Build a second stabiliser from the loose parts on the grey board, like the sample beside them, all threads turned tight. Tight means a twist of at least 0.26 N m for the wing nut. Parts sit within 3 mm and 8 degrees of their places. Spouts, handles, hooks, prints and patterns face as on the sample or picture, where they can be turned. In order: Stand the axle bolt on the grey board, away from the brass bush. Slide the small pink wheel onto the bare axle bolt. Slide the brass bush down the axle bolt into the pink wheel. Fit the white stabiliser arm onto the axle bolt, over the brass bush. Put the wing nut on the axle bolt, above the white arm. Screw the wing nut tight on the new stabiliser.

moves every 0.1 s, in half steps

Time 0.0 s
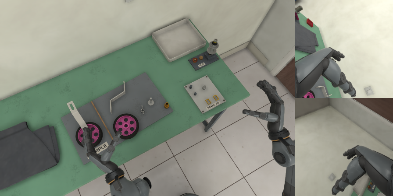C565 R592679334416485553555472579096t517487622i529606624m506607625r482607621e641759234 L460690305511483598598486487096t517513622i529394624m506393625r482393621e484767202

hold
R500496500 L500496500
R500486500e500486500 L500486500e500486500
R500474500e499472497 L500474500e501472498
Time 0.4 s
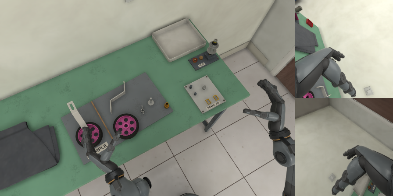C565 R592677334416485553555472579096t517487622i529606624m506607625r482607621e641758234 L460688305511483598598486487096t517513622i529394624m506393625r482393621e484766203

R498462499e499460497 L500462500e501462498
R501452498e499458506 L501452498e500456504
R500446500e500456512 L500446500e497454510
R500452500e500458507 L500452500e497456505
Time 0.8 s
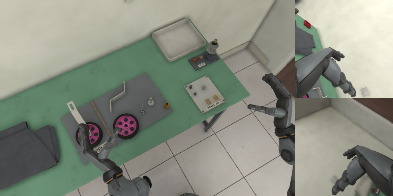C565 R592666334416485553555472579096t517487622i529606624m506607625r482607621e641749235 L460677305511483598598486487096t517513622i529394624m506393625r482393621e484757204

R500458500e500458500 L500458500e500458500
R500456500e501458503 L498456499e499458502
R500458500e500458500 L498458499e500458500
R500460500e499458497 L500460500e501460498
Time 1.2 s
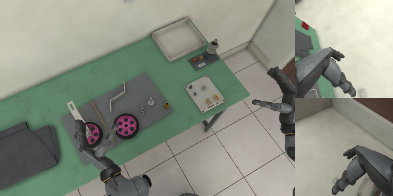C565 R592657334416485553555472579096t517487622i529606624m506607625r482607621e641740236 L460668305511483598598486487096t517513622i529394624m506393625r482393621e484748204

R500460500e499458497 L500460500e502458497
R500456500e500458500 L500458500e500458500
R500456500e500458500 L500458500e500458500
R500458500e501458498 L500458500e500458500
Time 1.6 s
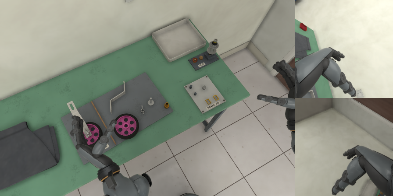C565 R592648334416485553555472579096t517487622i529606624m506607625r482607621e641731236 L460659305511483598598486487096t517513622i529394624m506393625r482393621e484738204

R500458500e499458497 L500458500e500458500
R500460500e499458497 L500460500e501458498
R498466499e500458488 L500466500e503460490
R500478500e500466484 L500478500e505470487
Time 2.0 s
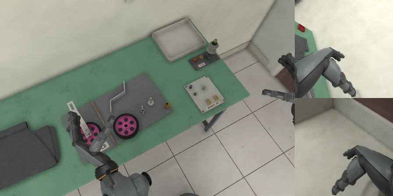C565 R592640334416485553555472579096t517487622i529606624m506607625r482607621e641722235 L460651305511483598598486487096t517513622i529394624m506393625r482393621e484729203

R501492498
hold
L500500500
R499498502
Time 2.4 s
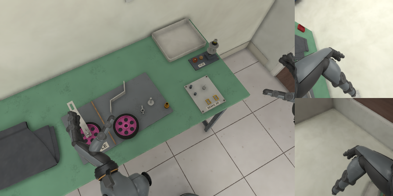C565 R592640334416485553555472579096t517487622i529606624m506607625r482607621e641720233 L460651305511483598598486487096t517513622i529394624m506393625r482393621e485728202

hold
B501500500
B508500502
B521500505
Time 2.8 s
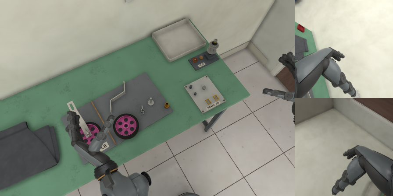C565 R591639335416484552555471579096t517487622i529606624m506607625r482607621e640720235 L459650305511483598598486487096t517513622i529394624m506393625r482393621e484728203

B535500509
B547501512
B555501515
B560501515
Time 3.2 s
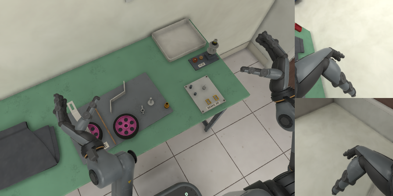C565 R576640356414485549552472581096t517487622i529606624m506607625r482607621e631720254 L445651322507483598599486491096t517513622i529394624m506393625r482393621e476728217

B561501513
B560501513
B554501512
B545500510
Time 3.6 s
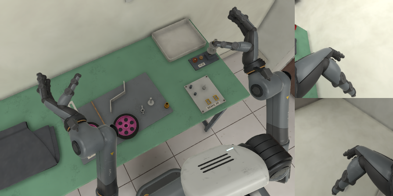C565 R559640379412485546548472583096t517487622i529606624m506607625r482607621e617720280 L429651339503484599599486495096t517513622i529394624m506393625r482393621e464728237

B533500507
B519500504
hold
hold
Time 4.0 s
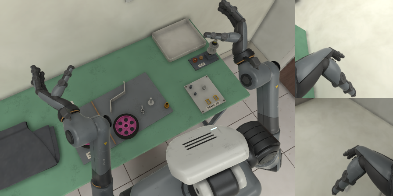C565 R554640385412485545547472583096t517487622i529606624m506607625r482607621e612720289 L425651344502483599599486495096t517513622i529394623m506393625r482393621e459728244

hold
hold
hold
hold
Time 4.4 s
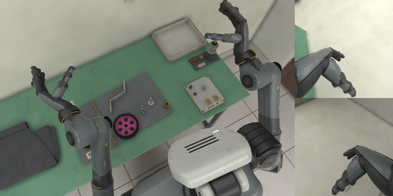C565 R554640385412485545548472583096t517487622i529606624m506607625r482607621e612720289 L425651344502483599599486495096t517513622i529394623m506393625r482393621e459728244

hold
hold
hold
R496500500498498503500
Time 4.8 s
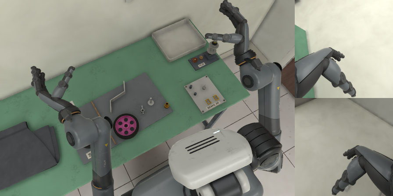C565 R554640384412485545548472583096t517487622i529606624m506607625r482607621e612720289 L426651343502483599599486495096t517513622i529394623m506393625r482393621e459728244

R488500500495492509500
R482498499491484515500e503498511
R476498497484478523500e508496514
R469500498478472529500e503496518
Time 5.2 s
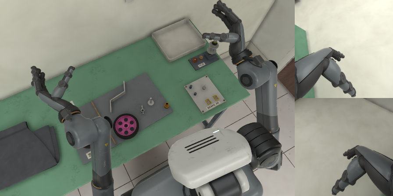C565 R550639384410476535539486591096t517487622i529606623m506607625r482607621e612720291 L426651344502483599599486495096t517513622i529394623m506393625r482393621e459728244

R460500497472464535500e500498523
R454500496466458540500e501498526
R449500495459454545500e502496532
R445502495450450549500e503494534
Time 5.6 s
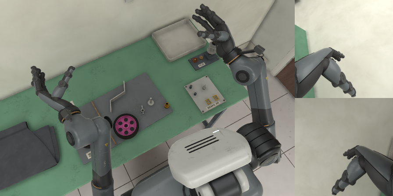C565 R540639382413454516507520598096t517487622i529606623m506607625r482607621e612719296 L426651344502483599599486495096t517513622i529394624m506393625r482393621e459728244

R441504493442444549500e501494538
R437508492433440549500e500492539
R433514495425438548500e500490542
R429520494417436546500e499488544
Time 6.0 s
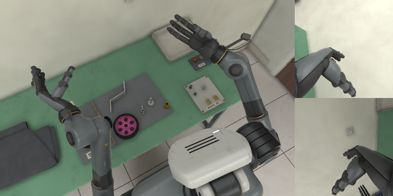C565 R526640381429430511453558567096t517487622i529606623m506607625r482607621e612718305 L426651344502483599599486495096t517513622i529394623m506393625r482393621e459728244

R426528495408436540500e500486547
R422536493398434534500e500482547
R422544490392434528500e500480547
R421552488384436522500e500480547
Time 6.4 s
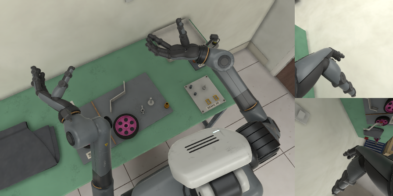C565 R510649380437431535423562485096t517487622i529606623m506607625r482607621e612714315 L426651344502483599599486495096t517513622i529394623m506393625r482393621e459728244

R421562483380438514500e499478548
R426568479376440505500e500474547
R433572476373442498500e500472547
R441574474372446491500e499470544
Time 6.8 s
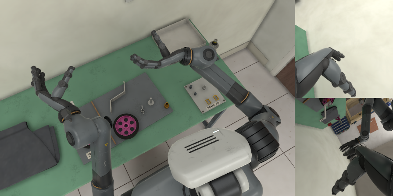C565 R494666376419472552444508418096t517487622i529606623m506607625r482607621e611709325 L425651344502483599599486495096t517513622i529394623m506393625r482393621e459728244

R451578473372450484500e499470541
R462576475375456479500e500468539
R471574478374460476500e501468538
R481572484377464472500e500466535
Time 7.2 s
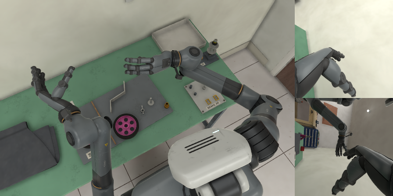C565 R485684370406525524465437431096t517487622i529606623m506607625r482607621e611703333 L425651344502483599599486495096t517513622i529394624m506393625r482393621e459728244

R491566492380470470500e500468531
R500560500386476469500e502468527
R507556509392480470500e503468525
R513550517396486470500e503468523
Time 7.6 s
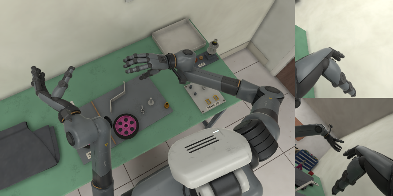C565 R486698369414546476455411492096t517487622i529606623m506607625r482607621e611696339 L425651344502483599599486495096t517513622i529394623m506393625r482393621e459728244

R517546526402490474500e505470519
R521542531409494476500e503472518
R522538537417498478500e502474515
R523534539424500480500e503474514
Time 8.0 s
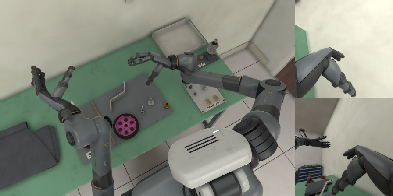C565 R491706375422533446441433545096t517487622i529606623m506607625r482607621e612690343 L426651344502483599599486495096t517513622i529394623m506393625r482393621e459728244

R525530540433502483500e503478511
R525526540440504487500e504480509
R524524538448506490500e502484508
R521520531459504491500e504486505
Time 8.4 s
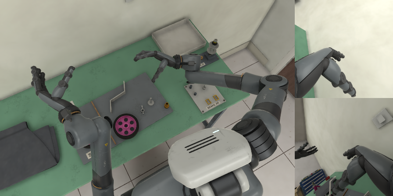C565 R497711383422514439438464570096t517487622i529606623m506607625r482607621e612686345 L426651344502483599599486495096t517513622i529394623m506393625r482393621e459728244

R519516527467504492500e502488504
R514510520475504494500e502490504
R509506512485504498500
R504504505494502499500
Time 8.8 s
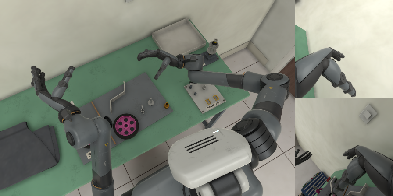C565 R499713387421507439439477576096t517487622i529606623m506607625r482607621e613684346 L426651344502483599599486495096t517513622i529394623m506393625r482393621e459728244

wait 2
R500500500500500500500
Rm500495500r500499500
Rm500471496r502482501
Rm500447478r504452490
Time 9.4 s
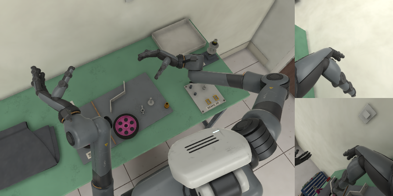C565 R499713387421507439439478576096t517487622i529606623m506597624r483602622e613684346 L426651344502483599599486495096t517513622i529394623m506393625r482393621e459728244

Ri500499500m500448461r505438462
Rm500469457r503457451
Rm500489472r501483463
Rr500498481
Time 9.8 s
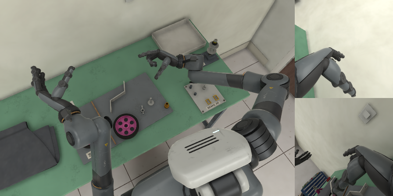C565 R499713387421507439439477576071t517487622i529605624m506545578r487541575e613684346 L426651344502483599599486495096t517513622i529394624m506393625r482393621e459728244

Rr500500492
Rr500500495
Lr500501500
Lr502518501
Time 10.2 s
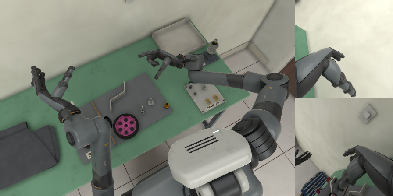C565 R499713387421507439439477576071t517487622i529605624m506544575r487540567e613684346 L426651344502483599599486495096t517513622i529394624m506393625r482393621e459728244

Lr504547491
Lr505562462
Lr503544447
hold
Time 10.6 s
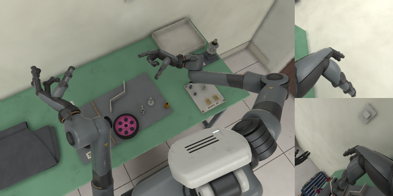C565 R499713387421507439439477576071t517487622i529605624m506544575r487540567e613684346 L426651344502483599599486495096t517513622i529394623m506393625r487458586e459728244

Lr500502482
Lr500500495
Rt500502501i499494502 Lt500498501i500502501m500502500r500500498
R505500503t500507502i499487502 L502504501497502501500t500493502i499507501m500508500e491498492
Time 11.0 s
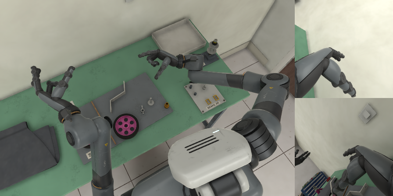C565 R499713387421507439439477576070t517487622i529604624m506544575r487540567e613684346 L426651344502483599599486495096t517513622i529394624m506393625r487460567e459728244

R514500508t500511502i499485501 L508508502493504503500t500489502i499511501m500512500e479494485
R526500515t500511501i499489500 L519520504489506507500t500489501i499512500m500512500e478496478
R539498521t500512500i499491499 L532536510483508509500t500488500i499511500m500512500e486498473
R546500525t500510500i499489500 L547554514479510511500t500490500i499512500m500512500e496502465
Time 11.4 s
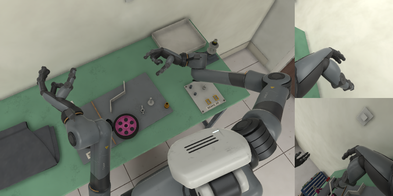C565 R505713390421507439439478576048t517501624i527587625m506544575r487540567e614682346 L429656345507492599599490492074t517499624i528409625m506408625r487460567e456727239

R545500527t500511500i499488500 L563568519478512513500t500490500i499512500m500512500e505502461
R531500519t500511500i500495500 L569578521477514514500t500489500i499511500m500512500e507504462
R517500510t500509500i500496500 L569580521476514513500t500490500i499512500m500512500e505502468
R509500505t500498500i500497500 L568582522476514513500t500491500i500505500m500507500e503500476
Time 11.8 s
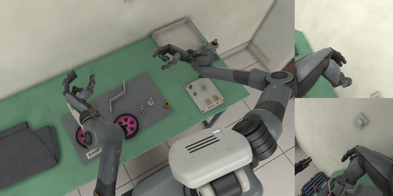C565 R512713395421507439439478576030t517514624i526577625m506544575r487540567e615680346 L444672349516509598599498484046t517486624i526424625m506424625r487460567e457728232

Rt500505499i499488498m500500498r500500498 L568582522476514513500t500491500i499505500m500505500e499498483
R502500501t500501500i500499500m500500499r500499500 L568580522473514514500t500499500r500500499e493498491
Rt500504499r500500501 L568582522472516516500t500492498i499508499m500507498r500500498e493498500
Rt500502500m500500501r500500501 L570582523472518516500t500497500i500501500m500501500r500500499e490498508
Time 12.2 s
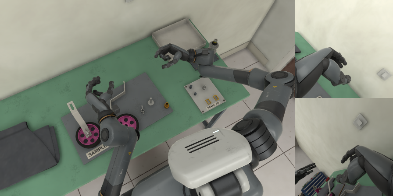C565 R512713395421507439439477576026t517516624i526573625m506544574r487540566e615680346 L459691353524530592596504474033t517479624i526430625m506430624r487460566e457727230

L570582523470516515500t500491498i500504499m500503499e492498516
R500500500 L568580522470516515500t500501500i500498500m500498501r500500501e497498524
L568580522473516514500i500498500e501502526
L568582522475514515500e506502529
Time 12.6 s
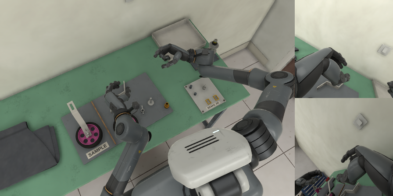C565 R512713395421507439439477576025t517518624i526574625m506544575r487540567e615680346 L474709358529551581592508462028t517476623i526431624m506430624r487460566e456727234

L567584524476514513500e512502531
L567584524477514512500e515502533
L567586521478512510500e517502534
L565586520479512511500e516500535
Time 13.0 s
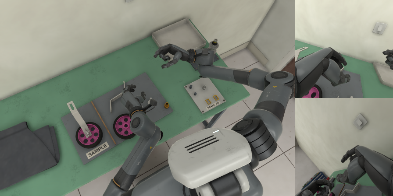C565 R512713395421507439439478576025t517518624i526574625m506544575r487540567e615680346 L489729362531567568587509452031t517477623i526430624m506430625r487460567e459728241

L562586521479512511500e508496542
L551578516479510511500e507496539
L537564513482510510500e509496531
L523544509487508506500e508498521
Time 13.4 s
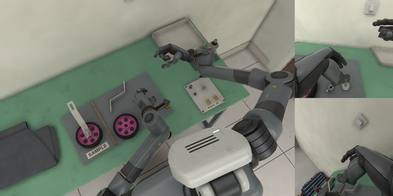C565 R512713395421507439439478576025t517518624i526574625m506544575r487540567e615680346 L500746365529578555582509444031t517477623i526430624m506430625r487460567e461727249

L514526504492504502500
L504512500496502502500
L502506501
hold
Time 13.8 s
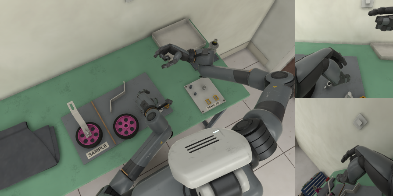C565 R512713395421507439439477576025t517518624i526574625m506544575r487540567e615680346 L501750366529581551581508442031t517477623i526430624m506430625r487460567e462727251

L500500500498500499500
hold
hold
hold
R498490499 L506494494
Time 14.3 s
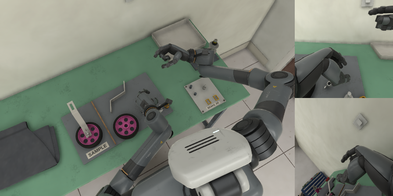C565 R512713395421507439439477576025t517518624i526574625m506544575r487540567e615680346 L501750366529581550581507442031t517477623i526430624m506430625r487460567e462727251

R497476498 L513488487
R494454494 L527480474
R487444490 L539478463
R470464480 L541492459e512504484
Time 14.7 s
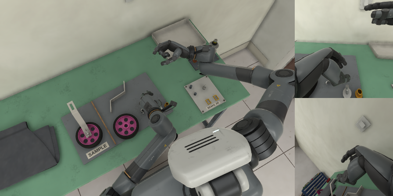C565 R511705394421507439439478576025t517518624i526574625m506544575r487540567e618676345 L507746361529581551581507442031t517477623i526430624m506430625r487460567e465728249

R456494472 L536512463499502502500
R462508477 L522520478
R478510487 L510520492
R491508492501500498500 L503512499
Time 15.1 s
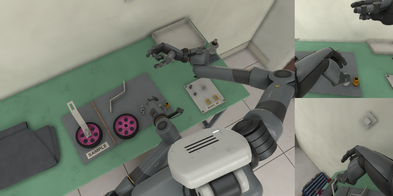C565 R503705389421507439439478576025t517518624i526574625m506544575r487540567e616678346 L512749356529582550580508441031t517477623i526430624m506430625r487460567e466729246

R498504496 L501506498
R498502499
L500502500
hold
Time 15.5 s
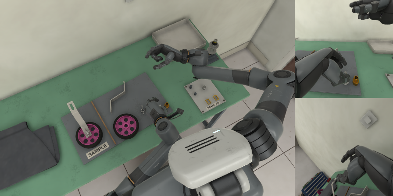C565 R503706389421508439439478576025t517518624i526574625m506544575r487540567e616678346 L512750355529582550580508441031t517477623i526430624m506430625r487460567e466729246

R500500500
hold
hold
R498492499 L500508500
R498486499 L500520500
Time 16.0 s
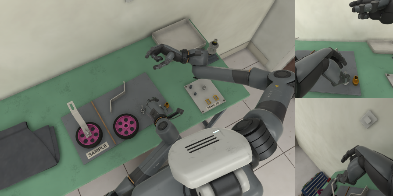C565 R503705389421508439439478576025t517518624i526574625m506544575r487540567e616678346 L512751356529582550580508441031t517477623i526430624m506430625r487460567e466729246

R497492498 L500536500
R493504496 L500542500t500498500i500502500m500503500
R493508496 L500538500t500496500i500504500m500505500
L500528500m500505500
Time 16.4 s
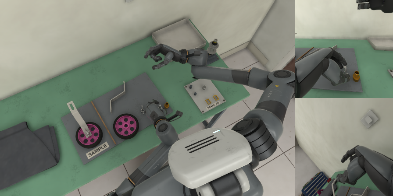C565 R502705388421508439439478576025t517518624i526574625m506544575r487540567e616678346 L512759356529582550580508441027t517475623i525431624m506432625r487460567e466729245

R498502499 L500514500t500497500i500504500m500505500
Lt500497500i500504500m500505500
Li500504500m500505500
Lt500497500i500504500m500505500
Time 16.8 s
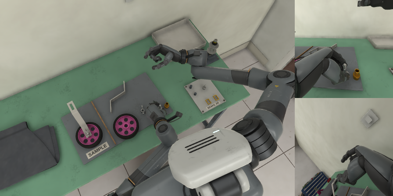C565 R502705388421508439439478576025t517518624i526574625m506544575r487540567e616678346 L512760356529582550580508441018t517472623i525436624m506438625r487460567e466729244

L500500500t500497500i500504500m500505500
Lt500497500i500504500m500505500
Lt500497500i500504500m500505500
Lt500497500i500504500m500506500
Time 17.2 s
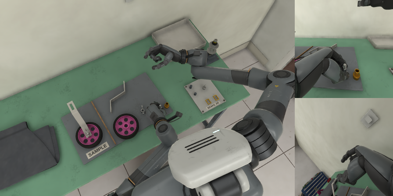C565 R502705388421508439439478576025t517518624i526574625m506544575r487540567e616678346 L512761356529582550580508441009t517468623i525441625m506444625r487460567e466729244

Lt500497500i500505500
L500498500t500501500i500505500m500501499
L500490500i500505500m500500499e495500504
L497480501t500495499i500501499m500503499e493498508
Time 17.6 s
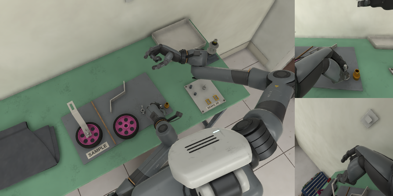C565 R502705388421508439439478576025t517518624i526574625m506544575r487540567e616679346 L512760356529582550580508441006t517469624i524446625m506447624r487460567e466729245

L491462511497508501500t501490497i500502498m500505498r500500497
L480452525495516504500t501493498i500499499m500504499
L464454544494526506500t500494498i500502499r500500497
L452466560493532508500t500494499i500504499m500504498r500500497e443476548
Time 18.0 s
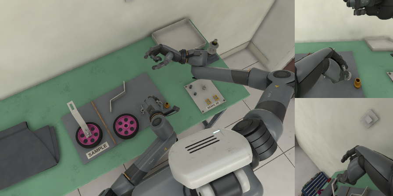C565 R502705388421508439439478576025t517518624i526574625m506544575r487540567e616678346 L508751361532584544573508432003t517466623i524444624m506448625r487460564e461727249

L450478563493534508500t500493499m500505498r500500497e438470553
L452490560492536509500t501491498m500506497r500500497
L453500558492536509500t501490497i500505498r500500497
L452508560493534508500
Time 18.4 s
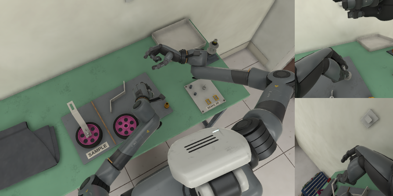C565 R501705388421508439439478576025t517518624i526574625m506544575r487540567e616679346 L498749374536588530552507415002t517466623i524445624m506449625r487460560e449720261

L455522555493528508500m500507496r500499498
L466530545494524506500r500499498
L480528525498516503500
L492520509499508502500
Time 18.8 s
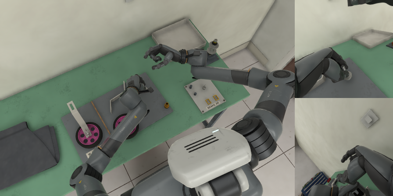C565 R501706389421508439439478576025t517518624i526574625m506544575r487540567e616679346 L491755383537591520536505407002t517466623i524445624m506449625r487459557e443714268

L497512501r500499499
L500506500
L500502500
L500502500500502500500
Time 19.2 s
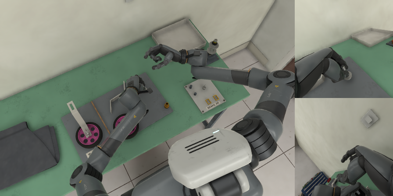C565 R502705388421508439439478576025t517518624i526574625m506544575r487540567e616679346 L490756383537591519535505407002t517466623i524445624m506449625r486458556e444713269

hold
hold
hold
R507500504 L500498500501500503500
R514500508 L500500500503502507500e496496502
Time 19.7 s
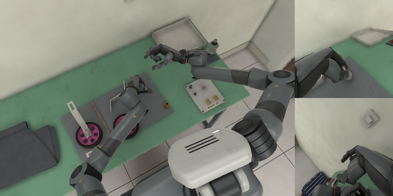C565 R502705389421508439439478576025t517518624i526574625m506544575r487540567e616678346 L490757383537591519534505406002t517466623i524445624m506449625r486458556e443713269

R528500515 L503502499505506510500
R540500522 L503504499507508516500
R546500525 L501506498509508517500
R543500526 L500506500507508516500
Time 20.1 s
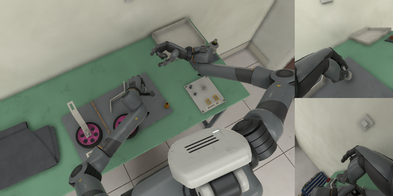C565 R510705393421508439439478576025t517518624i526574625m506544575r487540567e618676345 L490758383528593522528513405002t518466623i524445624m506449625r486458556e443713269

R531500519 L500508500505506510500
R517500510 L502508501t500493498i500503499m500505497
R507500504 L501508498501500503500t500498499i500501499m500502499
R503500502 L500504500t500501500i500499500m500499500
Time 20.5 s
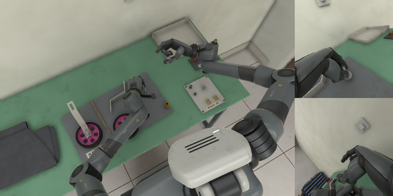C565 R514705396421508439439478576025t517518624i526574625m506544575r487540567e618675345 L490759383524594523525517405003t517466623i524445624m506449625r486458556e444713269

L500502500500500500500t500501500i500499500m500498500
Lt500502500i500498500m500498500
Lt500503500i500498500m500497500
L498498499t500506500i501493500m500492500r500501502
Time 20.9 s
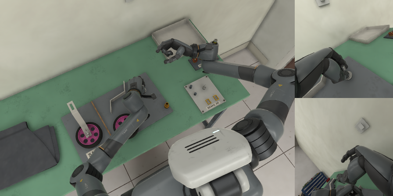C565 R515705396421508439439478576025t517518624i526574625m506544575r487540567e618675345 L490760384524594523525517405007t517468623i524443624m506446625r486458556e444713269

L498490499t500511500i501488500m500484500r500501505
L501476498t500502500i500497500m500493500r500502506
L501456498t499504500i500495500m500493500r500501506
L497442493502504501500t499502500i500496500m500496500r500501505e473480502
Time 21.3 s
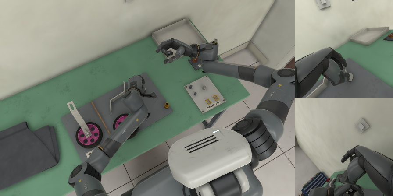C565 R514705396421508439439478576025t517518624i526574625m506544575r487540567e618675345 L490755383524594523525517405023t517475623i525435624m506435625r487460563e442712269

L484442472507516504500t500502500m500495500
L473454444513526505500r500500502
L462470419516532508500m500499500
R499498497 L457484404516534508500
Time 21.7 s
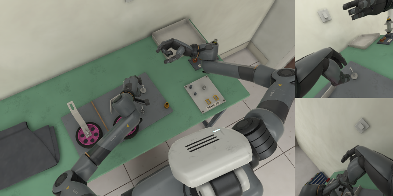C565 R515706396421508439439478576025t517518624i526574625m506544575r487540567e618675345 L485745373524593527509526404030t517477623i526430624m506430625r487460566e430708259

L457494404516534508500
L460500411516534508500
L463506417516534508500
L462510419516534508500
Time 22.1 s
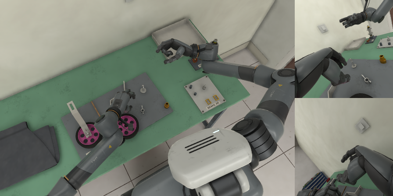C565 R515705396421508439439478576025t517518624i526574625m506544575r487540567e618675345 L477744354526591532483537409030t517477623i526430624m506430625r487460566e417699239

L462514416515536509500
L459516413515536509500
L455522408516534508500
L455530408516532508500
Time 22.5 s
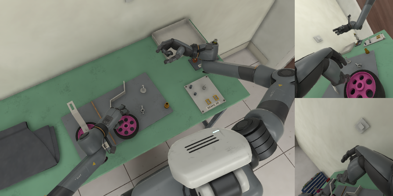C565 R515705396421508439439478576025t517518624i526574625m506544575r487540567e618675345 L468747336529588537459546421030t517477623i526430624m506430625r487460566e411686223

L463536422513530505500
L472538441511524504500
L485530467507516504500
L492520486503510502500
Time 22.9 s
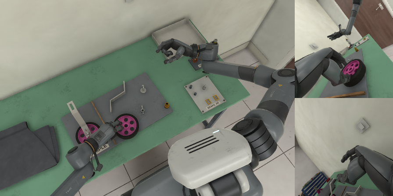C565 R514705396421508439439478576025t517518624i526574625m506544575r487540567e618675345 L462753323532586539445551434030t517477623i526430624m506430625r487460566e410681217

L498510496
L499506497500502500500
hold
L498502499
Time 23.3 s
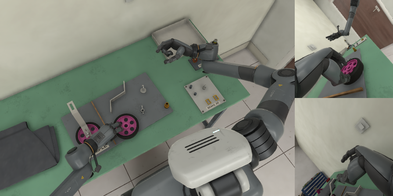C565 R515705396421508439439478576025t517518624i526574625m506544575r487540567e618675345 L462755322533586539443551436030t517477623i526430624m506430625r487460566e410681218

hold
hold
hold
L500506500
L500516500
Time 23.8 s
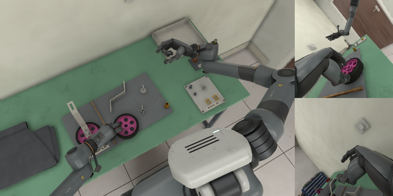C565 R515705396421508439439478576025t517518624i526574625m506544575r487540567e618675345 L462755322533586539443551436030t517477623i526430624m506430625r487460566e410681218

L498528499
L498534499t500498500i500502500m500503500
L500530500t500496500i500504500m500505500
L501520498m500505500
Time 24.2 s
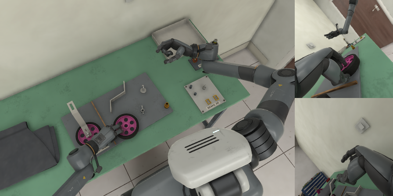C565 R515705396421508439439478576025t517518624i526574625m506544575r487540567e618675345 L461762322533586539443551436026t517475623i525432624m506433625r487460566e411685219

L501510498t500497500i500504500m500505500
Lt500497500i500504500m500505500
Li500504500m500505500
Lt500497500i500504500m500505499
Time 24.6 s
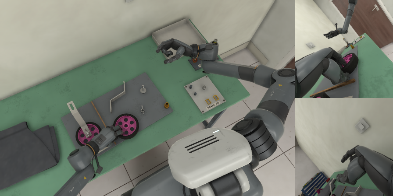C565 R515705396421508439439478576025t517518624i526574625m506544575r487540567e618675345 L462763322533586539443551436017t517471623i525437624m506438625r487460566e412686219

Lt500497500i500504500m500500499
Lt500497500i500504500
Lt500501500i500505500m500499500
L500498500t500494499i500503499m500504499
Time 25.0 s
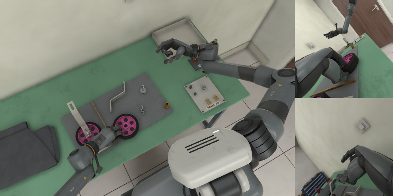C565 R515705396421508439439478576025t517518624i526574625m506544575r487540567e618675345 L462763322533586539443551436014t517470623i525440625m506439624r487460566e412686219

L500490500t501486496i500506497m500508497r500500497
L501480503t502479493i499508496m500510496
L505462515r500500497
L513450529i499509497r500500497
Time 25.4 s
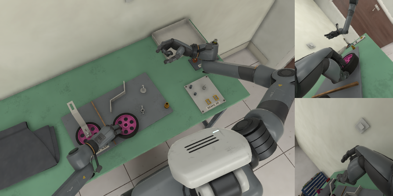C565 R514705396421508439439478576025t517518624i526574625m506544575r487540567e618675345 L462759323533586539443551436010t517467623i525441624m506441624r487460563e411684219

L523444551m500510496r500500497
L531446572r500500497
L535452586
L536458592r500499497
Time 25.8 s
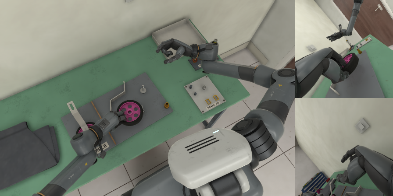C565 R515705396421508439439478576025t517518624i526574625m506544575r487540567e618675345 L468748337532586539443550435010t517468623i525441624m506441624r487460560e408682231

L538466593
L539472594
L538480593r500499499
L537486590
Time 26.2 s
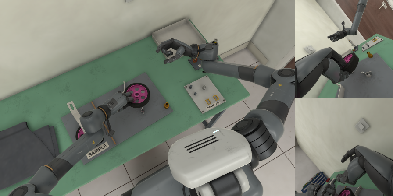C565 R515705396421508439439478576025t517518624i526574625m506544575r487540567e618675345 L476743358533586539442550436010t517468623i525441624m506441624r487459557e410683251

L532498580
L526508562
L514514534
L505514515
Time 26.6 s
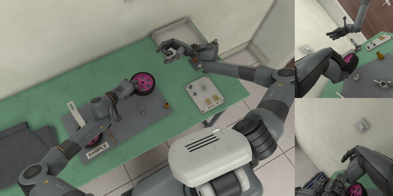C565 R515706396421508439439478576025t517518624i526574625m506544575r487540567e618675345 L481744371532586538442550436010t517468623i525441624m506441624r487458557e415685264

L500508504
L500504500
L500502500
hold
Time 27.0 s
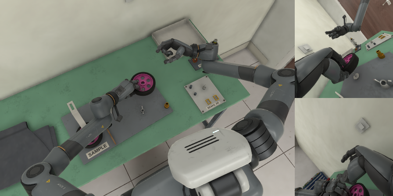C565 R515705396421508439439478576025t517518624i526574625m506544575r487540567e618675345 L481746372532586539443551436010t517468623i525441624m506441624r487458557e416686265

hold
hold
hold
L500500500503498502500
L498502499507496504500
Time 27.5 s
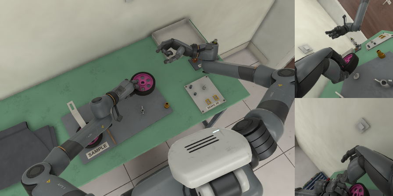C565 R515705396421508439439478576025t517518624i526574625m506544575r487540567e618675345 L481746372531586540443551436010t517468623i525441624m506441624r487458557e416687264

L501504498508498502500
L501506498506498501500
L501508498504498500500
L498514499
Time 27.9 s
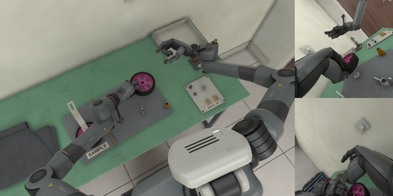C565 R515705396421508439439478576025t517518624i526574625m506544575r487540567e618675345 L481747372529585544443552437010t517468623i525441624m506441624r487458557e417691262

L500524500
L500534500
L500540500
L498542499
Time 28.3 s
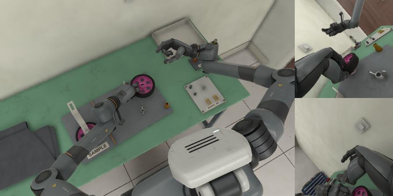C565 R515705396421508439439478576025t517518624i526574625m506544575r487540567e618675345 L481754372529585544443552437010t517468623i525441624m506441624r487458557e420696261

L500538500
L500532500
L500522500
L500518500t502486496i499507498m500507497r500499499
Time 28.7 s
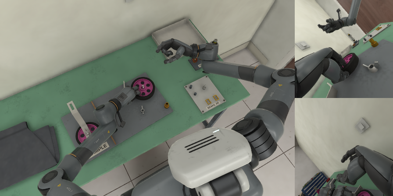C565 R515705396421508439439478576025t517518624i526574625m506544575r487540567e618675345 L481761372529585544443552437010t517468623i525441624m506441624r487458557e423700262

L501512498t501495499i500502499m500503499r500499500
L501504498500500500500t500501500i500499500m500499500r500501500
L498500499t500501500i500499500r500501501
Lt500502500i500498500m500498500
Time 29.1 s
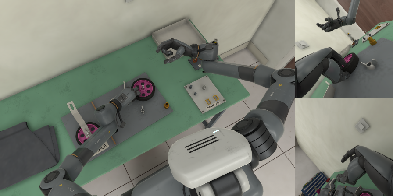C565 R515705396421508439439478576025t517518624i526574625m506544575r487540567e618675345 L481763372529585544443552437013t517469623i525440624m506439625r487458557e424701262

Lt500502500i500498500m500498500
Lt500506500i501493500m500493500r500500501
L500492500t500507500i501492500m500492500r500501505
L500484500t500505500r500502506
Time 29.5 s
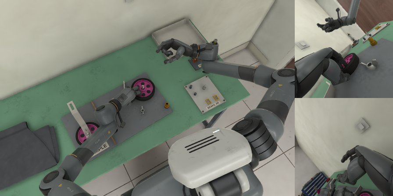C565 R515705396421508439439478576025t517518624i526574625m506544575r487540567e618675345 L481762372529585544443552437027t517476623i525432624m506432625r487459560e424701262

L500468500t500502500r500501506
L501454498r500500504
L501448498r500500503
L501450498
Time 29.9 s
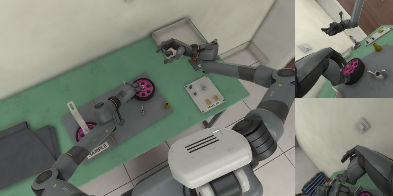C565 R515705396421508439439478576025t517518624i526574625m506544575r487540567e618675345 L481753372529585544443552437030t517477623i526430624m506430625r487460566e420696261

L500464500
L500478500
L500490500
L500494500
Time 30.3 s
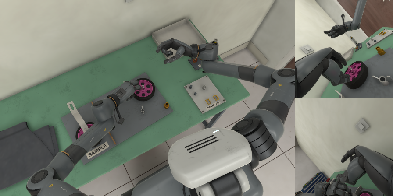C565 R515705396421508439439478576025t517518624i526574625m506544575r487540567e618675345 L481748372529585544443552437030t517477623i526430624m506430625r487460566e418692261

hold
L500498500
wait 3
Lt499501501i500498501
Lt499508502i501489503m500509494
Lt499521502i502477502m500521478
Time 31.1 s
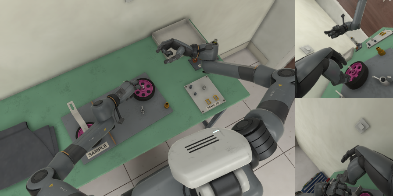C565 R515705396421508439439478576025t517518624i526574625m506544575r487540567e618675345 L481748372529585544443552437033t516479624i526426626m506433623r487460566e418692261

Lt500530499i502473499m500523463
Lt501527496i502477496m500514464
Lm500503477
Lm500502490
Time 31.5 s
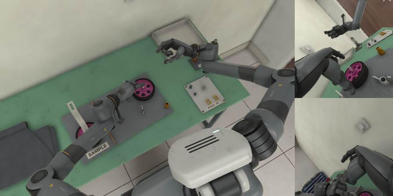C565 R515705396421508439439478576025t517518624i526574625m506544575r487540567e618675345 L481748372529585544443552437068t517511623i529397624m506455582r487460566e418692261

Lm500501494
Li500499500m500501496
Lt500501500m500500497
hold
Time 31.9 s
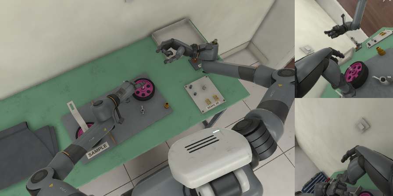C565 R515705396421508439439478576025t517518624i526574625m506544575r487540567e618675345 L481748372529585544443552437071t517513622i529394623m506456576r487460566e418692261

hold
hold
L504492498501502503500t500497501i499508501
L511482497502504508500t500491502i499513502
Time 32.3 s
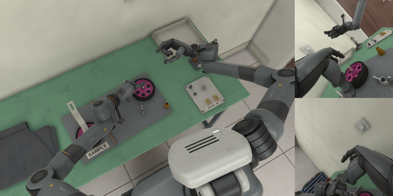C565 R515705396421508439439478576025t517518624i526574625m506544575r487540567e618675345 L481747372529585544442552437069t517513622i529397624m506456575r487460566e417692262

L528474491503508514500t500489502i499515501
L549474485508512519500t500490501i499512500
L570482481509514524500t500489500i499510500
L583494478509516528500t500490500i499511500
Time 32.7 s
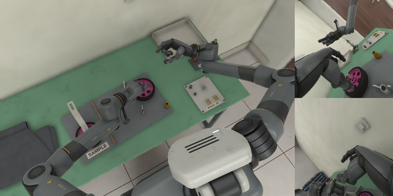C565 R515705396421508439439478576025t517518624i526574625m506544575r487540567e618675345 L491743370521586546431546444047t517499624i527414625m506456575r487460566e416687265

L583502478512518531500t500490500i499511500
L579512477512520531500t500490500i499510500
L580522476509520531500t500491500e524482557
L583530475509518531500t500492500e534486560
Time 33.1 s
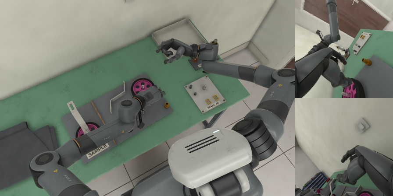C565 R515705396421508439439478576025t517518624i526574625m506544575r487540567e618675345 L508745365508586551415532459029t517487624i526427625m506456575r487460566e421685275

L573538479510516527500t500502500i500502500e538502549
L556542485507512520500t500497499i499508498m500500499r500500499e538514534
L532534489504508512500t500499500i500500499m500501500r500500501e525512520
L513522494503506507500t500495500i500498500m500501500e514508511
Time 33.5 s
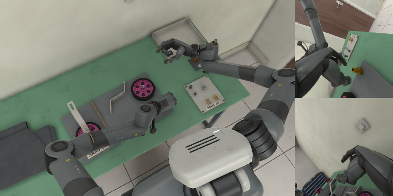C565 R515705396421508439439478576025t517518624i526574625m506544575r487540567e618675345 L520753362499583555407520468023t517483624i525432624m506456575r487460566e428686283

L504512498t500493499i500503499m500500499r500499500e507504504
L503508499499500502500t501486497i499513497m500500497r500500497e503502502
L503504499499500502500t500499500i500498501m500499500r500500499
Lr500500501
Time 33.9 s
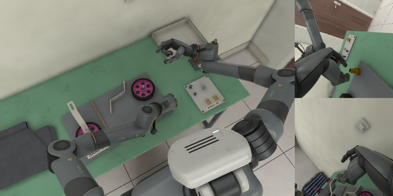C565 R515705396421508439439478576025t517518624i526574625m506544575r487540567e618675345 L521755362498583555407518470011t518474622i525437623m506456573r487460565e429687284

Lm500500502
Lr500500501
hold
hold
hold
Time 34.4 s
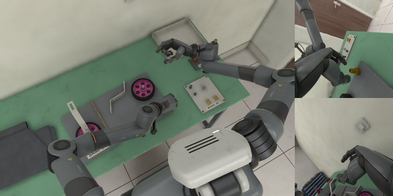C565 R515705396421508439439478576025t517518624i526574625m506544575r487540567e618675345 L521755362498583555406518470021t517479624i526428625m506456575r487460567e429687284

L498504499
L497510501
L497520501
L498526499t500496500i500504500
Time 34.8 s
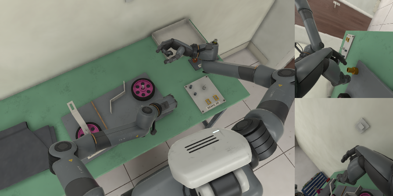C565 R515705396421508439439478576025t517518624i526574625m506544575r487540567e618675345 L520758362498583555406518470020t517479624i526428625m506456575r487460567e430689283

L498522499t500494500i500506500
L500514500i500506500
Lt500495500i500506500
L500502500t500496500i500506500
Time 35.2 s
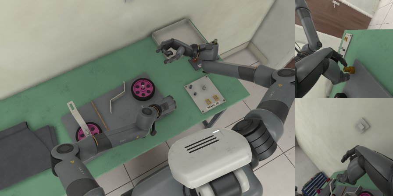C565 R515705396421508439439478576025t517518624i526574625m506544575r487540567e618675345 L520761362498583556406518470010t517473624i525436625m506456575r487460567e431692282

Lt500496500i500507500
Lt500496500i500507500
Lt500496500i500507499
Lt500499500i500503499
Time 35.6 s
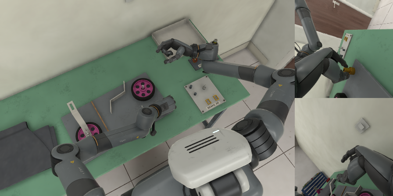C565 R515705396421508439439478576025t517518624i526574625m506544575r487540567e618675345 L520761362498583556406518470004t517470624i524442626m506456575r487460567e431692282

Lt500494498i499507497m500500499r500500499
Lt501489497i499511496m500500497r500500497
Lt502486496i499513495
L501498498m500500497r500500497
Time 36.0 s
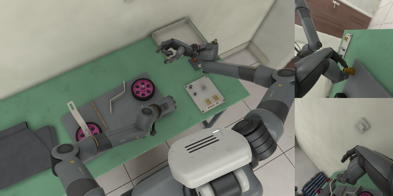C565 R515705396421508439439478576025t517518624i526574625m506544575r487540567e618675345 L520761362498583555406518470002t515469623i524444625m506456572r487460564e431692282

L501490498t503486496m500500497r500500497
L498478499503500499500i499513495m500500497r500500497
L493460500509502496500m500500497r500500497
L483444501517502491500
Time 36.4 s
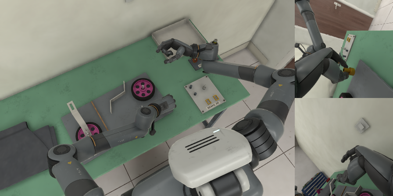C565 R515705396421508439439478576025t517518624i526574625m506544575r487540567e618675345 L519755362500581559407521471002t515469623i524444625m506456568r487460560e429691281

L471428501523504488500t504486496m500500497r500499497
L458414503530506485500
L453412504533506485500m500500497r500499498
L450418505534504483500
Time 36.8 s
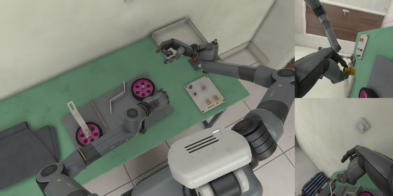C565 R515705396421508439439478576025t517518624i526574625m506544575r487540567e618675345 L511736363511566575409537481002t515469623i524444625m506456565r487458558e422696266

R497492498 L453428504535504484500m500499498r500499499
R491488495 L453438504534506486500
R476496486 L455442505535506484500
R459512475 L455444505534504483500
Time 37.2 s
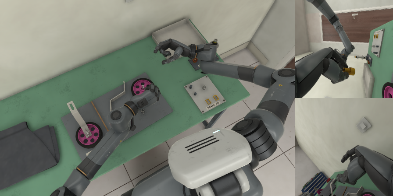C565 R511705394421508439439478576025t517518624i526574625m506544575r487540567e618675345 L502722364521544587414550496003t515469623i524444625m506455564r486458557e427710248

R444524462 L455444505534504483500
R436530455 L454438507534504483500
R443520452 L451436508534504483500
R456506457 L451438508534504483500t505486496
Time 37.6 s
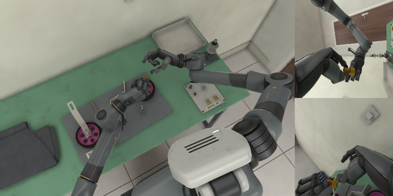C565 R499709384421507439439478576025t517518624i526574625m506544575r487540567e615681345 L492708366528518594421560512003t515469623i524444625m506455564r486458557e436718242

R474498470 L461450507530504485500
R487496483 L474466505523504488500
R495496492 L488480504516502493500
R498498496 L496490502508500495500
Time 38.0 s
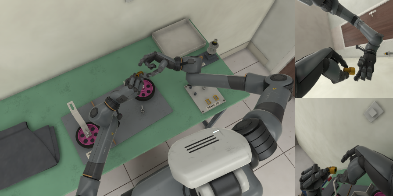C565 R496709381421508439439478576025t517518624i526574625m506544575r487540567e615683344 L488701367531501595426563524003t516469623i524443625m506455564r486458557e441721243

L500496500504500498500
L498498499
hold
hold
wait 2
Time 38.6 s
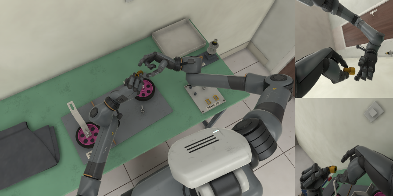C565 R496709381421508439439478576025t517518624i526574625m506544575r487540567e615683344 L487700367531500595426563524003t516469623i524443625m506455564r486458557e442721243

hold
R499500495497502501500
R495500490492502502500
R489496479489502503500
R484492472491504504500t500503500i500497500
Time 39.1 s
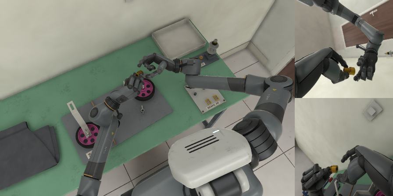C565 R494708379420504440440481578025t517518624i526574625m506544575r487540567e616684343 L487700367531500595426563524003t516469623i524443625m506455564r486458557e442721243

R484488472493502503500t500505500i500495500
R489486479t500505500i500495500
R495490490t500504500i500495500
Rt499504500i499495500
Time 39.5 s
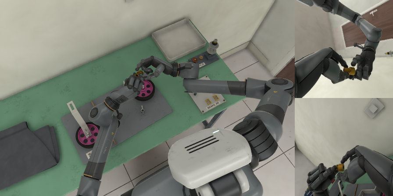C565 R492706374420501440441482579017t517523624i526569625m506544575r487540567e617686342 L487700367531500595426563524003t516469623i524443625m506455564r486458557e442721243

Rt499504500i499495500
Rt500504500i500494500
Rt500504500i499494500
Rt500504500i500499500
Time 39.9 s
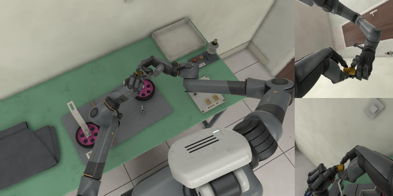C565 R492706374420501440441482579011t517527624i525564626m506544575r487540567e617686342 L487700367531500595426563524003t517469623i524443625m506455564r486458557e442721243

Rt501503499i500496498
Rt501507498i499491497m500500498r500500498 L500500500t503489497i499509497
Rt501511497i499486495m500500497r500500497 Lt501496499i500503499
Rt501512497i499486496m500500497r500500497 L499498497t500501500i500499500
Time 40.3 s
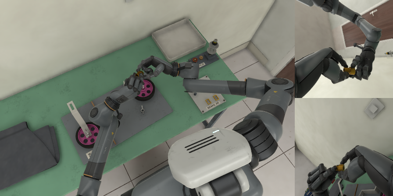C565 R492706374420501440441482579009t516528623i525563625m506544573r487540565e617686342 L487700367531500595426563524003t517469623i524443625m506455564r486458557e442721243

Rm500500497r500500497 Lt500502500
Rt502512497m500500497r500500497 Lt500502500i500499500
Rm500500497r500500497 Lt500502500i500498500
Rt503513497m500500497r500500497 Lt500505500i501493500m500500502r500501501
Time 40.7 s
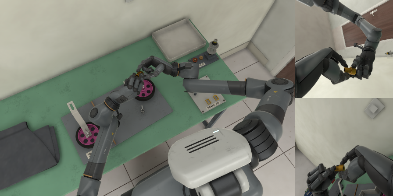C565 R492706374420501440441482579009t515528623i525562625m506544569r487540561e617686342 L487700367531500595426563524007t516472624i525441625m506455564r486458557e442721243

R502504504 L498496496t500510500i501487500m500501505r500501505
R505508508m500500497r500501497 L495492490t500508500m500500506r500502506
R507508509 L490486482t500504500m500500506r500502506
R505506508t504513497m500500497 L487482478m500500506r500501505
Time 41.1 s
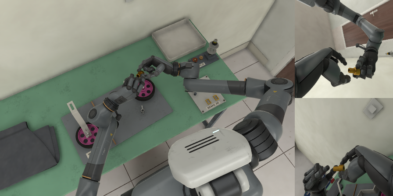C565 R493707376420501440441482579009t515528623i525562625m506544566r487541558e616686342 L486699365531500595426563524021t516480624i526428625m506456570r487460563e440720241

R503504507r500501499 L490484482
R502502504 L493492489
Rm500501499r500501499 L496496495m500500501r500500501
hold
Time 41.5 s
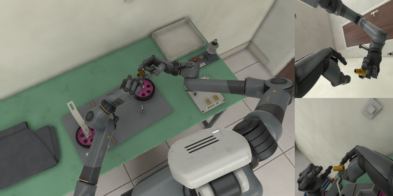C565 R493708377420501440441482579009t516528623i525562625m506544564r487542557e616685342 L484696362531500595426563524022t516480624i526428625m506456574r487460566e439720238

L498498499
R500500500
hold
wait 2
Li500498500m500500501
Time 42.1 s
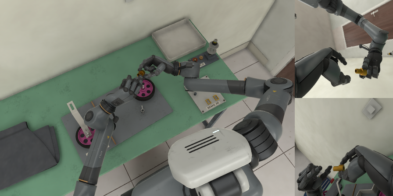C565 R493708377420501440441482579009t516528623i525562625m506545564r486542556e616686342 L484696362531500595426563524022t516480624i526428625m506456575r487460566e439720238

Lt500507501i501490501m500499511
Lt500519501i502481501m500485534
Lt501527499i503473499m500463545
Lt501525497i502476497m500443535
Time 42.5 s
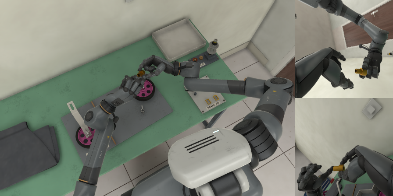C565 R493708377420501440441482579009t516528623i525562625m506545564r486542556e616686342 L484696362531500595426563524067t517502624i528403626m506433617r487460566e439720238

Lm500457515
Lm500475501
Lm500488500
Lm500493500
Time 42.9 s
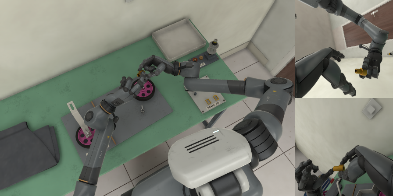C565 R493708377420501440441482579009t516528623i525562625m506545564r486542556e616686342 L484696362531500595426563524096t517512622i529394623m506395625r487460566e439720238

hold
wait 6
R502502501503500499500 L498498496499502502500t500488502i499505501m500506500
R502504504507500497500 L494498494495502504500t500482502i499511501m500512500
R505506508513500494500 L489498491487502506500t500484501i499512501m500512500
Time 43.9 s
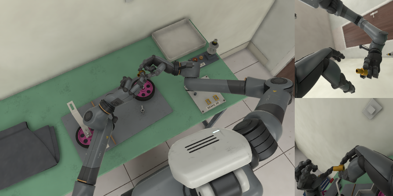C565 R494709377420503440441481578009t516528623i525562625m506545564r486542556e616685342 L484696362532502595425562524086t517503624i528400625m506399624r487460566e437719238

R505508510520500491500 L482500487480502509500t500488500i499512500m500512500
R504512512526498488500 L476512486476506513500t500488500i499512500m500512500
R503516514533498485500t505513496i499487495r500501500 L469526486472506516500t500485500i499511500m500512500
R502518513534498483500 L466536491469506516500t500484500i499512500m500512500
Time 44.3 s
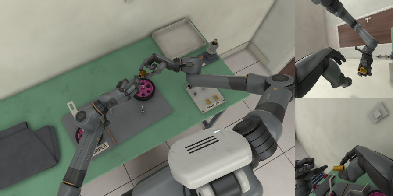C565 R495712380421521442438472573009t516528623i525562625m506545564r486543556e616682344 L479699359534521592420559515054t517486624i527416625m506415624r487460566e425709236

R501518510534498483500 L466540494469506516500i499512500m500512500
R500518507534498486500 L470544496468508518500t500492500i499512500m500512500
R501516505534498486500 L471544499466508517500t500499500i499511500m500511500
R500514504534498483500 L471542501466506517500t500498500i499506500m500505500
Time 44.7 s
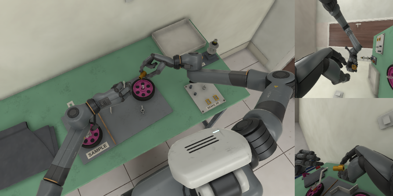C565 R495717382426544449433462564009t517527623i525561625m506545564r486543556e616679346 L472710357534546582414551507028t517474624i526430625m506430625r487460566e414696238

R496514502534496483500t502513497 L474540501468506518500t500501500i500501500m500500499
R497512501535496484500 L477540500468506518500t500495499i500502499m500501499
R497514501533498485500 L477538503468506518500t500499500i500501500m500502501
R497512501533498485500 L477538503468506518500t500497499i500503499m500501500
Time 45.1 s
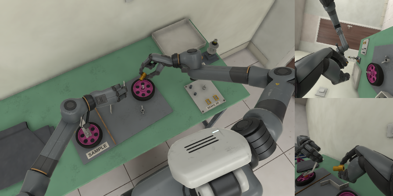C565 R495720383434564461427456552010t517527623i525561625m506545564r486543556e616675347 L466719357529568567408540500023t517472623i525434624m506432624r487460566e409684244

R497512498535498484500 L479540504466506517500t500493498i500504499m500503499r500499498
R497510498535498484500 L479544504466506517500t499500500i500499500m500501500r500499500
R497510498533498485500 L478546505468506518500i500498501r500500501
R497512498533498485500 L476550504468506518500t500504501
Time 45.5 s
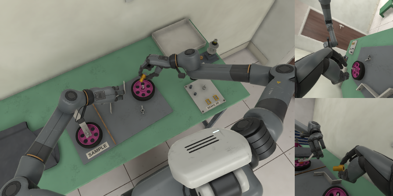C565 R494723383443579478420454539010t517527623i525561625m506545564r486543556e616672348 L461729357522585547404527496020t517471623i525434624m506434624r487459566e408676255

R497512498535498484500 L474554505468506518500
R495514497534498483500 L474560505468506518500
R495514497534498483500 L475566506468506518500
R495514497533498485500 L476570509468504518500
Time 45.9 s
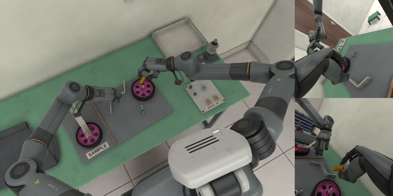C565 R494727384454589499414456526010t517527623i525561625m506545564r486543556e615669350 L455742358512596525401513495022t517472623i525434625m506434625r487460567e412673267

R495516497534496486500 L477568507469504516500
R495518497535496484500 L485556505473504514500
R495520497534498483500 L491544504478504513500
R496520495533498485500 L495528501486504508500
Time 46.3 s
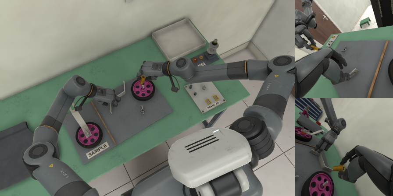C565 R493731384465591521409461514010t517527623i525561625m506545564r486543556e612665352 L451755358502600504400502497022t517472623i525434625m506434625r487460567e420676280

R494524494533498485500 L497514501492502505500
R494528494534498483500 L500506500
R493528496535498484500 L500504500499500502500
R495530497534498486500 L500502500499500502500
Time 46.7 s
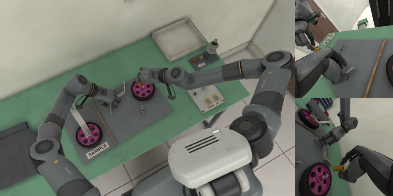C565 R492736384475586544405470503010t517527623i525561625m506545564r486543556e607664355 L450757358500600501400500498022t517472623i525434625m506434625r487460567e422676282

R496532495533498485500 L500500500
R498530496527498486500
R497524498523498488500
R498516499516500493500
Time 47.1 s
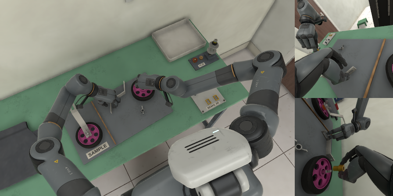C565 R492742384482578561402480496010t517527623i525561625m506545564r486543556e602667358 L450757358499600500400499498022t517472623i525434625m506434625r487460567e422676282

R499508497508500495500
R501506498504500498500
hold
hold
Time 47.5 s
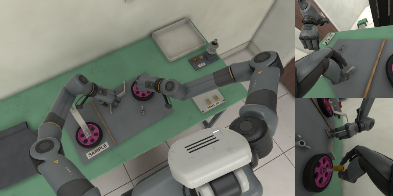C565 R492743384484575564402483496010t517527623i525561625m506545564r486543556e601668358 L450757358499600500400499498022t517472623i525434625m506434625r487460567e422676282

hold
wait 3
R502500501502500497500 L500506500
R501502505503500495500 L499514497
R500504504502500497500 L499524497
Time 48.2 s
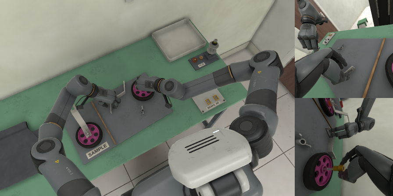C565 R492744385486575565401485496010t517527623i525561625m506545564r486543556e601668358 L450759358499600500400499498022t517472623i525434625m506434625r487460567e422677282

R500508504502500497500 L498530499t500498500i500503500m500503500
R502516501 L500526500t500496500i499506500m500505500
R500524500 L500518500t500496500m500505500
R500536500 L503510499t500496500i499506500m500505500
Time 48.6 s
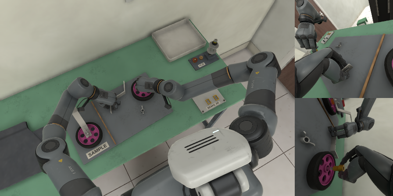C565 R492748385486574565401486495010t517527623i525561625m506545564r486543556e600670358 L450764358499600500400499498013t517469623i525439625m506438625r487460567e425680283

R500542500 Lt500497500i499506500m500505500
R500540500 Lt500497500i499506500m500505500
R500536500e489520498 Lt500496500i499507499m500505500
R501528498 Lm500505500
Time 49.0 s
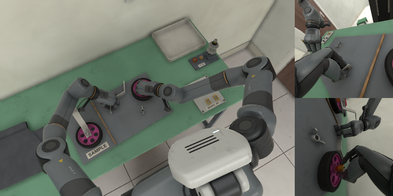C565 R492756385486574566401486495010t517527623i525561625m506545564r486543556e598676357 L450764358499600500400499498003t517465623i524447625m506445625r487460567e425680283

R500518500 L498500499498500499500t500496500m500505500
R498510499 Lt500496500i500501500
Lt500498499m500501499
Lt500494498i500504499m500502498r500500498
Lt501490496i499507497m500504497r500500497
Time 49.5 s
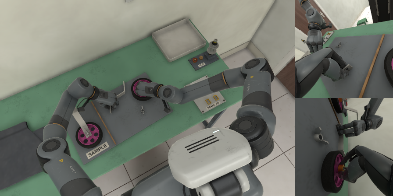C565 R492758385486574566401486495010t517527623i525561625m506545564r486543556e597677357 L450764358500600500400500498000t517463623i524447625m506449624r487460566e425681283

Rt502511498i499491498 Lt502486495i499509496m500506497r500500497
R500500500t501504499i500497499 Lt503475489i499513494m500510495r500500497
R500502500t500499500i500501500 Lt504469484i499517491m500513492r500500497
Rt500498500 Lr500500497
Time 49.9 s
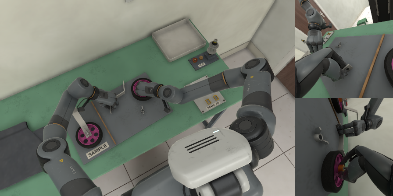C565 R492758385486574566401486495011t516526623i525562625m506545564r486543556e597677357 L450764358500600500400500498000t517461623i524449624m506450623r487460562e425681283

Rt500498500i500501500 L499498502t505469484i499517492r500500497
Rt500498500i500502500 L499490502m500513493r500500497
R502500501t501495500i501508500m500500502r500499502 L500478500
R503490499t500492500i501511500m500499505r500499505 L502464501502502504500r500499498
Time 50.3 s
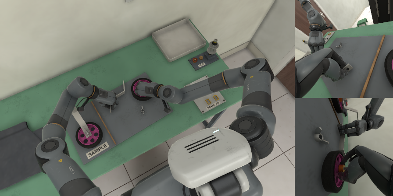C565 R492759386486574565401486495016t516523623i525566625m506545564r486543557e597677357 L450762358500600500400500498000t517460622i524449624m506451623r487460559e424679283

R501478498t500494500m500498507r500499505 L502452501505506503500
R499458497t500497500m500499507r500499505 L504450505512516507500i498519491m500514492r500499499
R501440498m500500506r500499505 L507460509517524510500
R510422506t500495500i500506500r500499504 L509462517522528511500m500515491r500499499
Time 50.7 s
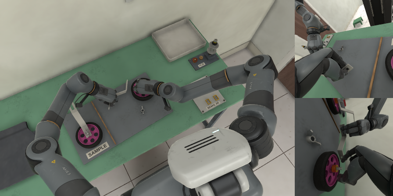C565 R492750385486574565401486495025t517518623i526575625m506543572r487541564e599672358 L450753359495600508401494508000t517460622i524450624m506450624r487459557e421673282

R522414511t500492500i501508500r500499503e531428500 L508464521522528511500
R542416523i501507500m500500501e548424487 L509464524523528512500
R563428535 L511468525523528512500
R578446545 L512470526523530512500
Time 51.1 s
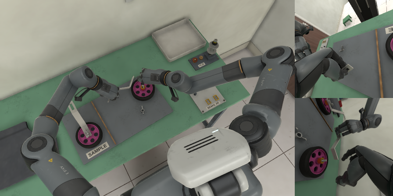C565 R501733390487574565401486495036t517510623i527582625m506543575r487540566e609657355 L452746365490596526405483527000t516460622i524450624m506450624r487458557e420668283

R583464548 L512474526521530512500
R576480544 L511474525521528512500
R562490537 L507478523523528512500
R539496524 L505480522523528512500
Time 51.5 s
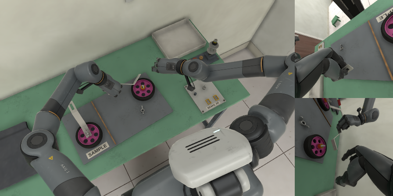C565 R517728399486575565401486495037t516510623i527583625m506543575r487540566e620652346 L454741371488590543415468543000t516460622i524450624m506450624r487458557e421664285

R522500513 L505482522523528512500
R510500506 L507484520522528511500
R507500504 L505484519522528511500
L505484519523528512500
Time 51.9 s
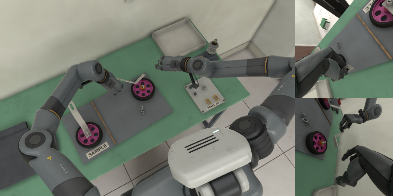C565 R520728401486575565401486495037t516510623i527583625m506543575r487540566e622652344 L455737377492580559429454553000t516460622i524450624m506450624r487458557e421662285

L508486519523528512500t506469485m500516490r500499500
R500498500 L506488517521528512500
L505488519521530512500
L504488521522528511500
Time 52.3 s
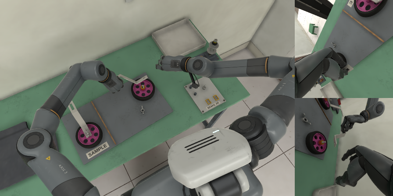C565 R520728401486574565401486495037t516510623i527583625m506543575r487540566e622652344 L457734381499569572447439558000t516460623i524451624m506450624r486457557e420661285

L504488521523528512500
L504488521523528512500
L505488522522528511500
L504488524522528511500
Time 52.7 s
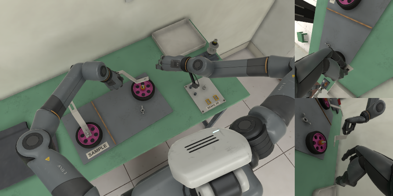C565 R520728401486574565401486495037t516510623i527583625m506543575r487540566e622652344 L458731387510557582465425556000t516460623i524451624m506450624r486457557e420661285

L506488525522528511500
L507490527522528513500t507469484m500517488
L506490529522528513500
L507492527522528511500
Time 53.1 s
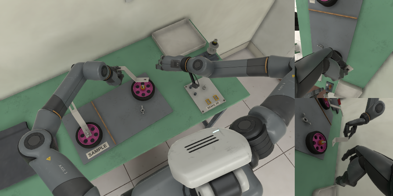C565 R520728401486574565401486495037t516510623i527583625m506543575r487540566e622652344 L460729393523545586484414549000t516460623i524451624m506450624r486457557e421663285

L505496526522528511500
L503502525522528511500
L503506523521528512500
L504508516519524511500
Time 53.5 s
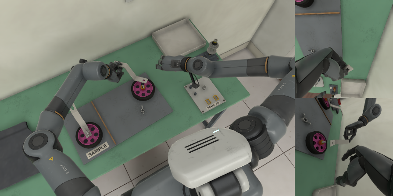C565 R520728401487574565401486495037t516510623i527583625m506543575r487540566e622652344 L461729398538534586501407536000t516460623i524451624m506450624r486457557e422667286

L501510510516518508500
L500508504511512504500
L499506502506508501500
hold
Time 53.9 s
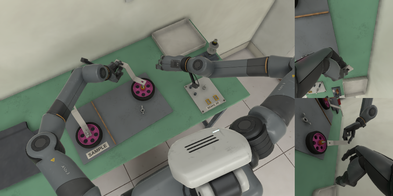C565 R520727401486574565401486495037t516510623i527583625m506543575r487540566e622652344 L462731400546528584509404527000t516460623i524451624m506450624r486457557e422671285

L500502500500502500500
hold
hold
hold
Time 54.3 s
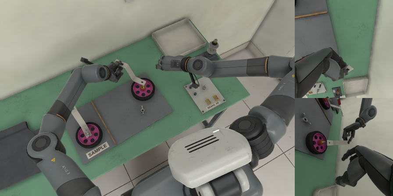C565 R520728401486575565401486495037t516510623i527583625m506543575r487540566e622652344 L462731400547528584509404527000t516460623i524451624m506450624r486457557e423671285

hold
hold
R499498497498498499500 L501498498498500499500
R499494495498494496500 L500500500496502495500t508469484
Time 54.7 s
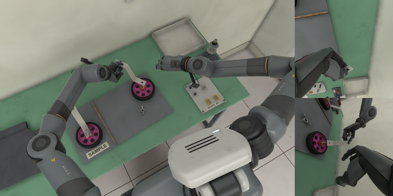C565 R520727401486575565401487494037t517510623i527583625m506543575r487540566e622652344 L462731400547529584509404528000t516460623i524451624m506450624r486457557e423671285

R496488491496486495500 L497508501493504491500
R492486486493478491500 L497518501493504489500
R486488477491472488500 L498518499495502490500
R477492468492468486500 L501516498
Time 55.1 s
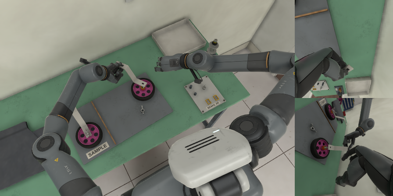C565 R517725397481579558403493478037t517510623i527583625m506543575r487540566e621647345 L462735400551529581503405532000t517460623i524450624m506450624r486457557e425675286

R474500461490466485500 L498508499
R474506458489466484500 L500504500
R475508460489466484500e472498523 L500502500498502499500
R474510461490466485500
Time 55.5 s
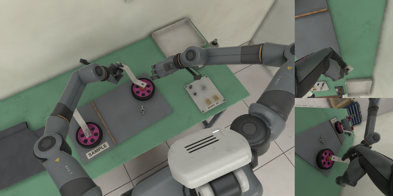C565 R511727388477586547411501454037t517510623i527583625m506543575r487540566e615644350 L462736400551529581503405532000t517460623i524450624m506450624r486457557e425676286

R477512465489466484500
R478514466489466484500
R477514468489466487500
R477514468489466487500
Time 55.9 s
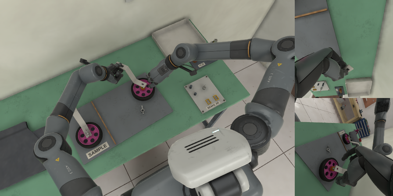C565 R506730381477591534426506433037t517510623i527583625m506543575r487540566e607646355 L462736400551529581503405532000t517460623i524450624m506450624r486457557e425676286

R479514469489466484500
R479518469489466484500
R476520469490466485500
R476522467490466485500
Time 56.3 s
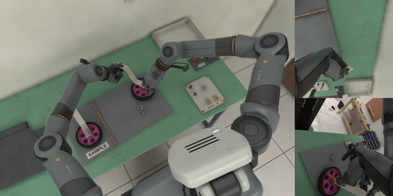C565 R502734374481596521446507416037t517510623i527583625m506543575r487540566e596648361 L462736400551529581503405532000t517460623i524450624m506450624r486457557e425676286

R475526464490466485500
R473530463490466485500
R470534461490466485500
R471542459490466485500
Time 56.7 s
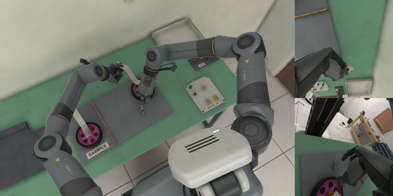C565 R496741365488599509470505405037t517510623i527583625m506543575r487540566e581653365 L462736400551530581503405532000t517460623i524450624m506450624r486457557e425676286

R471550459490466485500
R473556463490466485500
R479556473491472488500
R487554483492478490500
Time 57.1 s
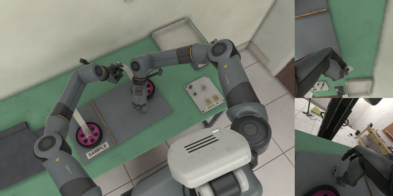C565 R491753358498600500493500400037t517510623i527583625m506543575r487540566e564662365 L461736400551529581503405532000t517460623i524450624m506450624r486457557e425676286

R492538490497484493500
R496520495499490497500
R499510497
R501506498
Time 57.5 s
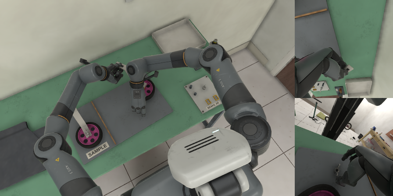C565 R490758357500600499499499400037t517510623i527583625m506543575r487540566e558667364 L462736400551529581503405532000t517460623i524450624m506450624r486457557e425676286

R501502498500500500500
hold
hold
Lt508470485m500518488
hold
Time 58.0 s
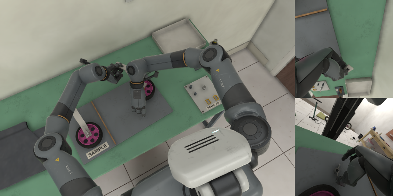C565 R490758357500600499499499400037t517510623i527583625m506543575r487540566e558667364 L462736400551529581503405532000t517460623i524450624m506450624r486457557e425676286

hold
R500510500501498498500 L501498498503498499500
R501520503t500504500i500497500 L501500498
R500526500t500510500i499492500 L498504499
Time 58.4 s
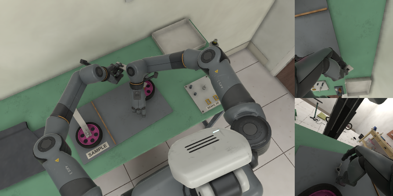C565 R490761357501600499500499400034t517512623i527581625m506543575r487540566e556668363 L462736400551528581503405531000t517460623i524450624m506450624r486457557e425676286

R500524500t500513500i499488500 L498506499500500500500
R500516500t500511500i499488500 L500506500
Rt501497500i500499500 L503506499
Rt502510498i499487497m500500499r500500499 L501504498
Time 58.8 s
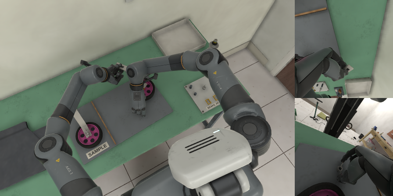C565 R490763357501600499500499400026t516517624i526575625m506543575r487540566e555670362 L462737400551528581503405531000t517460623i524450624m506450624r486457557e425677286

Rt503525494i498474492m500500497r500500497 L500504500
Rt503536489i497467487 L498502499
Rt504535489m500500497r500500497 L499500497
Rt507536488i497465486m500500497r500500497 L497500493501500498500
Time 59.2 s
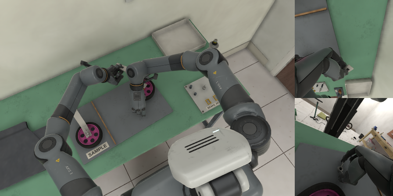C565 R490764357501600499500499400022t512519623i526573625m506544571r487540563e555671362 L462738400551528581503405531000t517460623i524450624m506450624r486457557e425677285

R501498498m500500497r500500497 L497500493504500498500
R501490498t510536489m500500497r500500497e501488503 L498502492508500495500
R501476503500502500500e506480506 L496504491510500495500
R499456513500510500500m500500497r500501497e518472509 L495506490513500494500
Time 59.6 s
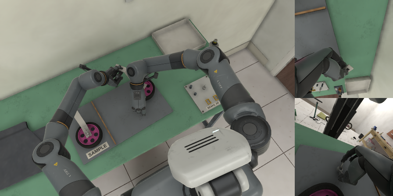C565 R490760358501600499499499400022t513519623i526572625m506544568r487540559e556668363 L461739398551522583500403525000t517460623i524450624m506450624r486457557e424680282

R501438526500520500500e531466511 L498506492511500493500
R501434545500530500500t509536488m500500497e533464511 L498508496506500494500
R501442561500536500500m500501498r500501499e534468506 L498512499500500496500
R501456564499538502500 L500514500
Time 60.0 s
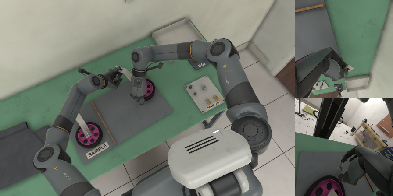C565 R490747368500600499476499403023t513519623i526572625m506544564r487542557e562661365 L460741398552517584497402521000t518460623i524450624m506451623r486457557e423684279

R501466561499540502500 L500512500499500497500
R501476561500540500500 L501508498
R501482561500538500500 L501504498
R501498557500534500500t510536488m500500499r500501499 L501502498498500499500
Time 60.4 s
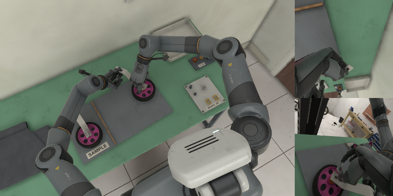C565 R490743381499600499449499414023t514519623i526572625m506545564r487542557e567660366 L460742398552516584496402522000t518460623i524450624m506451623r486457557e424686279

R502510548500528500500
R500516528500518500500 L500500500
R500514512502510501500
R501510503 Lt505469485i498519491
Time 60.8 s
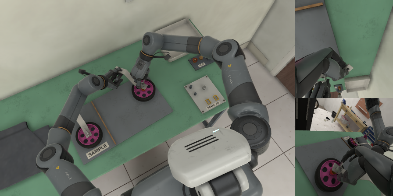C565 R491746387499600499439499421023t516519623i526573625m506545563r486543556e568663365 L460743398552517584495403522000t518460623i524450624m506451623r486457557e424686280

R500506500500502500500
R498502499500502500500
hold
hold
hold
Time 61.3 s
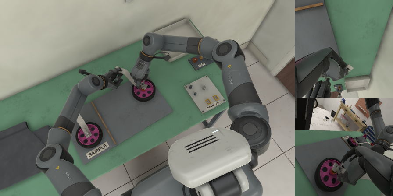C565 R491746387499600499438499421023t516519623i526573625m506545563r486543556e568663365 L460742398552517584495403522000t518460623i524450625m506451623r486457557e424686280

hold
hold
R501492498
R503484502
R510476515 L501492498
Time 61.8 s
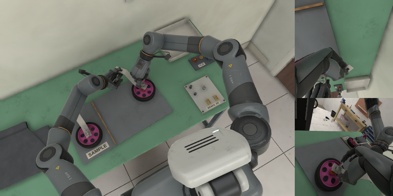C565 R491744387499600499439499421023t516519623i526573625m506545563r486543556e569662365 L460742398552517584495403522000t518460623i524450625m506451623r486457557e424686280

R519474530 L501484498
R530480546 L500476500499500502500
R537490559 L503474502498502503500
R535494558 L508476507491502507500
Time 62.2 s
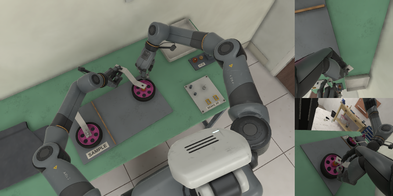C565 R498741398499600499438499421023t516519623i526573625m506545563r486543556e569662366 L461738398552519583497403524000t517460623i524450624m506451623r486457557e423683280

R529496548 L511482509487502511500
R521498531 L509488508489500510500
R511500516 L507494504492500505500
R505498508 L502496501496500502500
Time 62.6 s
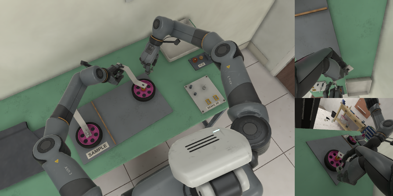C565 R502740404499600499439498421023t516519623i526573625m506545563r486543556e567664365 L462736400551528581503405530000t517460623i524450624m506451623r486457557e424677285

R502498504 L500494500497500501500
hold
hold
L500500500500500500500
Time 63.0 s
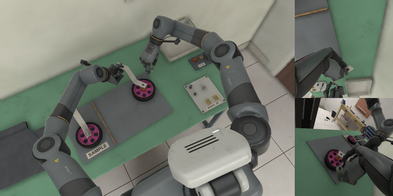C565 R502740404499600499438499421023t516519623i526573625m506545563r486543556e567664365 L462736400551529581504405531000t517460623i524450624m506451623r486457557e425676285

hold
hold
L501498498
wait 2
L501502498
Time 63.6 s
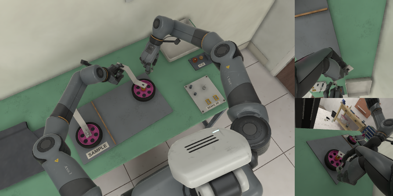C565 R502740404499600499438499421023t516519623i526573625m506545563r486543556e567664365 L462736400551529581504405531000t517460623i524450624m506451623r486457557e425676285

L501504498
L501508498
L503508499502498501500
L503508499
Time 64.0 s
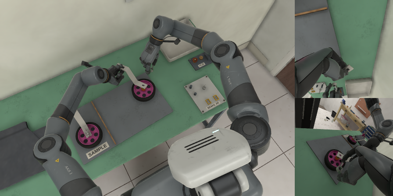C565 R502740404499600499438499421023t516519623i526573625m506545563r486543556e567664365 L463738400550528582504405530000t517460623i524450624m506451623r486457557e425677285

L501506498
hold
hold
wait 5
L501498498501500498500
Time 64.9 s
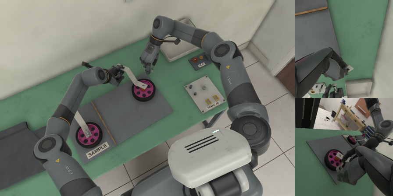C565 R502740404499600499438499421023t516519623i526573625m506545563r486543556e567664365 L463739399550528582504405530000t517460623i524450624m506451623r486457557e425677285

L500498496
R497500493 L499500495505500499500
R491500483 L497500493508500498500
R484500469 L498502492511500497500
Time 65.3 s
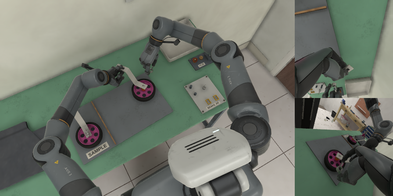C565 R501741403499600499438499421023t516519623i526573625m506545563r486543556e567664365 L462739399550525583504404527000t517460623i524450624m506451623r486457557e424678283

R477500453 L498502492512500496500
R469502439503500499500 L496508491512500491500
R466506433 L493512491511500490500
R470516442 L496514495
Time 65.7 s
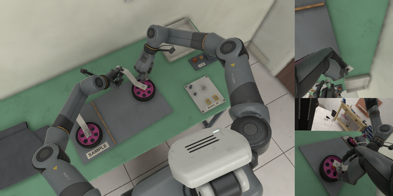C565 R495741391500600500438500421023t516519623i526573625m506545563r486543556e571661366 L462740397551515585499402518000t517460623i524450624m506451623r486457557e423684279

R478524459 L498510499502500497500
R490524478 L500508500
R497518493
R500510500 L500500500498500499500
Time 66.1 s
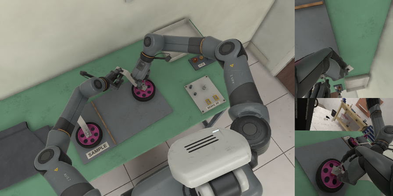C565 R491746386500600500438500421023t516519623i526573625m506545563r486543556e570662365 L461742397551514585498402518000t517460623i524450624m506451623r486457557e423686278

L500500500
R501500498
hold
R500500500 L501498498
hold
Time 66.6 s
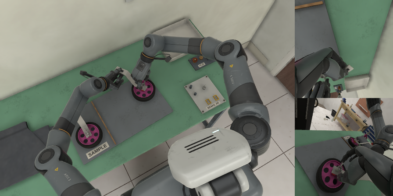C565 R491747386499600500438500421023t516519623i526573625m506545563r486543556e570663365 L461742397551514585497402518000t517460623i524450624m506451623r486457557e423686278

hold
hold
R498504499t507533490i497469489
R498506499501500498500t507530492i498472491
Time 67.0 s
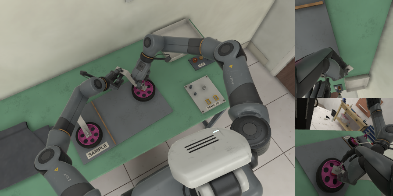C565 R491747386499600500438500421024t516519623i526573625m506545563r486543556e569663365 L461742397551514585497402518000t517460623i524450624m506451623r486457557e423686278

R500508500t507528493i498474492
R500508500t506526493i498475492
R500510500t505525494i498476493
R500510500t503519496i498482495
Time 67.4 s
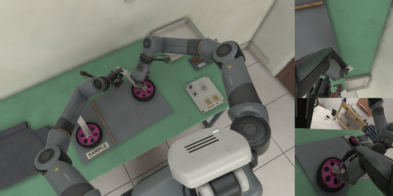C565 R491749386500600501438501421024t518518624i526573625m506545563r486543556e568664365 L461742397551514585497402518000t517460623i524450624m506451623r486457557e423686278

R501508498t501506499i500494499
R501506498t500499500i500501500
Rt500499500i500501500
Rt500499500i500501500
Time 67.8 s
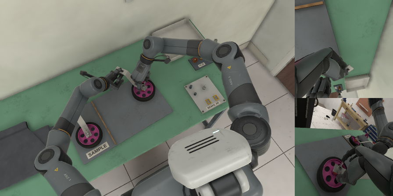C565 R491750386500600501438501421027t518516623i526575625m506545563r486543556e568665365 L461742397551514585498402518000t517460623i524450624m506451623r486457557e423686278

R500500500t500498500i500502500e495490501 Lt507469485i498520490m500517489
R500494500500498500500t500494500i501505500m500500502r500499502e497490501
R499484497502488501500t500491500i501510500m500500506r500499505
R501476494502476501500t499504500i500498500m500499511r500497510
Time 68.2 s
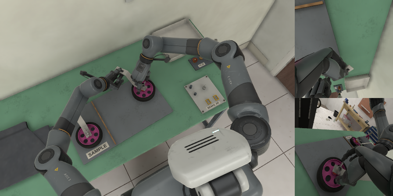C565 R491748386500600501443501418037t518510624i527582625m506544567r487542560e568664365 L461742397551514585497402518000t517461623i524451624m506451624r486457557e423686278

R501474494502470501500t499513500i499488500
R503478495503470502500i499488500
R502486497503470502500t500511500i499489500
R501494498503470502500t500504500i500495500
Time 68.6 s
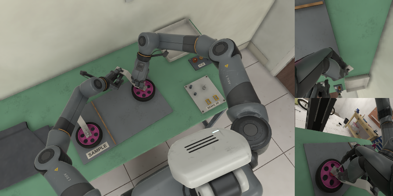C565 R492744385498600503463502407015t517525624i525568625m506543574r487540566e565661365 L461742397551514585497402518000t517461623i524451624m506451624r486457557e423686278

R502500501503470499500t500502500i500495500
R500500500503470499500t500503500
R499500497503470502500t500504499i499494499
R501500498503470502500t500501500i500499500
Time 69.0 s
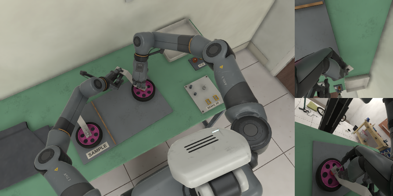C565 R491745385496600505485504401008t517528623i525562625m506544574r487540566e559662365 L461742397551514585497402518000t517461623i524451624m506451624r486457557e423686278

R501498498503470502500t500503499i500496499
R500500500503470502500t500500501i500502500
R500500500502474501500
R501500498503478499500
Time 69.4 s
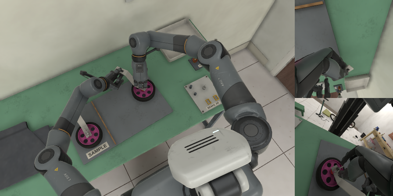C565 R491745385494600506506506400009t517528624i525564625m506544574r487540566e555662364 L461742397551514585497402518000t517461623i524451624m506451624r486457557e423686278

R501500498503484499500
R501500498502490501500t500500499
hold
R500498500500498500500
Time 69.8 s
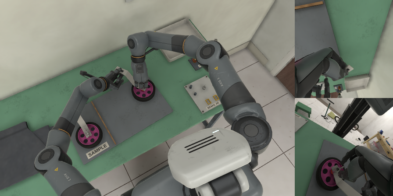C565 R492745385494600506512507401009t517528623i525564625m506544574r487540566e554662364 L461742397551514585497402518000t517461623i524451624m506451624r486457557e423686278

hold
hold
hold
R500522500499516502500
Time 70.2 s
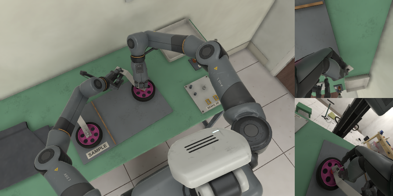C565 R491745385494600506511507401009t517528623i525564625m506544574r487540566e553662364 L461742397551514585497402518000t517461623i524451624m506451624r486457557e423686278

R500540500498536503500
R501532503495564504500
R501510503495586504500
R502500504494598506500e594488510
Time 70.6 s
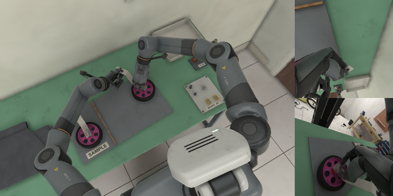C565 R491751386494600507461504408009t516528623i525564625m506544574r487540566e563665365 L461742397551514585497402518000t517461623i524451624m506451623r486457557e423686278

R502498501493600508500t501503499i500496499
R502498501491602507500t501509498i499491497m500500497r500501498
R502498501492602505500t502514496i499486495r500500497
R503498502494602506500t502514496i499487495m500500497r500500497
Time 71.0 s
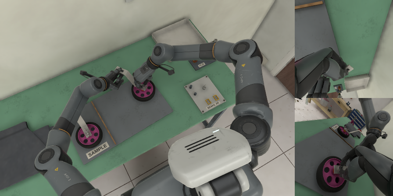C565 R492751386495600506409498459002t516533622i525559623m506544572r487540564e582662365 L461742397551514585497402518000t517461623i524451624m506451624r486457557e423686278

R504498500494600506500t502509498i500491498m500500497r500500497
R503498499494600506500t502503500i500497500m500500497r500500497
R499498497493600508500t502501500i500498500m500500497r500500497
R498498496493600508500t502503500i500497499r500501498e434402505
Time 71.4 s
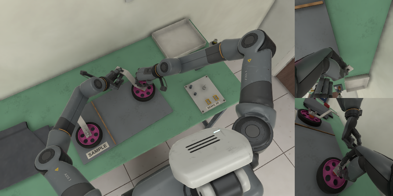C565 R492750386493600506405491531003t516532623i525559624m506544568r487540560e585649364 L461742397551514585498402518000t517461623i524451624m506451623r486457557e423686278

R498496499493602508500m500501498e433430502
R502498504493602503500t502503500i500498500r500501499e461484502
R504500500495600501500i500500501e487534506
R507502497495600501500t501503500m500500501r500500501
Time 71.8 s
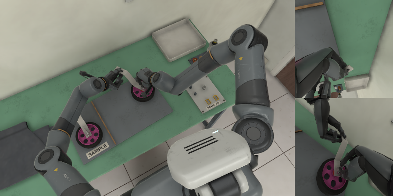C565 R493750386493600506452492587004t516531623i525559624m506545567r487541559e577644365 L461742397551514585497402518000t517461623i524451624m506451623r486457557e423686278

R504502498493600503500m500499502r500500502
R498502496493602503500m500499503r500499503
R497498493493592503500m500500503
R498478496497544501500m500500503r500500502
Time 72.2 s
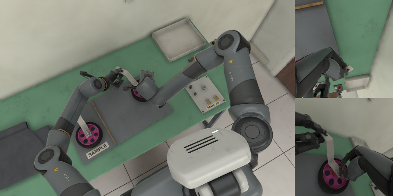C565 R493749385493600506517495598003t515532624i525559625m506544570r487541562e568651366 L461742397551514585497402518000t517461623i524451624m506451623r486457557e423686278

R498458499501488498500t502499500i500504500r500500502e513472498
R499464502504436498500m500500502e544460496
R499488502507404497500t501496500i501505500m500500504r500499503e564468494
R499498502508390495500m500500503e571478491
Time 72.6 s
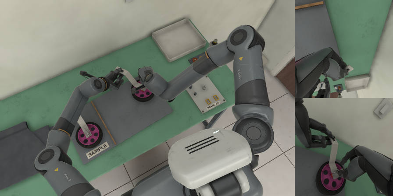C565 R493744386493600506467492594007t517530624i525563625m506544574r487540565e575645365 L461742397551514585497402518000t517461623i524451624m506451623r486457557e423686278

R496500502508386495500r500500502
R496502502508386495500e553492490
R500504500508386495500
R500502500508386495500
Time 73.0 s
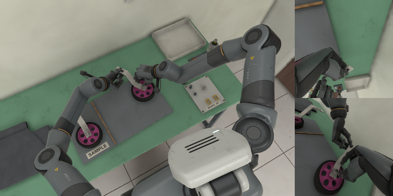C565 R492744386494600507408492539009t517529623i525564625m506544575r487540567e586643363 L461742397551514585497402518000t517461623i524451624m506451623r486457557e423686278

R500502500508386495500
R500502500507388497500e486536508
R498502499506388494500
R499502497506386494500
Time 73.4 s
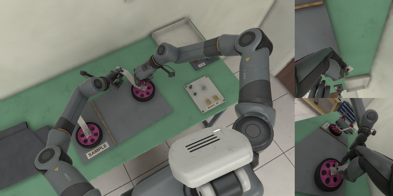C565 R492745386493600507409497458009t517529623i525564625m506544575r487540567e583648365 L461742397551514585498402518000t517461623i524451624m506451623r486457557e424685278

R496500495506386494500
R496500495508386495500
R496500495508386495500
R498500496507388492500
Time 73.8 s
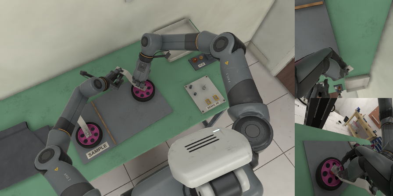C565 R492745385493600506470504405009t517529623i525564625m506544575r487540567e565654366 L461742397551514585497402518000t517461623i524451624m506451623r486457557e424686278

R499502495507398492500
R498520496502448497500
R499540497498508499500
R502534501495562501500e541510506
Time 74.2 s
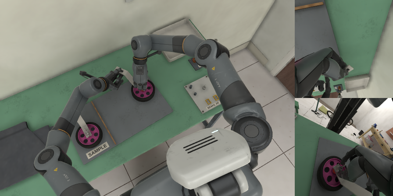C565 R491750385494600506492505400009t517529623i525564625m506544575r487540567e553659364 L461742397551514585497402518000t517461623i524451624m506451623r486457557e424686278

R501512503495596504500
R502500504492610505500
R502498501491614507500i500499500
R502498501493614508500
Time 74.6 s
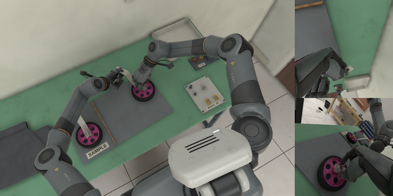C565 R492751386495600506423500437009t516529623i525565625m506544575r487540567e571656366 L461742397551514585497402518000t517461623i524451624m506451623r486457557e423686278

R502498501493612508500
R502496501493612508500
R502496501493612508500
R500494500493612508500i500499500
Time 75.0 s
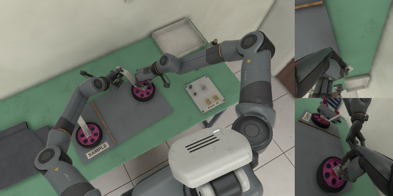C565 R493751386494600506401493515010t516528624i525564625m506544575r487540567e586651364 L461742397551514585497402518000t517461623i524451624m506451623r486457557e423686278

R498496499493612508500e505484499
R498496499494612506500i500499500
R500498496493612503500t501502500
R499498495492612505500t502503500e450518510
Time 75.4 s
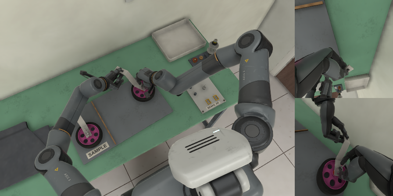C565 R493750386493600505444492583011t516526624i525564625m506544575r487540567e584650365 L461742397551514585497402518000t517461623i524451624m506451623r486457557e423686278

R497498493492612505500
R496498495493612503500t502504500e423530508 Lt506469485m500516490
R496494495493602503500
R496474495498550503500t502504499
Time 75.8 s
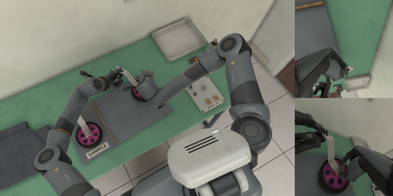C565 R493749385493600506516496599009t516528624i525564625m506544575r487540567e570656366 L461742397551514585497402518000t517461623i524451624m506451623r486457557e423686278

R495456497502490501500
R496464502505438499500t502503499i500501500e548460498
R500486504508404495500t501500500e564460494
R501498503508390495500t499498500e572470489
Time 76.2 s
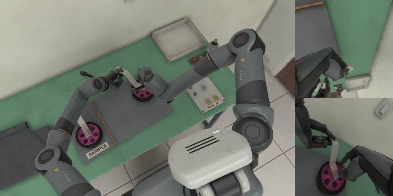C565 R492744386493600506467492594007t518531623i525564625m506544575r487540567e578649365 L461742397551514585497402518000t517461623i524451624m506451624r486457557e423686278

R498500503508386495500
R499502502509386496500e547482488
R500502500509386496500
R500502500509386496500
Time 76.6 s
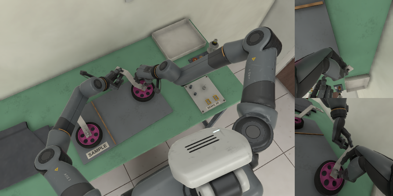C565 R492744386493600507408491539009t517529623i525564625m506544575r487540567e588645363 L461742397551514585498402518000t517461623i524451624m506451624r486457557e423686278

R501502503508386495500
R500504500508386495500e464510509
R498502499508386495500
R499502497508386495500
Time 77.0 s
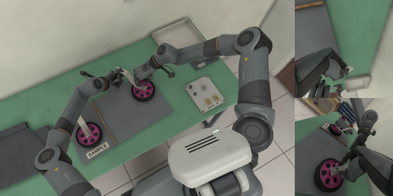C565 R492745386492599507409496459009t517529623i525564625m506544575r487540567e582647365 L461742397551514585497402518000t517461623i524451624m506451624r486457557e423686278

R498498496508386495500
R498500496507386492500
R498500496507388492500
R499500495506398494500
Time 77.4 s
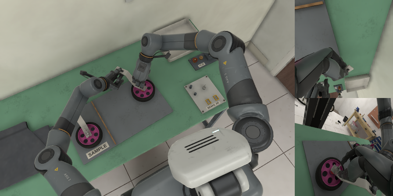C565 R491745385492600506468503405009t517529623i525564625m506544575r487540567e563652366 L461742397551514585497402518000t517461623i524451624m506451624r486457557e423686278

R500500496506414494500
R499498497505440496500
R499498497504462498500
R501498498501480498500
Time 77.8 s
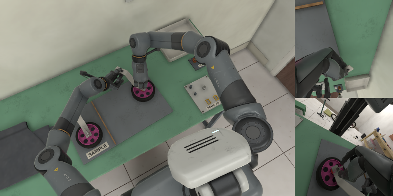C565 R491745385493600506507507400009t517529623i525564625m506544575r487540567e551654363 L461742397551514585497402518000t517461623i524451624m506451624r486457557e423686278

R500500500501490498500
hold
R501500498500500500500
hold
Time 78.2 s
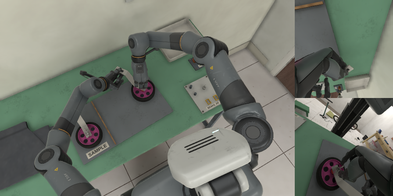C565 R491745385493600506510506401009t517529623i525564625m506544575r487540567e550655363 L461742397551514585497402518000t517461623i524451624m506451624r486457557e423686278

hold
hold
R498522499500516500500
R498540499497536501500
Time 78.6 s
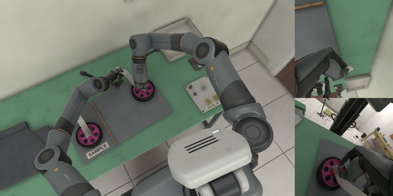C565 R491748385493600506502506400009t517529623i525564625m506544575r487540567e551656363 L461742397551514585497402518000t517461623i524451624m506451624r486457557e423686278

R499530502496566502500e546506509
R501510503494594506500e577480516
R502500504493610508500e601476514
R503498502491614507500i500499500
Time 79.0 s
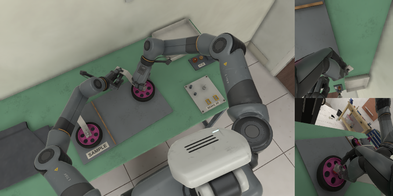C565 R491751386494600507438501422009t516529623i525565625m506544575r487540567e565654366 L461742397551514585497402518000t517461623i524451624m506451624r486457557e423686278

R503498502491614507500t501500501
R502498504491614507500
R502498501493614508500
R503498499493614508500t502500500i500499500
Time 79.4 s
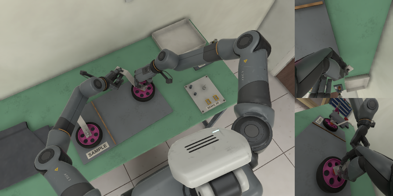C565 R492751386494600506400494494009t516528624i525564625m506544575r487540567e583651365 L461742397551514585497402518000t517461623i524451624m506451623r486457557e423686278

R504498500493612508500
R504498500491612507500
R504498498492612505500
R502500497492614505500
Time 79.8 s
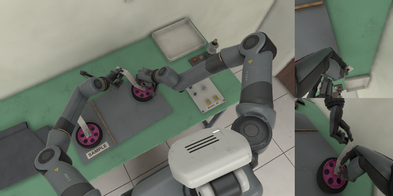C565 R493751386494600505429492570010t517528624i525564625m506544575r487540567e587652364 L461742397551514585497402518000t517461623i524451624m506451624r486457557e423686278

R502500497494614506500t501502499
R502500497494612506500e438534510
R500498496493612503500
R499494495493602503500
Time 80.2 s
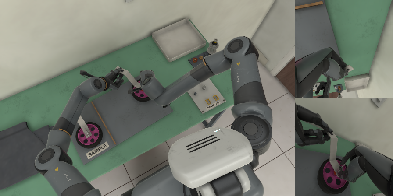C565 R494751385493600506503494600010t517528623i525564625m506544575r487540567e577659365 L461742397551514585497402518000t517461623i524451624m506451624r486457557e424685278

R499476495497552501500e468506502
R498458499501490498500t501502500e508470502
R498464503505438496500e545460499
R499484502508404495500t500501500e566460495
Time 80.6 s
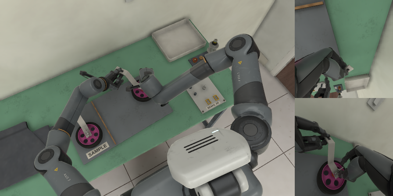C565 R493744385494600506487493599008t518530623i525564625m506544575r487540567e577656366 L461742397551514585497402518000t517461623i524451624m506451624r486457557e423686278

R499498502508390495500t499499500e572468489
R496500502508386495500
R496502502508386495500e539470489
R497500501508386495500
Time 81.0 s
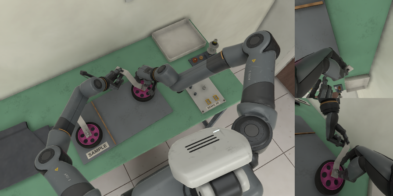C565 R493745386494600506418492557009t517529623i525564625m506544575r487540567e589649363 L461742397551514585497402518000t517461623i524451624m506451624r486457557e423686278

R498498499508386495500
R498498499507386497500
R496500500505386496500
R496500500506386494500
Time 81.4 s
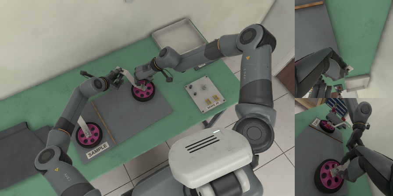C565 R492745386493600506403495478009t517529623i525564625m506544575r487540567e582643364 L461742397551514585498402518000t517461623i524451624m506451624r486457557e423686278

R497498498506386494500e424518510
R498498496506386494500e428540508
R502502497507388492500
R499502497507388492500
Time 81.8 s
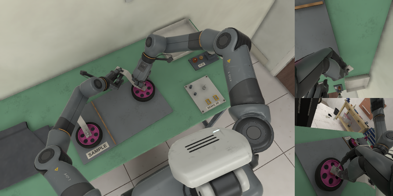C565 R492745386493600506451502413009t517529623i525564625m506544575r487540567e566648366 L461742397551514585498402518000t517461623i524451624m506451624r486457557e423686278

R497500493507386492500e406542490
R497502493506396494500
R499522497502448497500
R501540498500508500500
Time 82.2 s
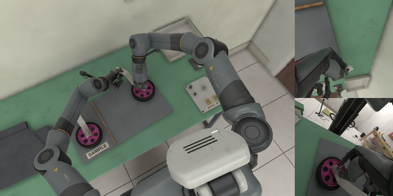C565 R491748385493600506502506400009t517529623i525564625m506544575r487540567e551655363 L461742397551514585497402518000t517461623i524451624m506451624r486457557e423686278

R502534501496562502500
R502512504494596506500
R502500504494610506500
R503498502491614507500
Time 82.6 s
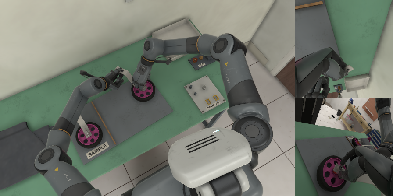C565 R491751386494600507438502422009t516529623i525564625m506544575r487540567e565655366 L461742397551514585497402518000t517461623i524451624m506451624r486457557e423686278

R502500501491614507500
R502500501491614507500t502500501
R502498501493612508500
R502498501493614508500
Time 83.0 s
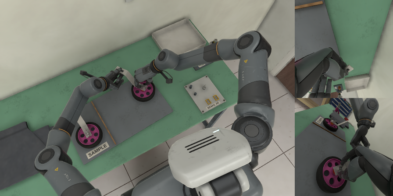C565 R492751386494600506400494493009t517528624i525564625m506544575r487540567e583651365 L461742397551514585497402518000t517461623i524451624m506451624r486457557e423686278

R503498499493614508500
R504500498491614507500e524508496
R504500498491612507500t501501499i500500499
R505502496492612505500t501502499e480526507
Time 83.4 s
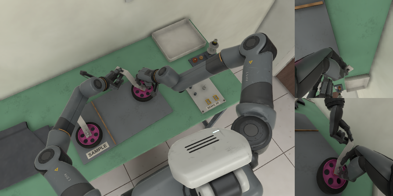C565 R493751386493600505429492569010t517528624i525564625m506544575r487540567e588652364 L461742397551514585497402518000t517461623i524451624m506451624r486457557e423686278

R502500497492614505500
R500500496492614505500
R500500493493614503500e430540507
R500496493493602503500t502502500i500500501
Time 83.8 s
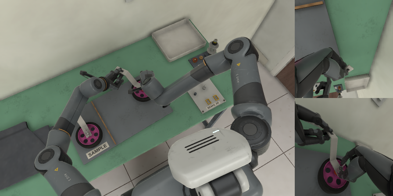C565 R494751385493600505503495600010t516528624i525564624m506544575r487540567e577660365 L461742397551514585497402518000t517461623i524451624m506451624r486457557e423686278

R499476495497552501500e461502502
R498456499502492497500
R498464503505438496500
R501486503508404495500t500501500e569466495
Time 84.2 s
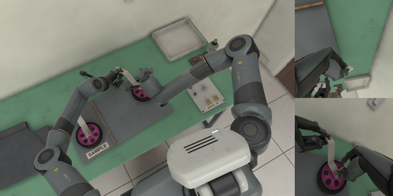C565 R493745385494600506487494599008t518529624i525564625m506544575r487540567e577657366 L461742397551514585497402518000t517461623i524451624m506451624r486457557e423686278

R501498503508390495500t499500500e570468488
R497500501508386495500t499499500e561464488
R497500501508386495500
R497500501508386495500
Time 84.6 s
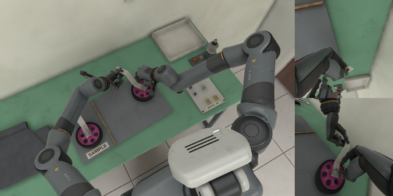C565 R493745386495600507418492557009t517529624i525564625m506544575r487540567e589650363 L461742397551514585497402518000t517461623i524451624m506451624r486457557e423686278

R497498501507386497500
R497498501505386496500
R496498500506386494500e436474510
R496498500506388494500
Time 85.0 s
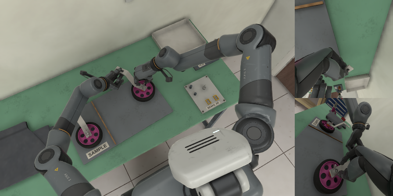C565 R492745386494600507403496478009t517529624i525564625m506544575r487540567e582643364 L461742397551514585497402518000t517461623i524451624m506451624r486457557e423686278

R499502497506386494500
R499500497506386494500
R498500496506386494500e412542503
R498500496507390492500
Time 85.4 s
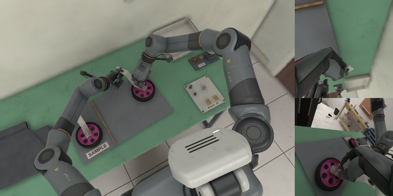C565 R491745386493600506451502413009t517529624i525564625m506544575r487540567e566648366 L461742397551514585497402518000t517461623i524451624m506451624r486457557e423686278

R499502495507400492500
R498498496504414493500e427530486 Le502500501
R498498496503438495500
R499500497502462497500
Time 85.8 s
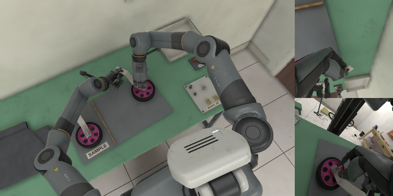C565 R491745385494600506504506400009t517529624i525564625m506544575r487540567e551654364 L461742397551514585497402518000t517461623i524451624m506451624r486457557e423686278

R501500498501480498500
R501500498
R501500498500498500500
hold
hold
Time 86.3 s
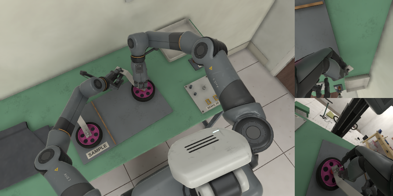C565 R491745385494600506510506401009t517529624i525564625m506544575r487540567e549654363 L461742397551514585497402518000t517461623i524451624m506451624r486457557e423686278

hold
R500524500499516502500
R500544500498536503500
R502534501495568504500
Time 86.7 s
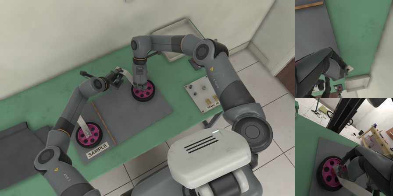C565 R491750385494600506492505401009t517529624i525564625m506544575r487540567e551658363 L461742397551514585497402518000t517461623i524451624m506451624r486457557e423686278

R502510504494596506500
R502500504494610506500
R503498502494612506500
R502500501491612507500
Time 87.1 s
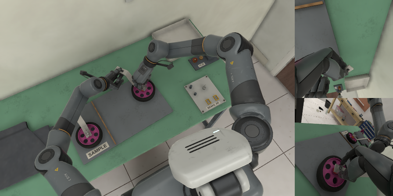C565 R492751386494600507423500436009t516529624i525564625m506544575r487540567e570654366 L461742397551514585497402518000t517461623i524451624m506451624r486457557e423686278

R502500501490614508500
R503498502493614508500
R504498500493614508500 Li498520489m500515491
R504498498493612508500i500500499
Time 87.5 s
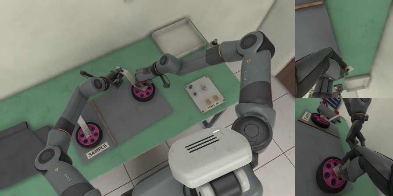C565 R492751386494600506401493515009t516528624i525564625m506544575r487540567e586651364 L461742397551514585497402518000t517461623i524451624m506451624r486457557e423686278

R504498498491612507500
R504500498492612505500
R502500497492614505500i500499500e473518507
R503500495492614505500e453522512
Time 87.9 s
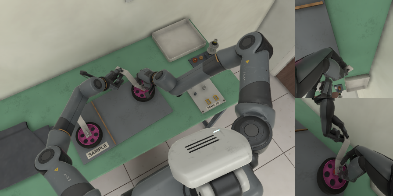C565 R493751386493600505445492583010t516528624i525564624m506544575r487540567e585652364 L461742397551514585497402518000t517461623i524451624m506451624r486457557e424686278

R501500494492612505500t502502499
R500500493493612503500e426534507 L500500500
R500496493493604503500
R499474495497552501500t502502500
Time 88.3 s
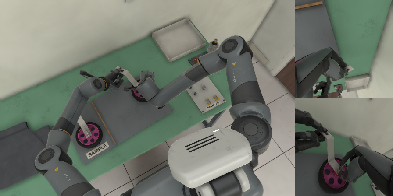C565 R494750385493600505517496599009t516528623i525564625m506544575r487540567e572658366 L461742397551514585497402518000t517461623i524451624m506451624r486457557e424686278

R497458498502490497500
R498464503505438496500e544456501
R501486503508404495500e564460494
R499498502508390495500t499499500e569468490
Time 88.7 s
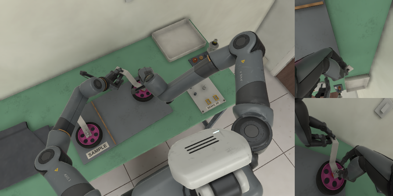C565 R493745386494600506467492594007t518530623i525564625m506544575r487540567e579652365 L461742397551514585497402518000t517461623i524451624m506451624r486457557e423686278

R497500501508386495500i500501500
R496498502508386495500e547474488
R497500501508386495500
R497500501505386496500
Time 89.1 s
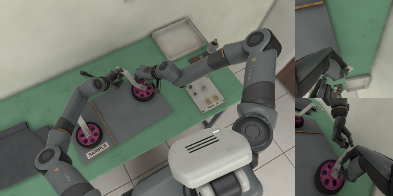C565 R492745386494600507408492539009t517529623i525564625m506544575r487540567e589647363 L461742397551514585497402518000t517461623i524451624m506451624r486457557e423686278

R498500499505386496500
R497498498507386497500e448486509
R496498500508386495500
R498500499507386492500
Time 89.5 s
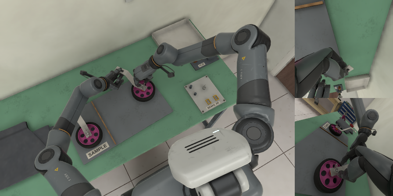C565 R492745386493600507409497458009t517529623i525564625m506544575r487540567e579644365 L461742397551514585497402518000t517461623i524451624m506451624r486457557e423686278

R498500496507386492500e420534508
R498500496506386494500
R500502496505388491500
R499498495507386492500e402538488 Le501500498
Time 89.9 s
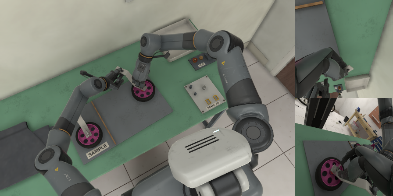C565 R491745385493600506470504405009t517529623i525564625m506544575r487540567e561651365 L461742397551514585498402518000t517461623i524451624m506451624r486457557e423686278

R499502495506398494500
R499524497502450497500
R501540498500508500500
R502532501496562502500
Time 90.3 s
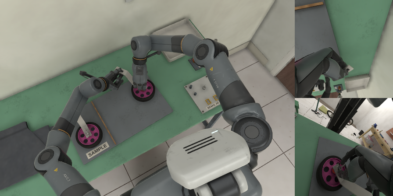C565 R491750385493600506492506401009t517529623i525564625m506544575r487540567e551658363 L461742397551514585497402518000t517461623i524451624m506451624r486457557e423686278

R502512504494596506500
R502502504491610507500
R501498503491614507500
R502498501491612507500i500499501
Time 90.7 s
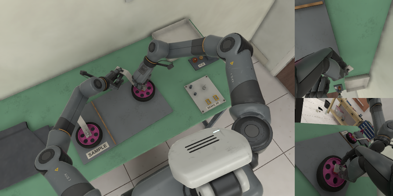C565 R491751386494600506423499437009t516529623i525565625m506544575r487540567e571655366 L461742397551514585497402518000t517461623i524451624m506451624r486457557e423686278

R502498501493612508500t501500501
R503500499493614508500
R503500499491614507500i500499500
R503500499491612507500e537494492
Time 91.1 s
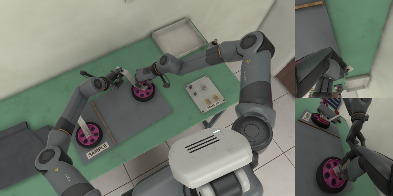C565 R492751386494600506401493514010t516528624i525564626m506544575r487540567e585651364 L461742397551514585497402518000t517461623i524451624m506451624r486457557e424686278

R503500499491614507500i500499499
R504502498492614505500e502520501
R503500495494614506500
R503500495494612506500t502502499e454530510
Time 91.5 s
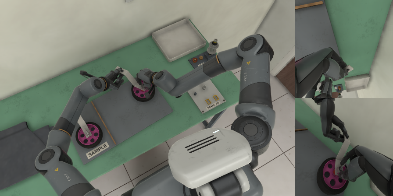C565 R493751386493600506445491583010t516528624i525564625m506544575r487540567e586655364 L461742397551514585497402518000t517461623i524451624m506451624r486457557e424686278

R501502494492612505500
R499500495492612505500e430536507
R499496495493604503500
R499476495497552501500i500501500
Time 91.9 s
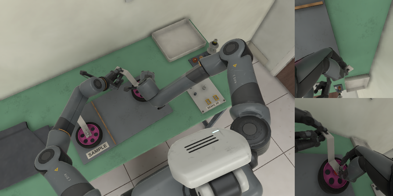C565 R494751385493600506516495599009t516528624i525564625m506544575r487540567e574662365 L461742397551514585497402518000t517461623i524451624m506451624r486457557e423686278

R498458496501492498500e511472502
R499464502505438496500e542454500
R499484502506404494500e563458496
R501498503508390495500t499500500e572466489
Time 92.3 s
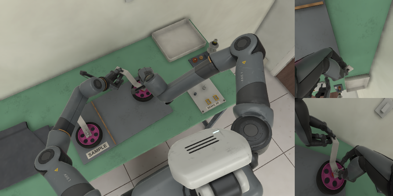C565 R493745386494600506467493594008t518529623i525564625m506544575r487540567e581655365 L461742397551514585497402518000t517461623i524451624m506451624r486457557e423686278

R499502502508386495500
R496500502508386495500
R496498502508386495500e513466494
R496498500507386497500
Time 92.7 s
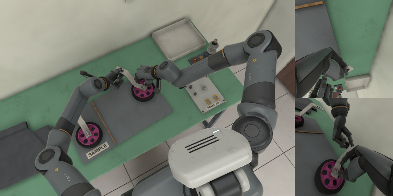C565 R493745386495600507408492539009t517529623i525565625m506544575r487540567e590648363 L461742397551514585497402518000t517461623i524451624m506451624r486457557e424686278

R496498500505386496500
R497500498506386494500e438476510
R497498501506386494500
R498500499506386494500
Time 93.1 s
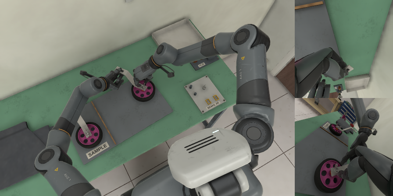C565 R492745386494600507409497458009t517529623i525565625m506544575r487540567e578643365 L461742397551514585497402518000t517461623i524451624m506451624r486457557e423686278

R497498498506386494500e419532507
R498500496506386494500e419546503
R500502496507390492500
R498500496506400494500
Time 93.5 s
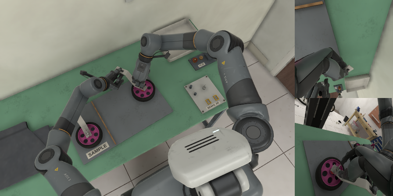C565 R491745386493600507468504405009t517529623i525565625m506544575r487540567e561651365 L461742397551514585498402518000t517461623i524451624m506451624r486457557e423686278

R496498495504414493500e427532486 Le500500500
R499500495503438495500
R499502497502464497500
R500500500501482498500
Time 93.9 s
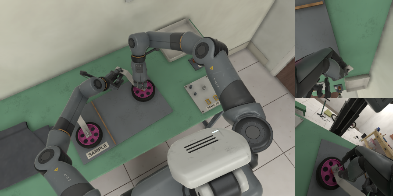C565 R491745385494600506507506400009t517529623i525565625m506544575r487540567e550655363 L461742397551514585497402518000t517461623i524451624m506451624r486457557e423686278

R501500498501490498500
hold
hold
hold
hold
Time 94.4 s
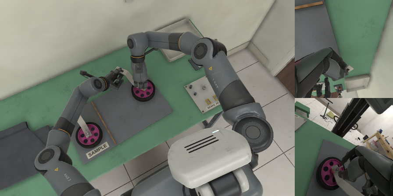C565 R491745385494600506510507401009t517529623i525565625m506544575r487540567e549655363 L461742397551514585497402518000t517461623i524451624m506451624r486457557e423686278

R499522497499516502500
R499542497498536503500
R502534501494568506500
R501512505493596508500
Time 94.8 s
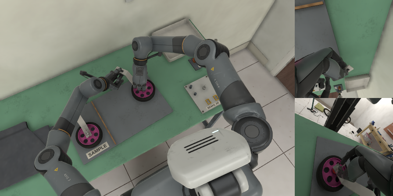C565 R491751385494600506483505402009t517529623i525565625m506544575r487540567e555659364 L461742397551514585497402518000t517461623i524451624m506451624r486457557e423686278

R504500505494610506500t500499500i500499500
R503498502492612505500
R503498502491614507500
R502500504493614508500
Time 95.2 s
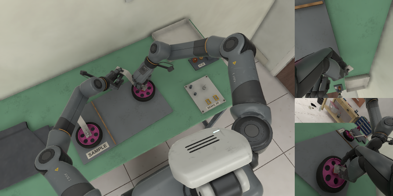C565 R491751386494600506417499445009t516528623i525564625m506544575r487540567e576654366 L461742397551514585497402518000t517461623i524451624m506451624r486457557e424686278

R503500502493614508500
R503498499493614508500t502500501
R503498499493612508500i500499500
R504498498491614507500e514496497
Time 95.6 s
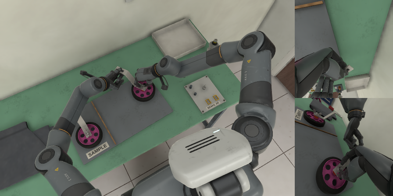C565 R492751386493600506403492525010t516527624i525564625m506544575r487540567e586651364 L462742397551514585497402518000t517461623i524451624m506451624r486457557e424686278

R504500498492614505500t502501500
R505502496492614505500t502502500e475518506
R503500495492612505500
R501500494492612505500e441530509
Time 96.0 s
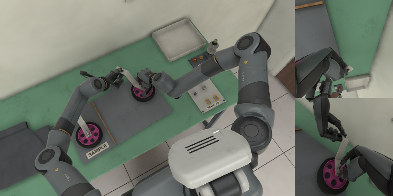C565 R493751386493600505454492588010t516528624i525564625m506544575r487540567e583654365 L461742397551514585497402518000t517461623i524451624m506451624r486457557e423686278

R501500494493612503500t503502499 Lt507469484i498519490m500515490
R500496493493602503500e428532503
R499476495497552501500
R497456498502492497500
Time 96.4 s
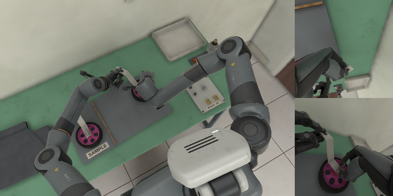C565 R493750385493600505517496599009t517529624i525564625m506544575r487540567e572659366 L461742397551514585497402518000t517461623i524451624m506451623r486457557e423686278

R498464503506438494500
R501486503508404495500t500501500e564462494
R501498503508390495500t498500500e569466490
R499500502508386495500t498499500i500501500
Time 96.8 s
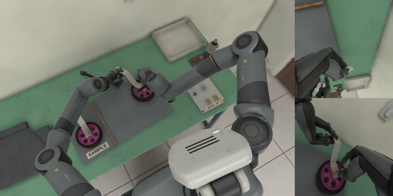C565 R493745386494600506458492590008t518530623i525564625m506544575r487540567e583651365 L461742397551514585498402518000t517461623i524451624m506451623r486457557e423686278

R497500501508386495500e547474488
R497500501507386497500
R497498501507386497500
R498500499508386495500
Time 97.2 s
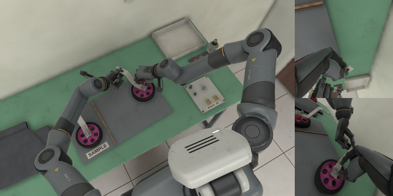C565 R492745386494600506405492529009t517529623i525564625m506544575r487540567e588646363 L461742397551514585498402518000t517461623i524451624m506451623r486457557e423686278

R497500498506386494500
R496500500506388494500e430502512
R498500499506386494500
R499500497506386494500
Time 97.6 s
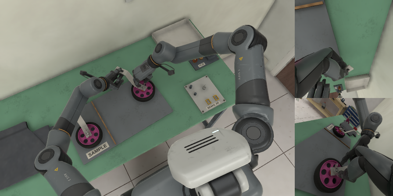C565 R491746386494600507414498449009t517529623i525564625m506544575r487540567e575645365 L461742397551514585497402518000t517461623i524451624m506451623r486457557e423686278

R499498497506386494500e413534501
R499500495507386492500
R499500495507388492500e407542488 Le500500500
R498502496506398494500
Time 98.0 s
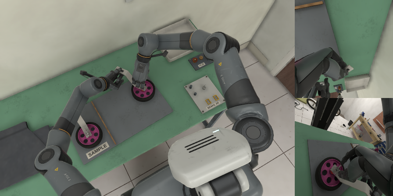C565 R491745385493600506480505402009t517529623i525564625m506544575r487540567e556653365 L461742397551514585497402518000t517461623i524451624m506451623r486457557e423686278

R499524497502448497500
R501540498500508500500
R502532501496562502500
R502510504495596504500
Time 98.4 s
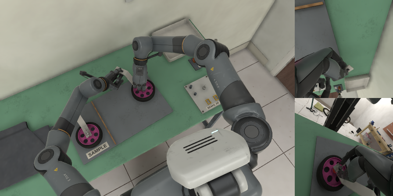C565 R491751385494600506483505402009t517529623i525565625m506544575r487540567e554658364 L461742397551514585497402518000t517461623i524451624m506451623r486457557e423686278

R502500504494610506500i500499500
R501500503493612508500
R502500501491612507500
R503498502491614507500
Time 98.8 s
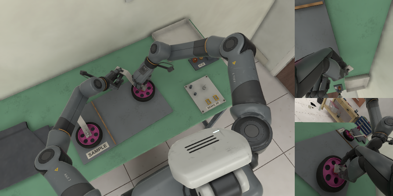C565 R491752386494600506417499445009t516528623i525564625m506544575r487540567e575654366 L461742397551514585497402518000t517461623i524451624m506451623r486457557e423686278

R503498502493614508500
R502498501493612508500t501500501
R503500499493614508500i500499500e537496492
R503500499491614507500t502501501
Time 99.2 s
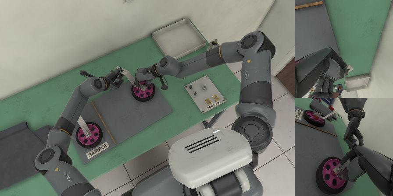C565 R492751386493600506404492525010t516527624i525564625m506544575r487540567e587651364 L461742397551514585498402518000t517461623i524451624m506451623r486457557e423686278

R504500498491612507500t502502500
R504500498492612505500i500499499e480528507
R503502495492614505500
R501502494492614505500t502502499e438534510
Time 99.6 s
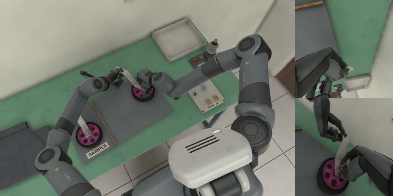C565 R493751386493600505454492588010t516528624i525564625m506544575r487540567e584656365 L461742397551514585497402518000t517461623i524451624m506451623r486457557e423686278

R501500494493614503500
R499496495493602503500i500499500
R499476495497552501500e464506502
R499458497502490497500
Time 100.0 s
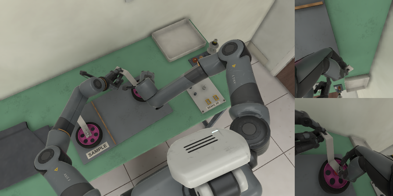C565 R493750385493600505517496599009t516528624i525565625m506544575r487540567e573662366 L461742397551514585497402518000t517461623i524451624m506451623r486457557e423686278

R499464502505438496500t503502500
R499486502508404495500t501501500e564462494 L501498498501498498500
R498496503508390495500t499499500i500501500e569464490
R496500502508386495500 L498502499502500497500
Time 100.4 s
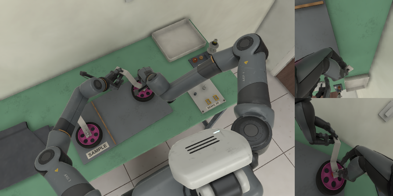C565 R493745386494600506458492590007t518530623i525564625m506544575r487540567e584654365 L461742397551514585497402518000t517461623i524451624m506451623r486457557e423686278

R496500502508386495500e544468489 L498502499
R497500501508386495500 L499502497
R498498499507386497500 L501500498501500498500
R496500500507386497500
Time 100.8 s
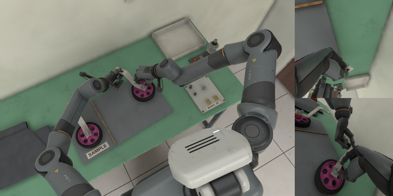C565 R492746386494600507405493529009t517529623i525564625m506544575r487540567e589647363 L461742397551512585496401517000t517461623i524451624m506451623r486457557e424687277

R496498500505386496500e436474510
R496498500506386494500
R498500499507386492500e422514509
R499500497506386494500
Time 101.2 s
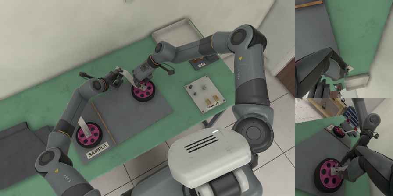C565 R491745386493600507414498449009t517529623i525564625m506544575r487540567e574645365 L461743397551512585495401516000t517461623i524451624m506451623r486457557e423688277

R499500497506386494500e415542502
R498500496507390492500
R499500495507400492500
R499500495504414493500e428532487 Le500504500
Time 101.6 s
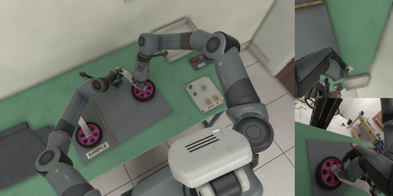C565 R491745385493600506476505403009t517529623i525564625m506544575r487540567e557652365 L461743397551512585496401516000t517461623i524451624m506451623r486457557e424687277

R499500497503438495500
R499500497502462497500
R501498498501482498500
R501500498500492500500
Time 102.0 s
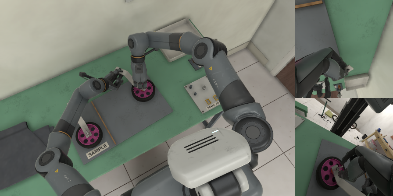C565 R491745385494600506508506401009t517529623i525564625m506544575r487540567e549655363 L461743397551512585495401516000t517461623i524451624m506451623r486457557e424688277

R498500499500496500500
hold
hold
hold
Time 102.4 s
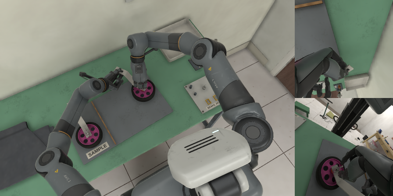C565 R491745385494600506510506401009t517529623i525564625m506544575r487540567e549655363 L461743397551512585496401516000t517461623i524451624m506451623r486457557e424688277

R501522498499516502500
R501542498498534503500
R502534501498558503500
R502512504495576504500
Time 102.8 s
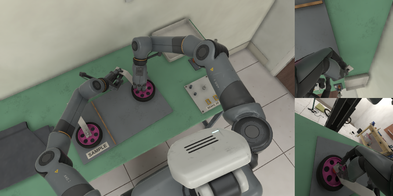C565 R490751385494600506486505401009t517528623i525565625m506544575r487540567e553658364 L461743397551512585495401516000t517461623i524451624m506451623r486457557e424688277

R502502504494584506500
R502500504494586506500i500499500
R503500502494586506500
R503500502494586506500
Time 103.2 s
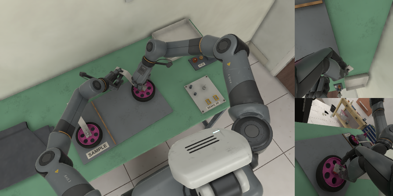C565 R491752386494600506431500428009t516529623i525565625m506544575r487540567e570656366 L461742397551512585496401516000t517461623i524451624m506451623r486457557e424688277

R503500502494588506500
R503500502494584506500i500498500
R504500505495566504500t505500501
R502500508499546502500
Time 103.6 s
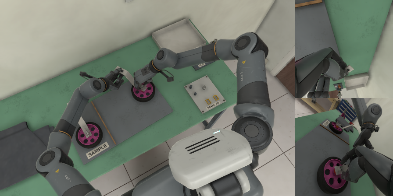C565 R492752385494600505403495475008t508530622i525566625m506544575r487540567e582653365 L462742397552511585496401516000t517461623i524451624m506451623r486457557e424688277

R500500512500526500500t513499502i500497500
R502500513t516498502
Rt519498502
R503500514502510504500t520499502i500497499
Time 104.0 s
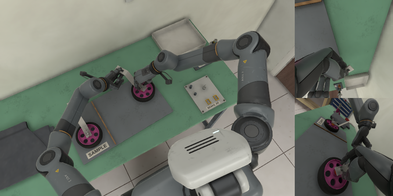C565 R492752384495600505402496482008t506530622i525565626m506544575r487540567e583652365 L462742397552511585495401516000t517461623i524451624m506451623r486457557e424688277

Rt522498502
Rt523498501
Rt523498501i499496499
hold
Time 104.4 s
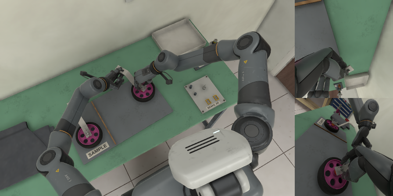C565 R492752384494600505402495482008t507530622i525565626m506544575r487540567e583652365 L462742397552511585495401516000t517461623i524451624m506451623r486457557e424688278

R502500513502504501500 Lt506468485m500514492
R500500512505468499500t522499501i499495498
R498502511508428498500t520499501
R498502508508404498500t518499501
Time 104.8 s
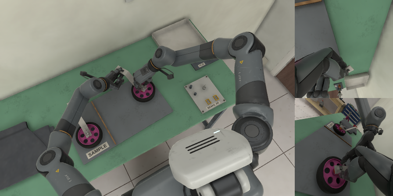C565 R491752385494600506411498454010t516529623i525566625m506544575r487540567e577654366 L462742397552511585496401516000t517461623i524451624m506451623r486457557e424688277

R499498502507404497500i499494498 L495504497500498500500
R500486496507426497500 L498498499502500501500
R501472494504452498500t507501500 L503494502502504504500
R502456497501478498500t501501500 L508488507505508508500
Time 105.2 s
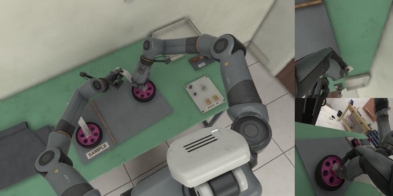C565 R491749385493600506450502413008t528527624i525560623m506544575r487540567e565656366 L461743397553512584497401516000t517461623i524451624m506451623r486457557e424688277

R501444498501494498500t497502499i500502501 L511488509505510510500
R507422492t490501500i500504502e522442499 L509490508505510508500
R518406483t490500500e538426495 L505494503502506504500
R536410463 L502496501501502503500
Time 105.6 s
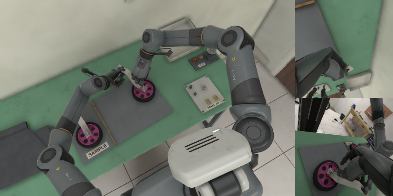C565 R492733383494600507452503412008t521529624i525563625m506544575r487540567e570644365 L464741398558512581503401513000t517461623i524451624m506451623r486457557e425687279

R553428448t496500500
R549452453 L503498502502504501500
R535472469 L505498508500506500500
R518488483 L504500512500510500500
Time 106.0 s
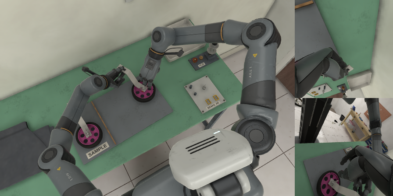C565 R502722374493600507452503412009t517529624i525564625m506544575r487540567e583634362 L464741399560513579505401512000t517461623i524451624m506451623r486457557e426687280

R508494491 L505500515500514500500
R505496496 L504502512500512500500
L505498508501508498500
L503498502
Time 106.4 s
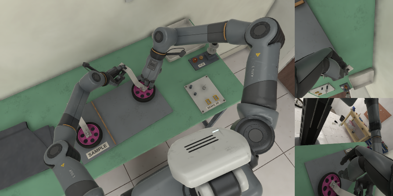C565 R503721373494600506452502412009t517529624i525564625m506544575r487540567e585634362 L465741401566512574505401512000t517461623i524451624m506451623r486457557e429688283

hold
L500500500500500500500
hold
R501500498
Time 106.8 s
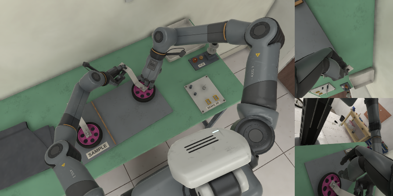C565 R503721373494600506452502412009t517529624i525564625m506544575r487540567e585634362 L466741401567512574505401512000t517461623i524451624m506451623r486457557e430688283

hold
hold
hold
Rt500496500i500504500 L499502502498500499500
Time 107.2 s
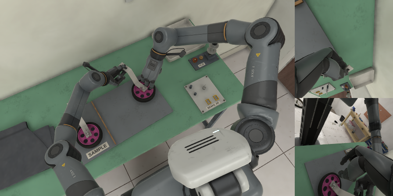C565 R503721373494600506452502412009t517529624i525564625m506544575r487540567e585634362 L466741401567512574505401512000t517461623i524451624m506451623r486457557e430688283

Rt500490500i501510500 L496502502497500498500
Rt500485500i501515500 L496504502496498495500
Rt500485500i501515500 L495506501494498494500
L495508501496498495500
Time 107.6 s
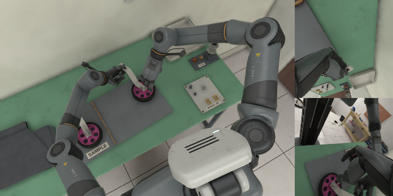C565 R503721373494600506452502412033t517513624i527580625m506544575r487540567e585634362 L465742402567513574502401515000t517461623i524451624m506451623r486457557e431689284

L495506501498498496500t505475489i499515493m500511494
Lt502491497i500505498m500504498
L499500497t500501500i500499500m500499500
Lt500501500m500499500
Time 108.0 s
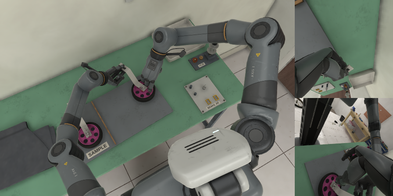C565 R503721373494600506452502412037t517510624i527583625m506544575r487540567e585634362 L464742402566512574501401516000t517462623i524449625m506449624r486457557e432689285

Lt500502500i500499500m500498500
L498500499t500502500i500498499m500498499
L498500496t500506500i501493500m500493500r500501501
L492498490t500512500i501485500m500485500r500501505
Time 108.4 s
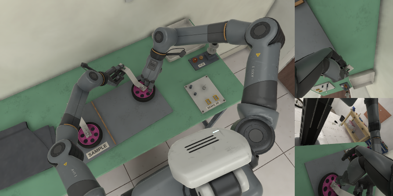C565 R503721373494600506452502412037t517510624i527583625m506544575r487540567e585634362 L464742401566512574501401516006t517467623i524444624m506444624r486458557e431689284

L486496485t500512500i501486500m500486500r500503507
L474490473t500505500i501491500m500492500r500502507
L464482460t500499500i500498500m500499500r500501505
L458460454t500503500i500495500m500495500
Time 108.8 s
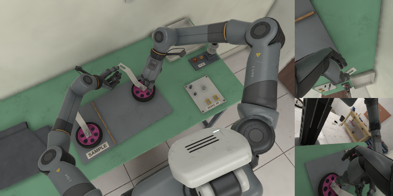C565 R503721373494600506452502412037t517510624i527583625m506544575r487540567e585634362 L457740395566513574501401516024t517474623i525433624m506433624r487460565e425688278

L460440455t500510500i501490500m500490500
L467434462t500515500i501485500m500485500r500500501
L475444471t500513500i501488500m500488500
L486462485
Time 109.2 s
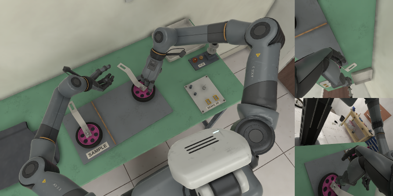C565 R503721373494600506452502412037t517510624i527583625m506544575r487540567e585634362 L451727387566512574501401516054t517488624i527418624m506418624r487460567e416682269

L493478491t500503500
L496488495
hold
L498498499
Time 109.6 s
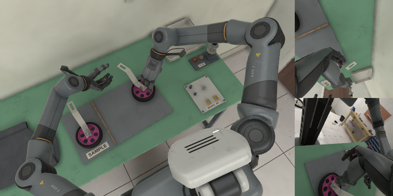C565 R503721373494600506452502412037t517510624i527583625m506544575r487540567e585634362 L450725386566512574501401516057t517490624i527417624m506417624r487460567e414681268

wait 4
L500498500
hold
hold
hold
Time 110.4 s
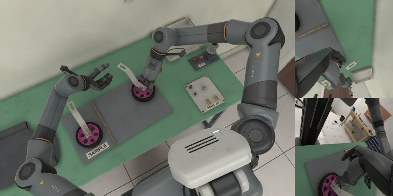C565 R503721373494600506452502412037t517510624i527583625m506544575r487540567e585634362 L450725386566512574500401516057t517490624i527417624m506417624r487460567e414680268

hold
hold
hold
hold
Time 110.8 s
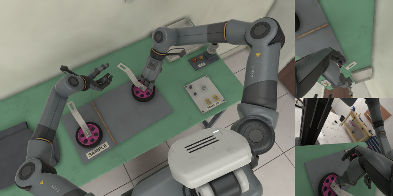C565 R503721373494600506452502412037t517510624i527583625m506544575r487540567e585634362 L450725386566512574500401516057t517490624i527417624m506417624r487460567e414680268

hold
hold
hold
hold
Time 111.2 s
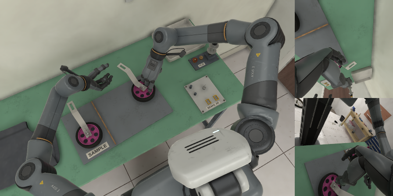C565 R503721373494600506452502412037t517510624i527583625m506544575r487540567e585634362 L450725386566512574500401516057t517490624i527417624m506417624r487460567e414680268

done
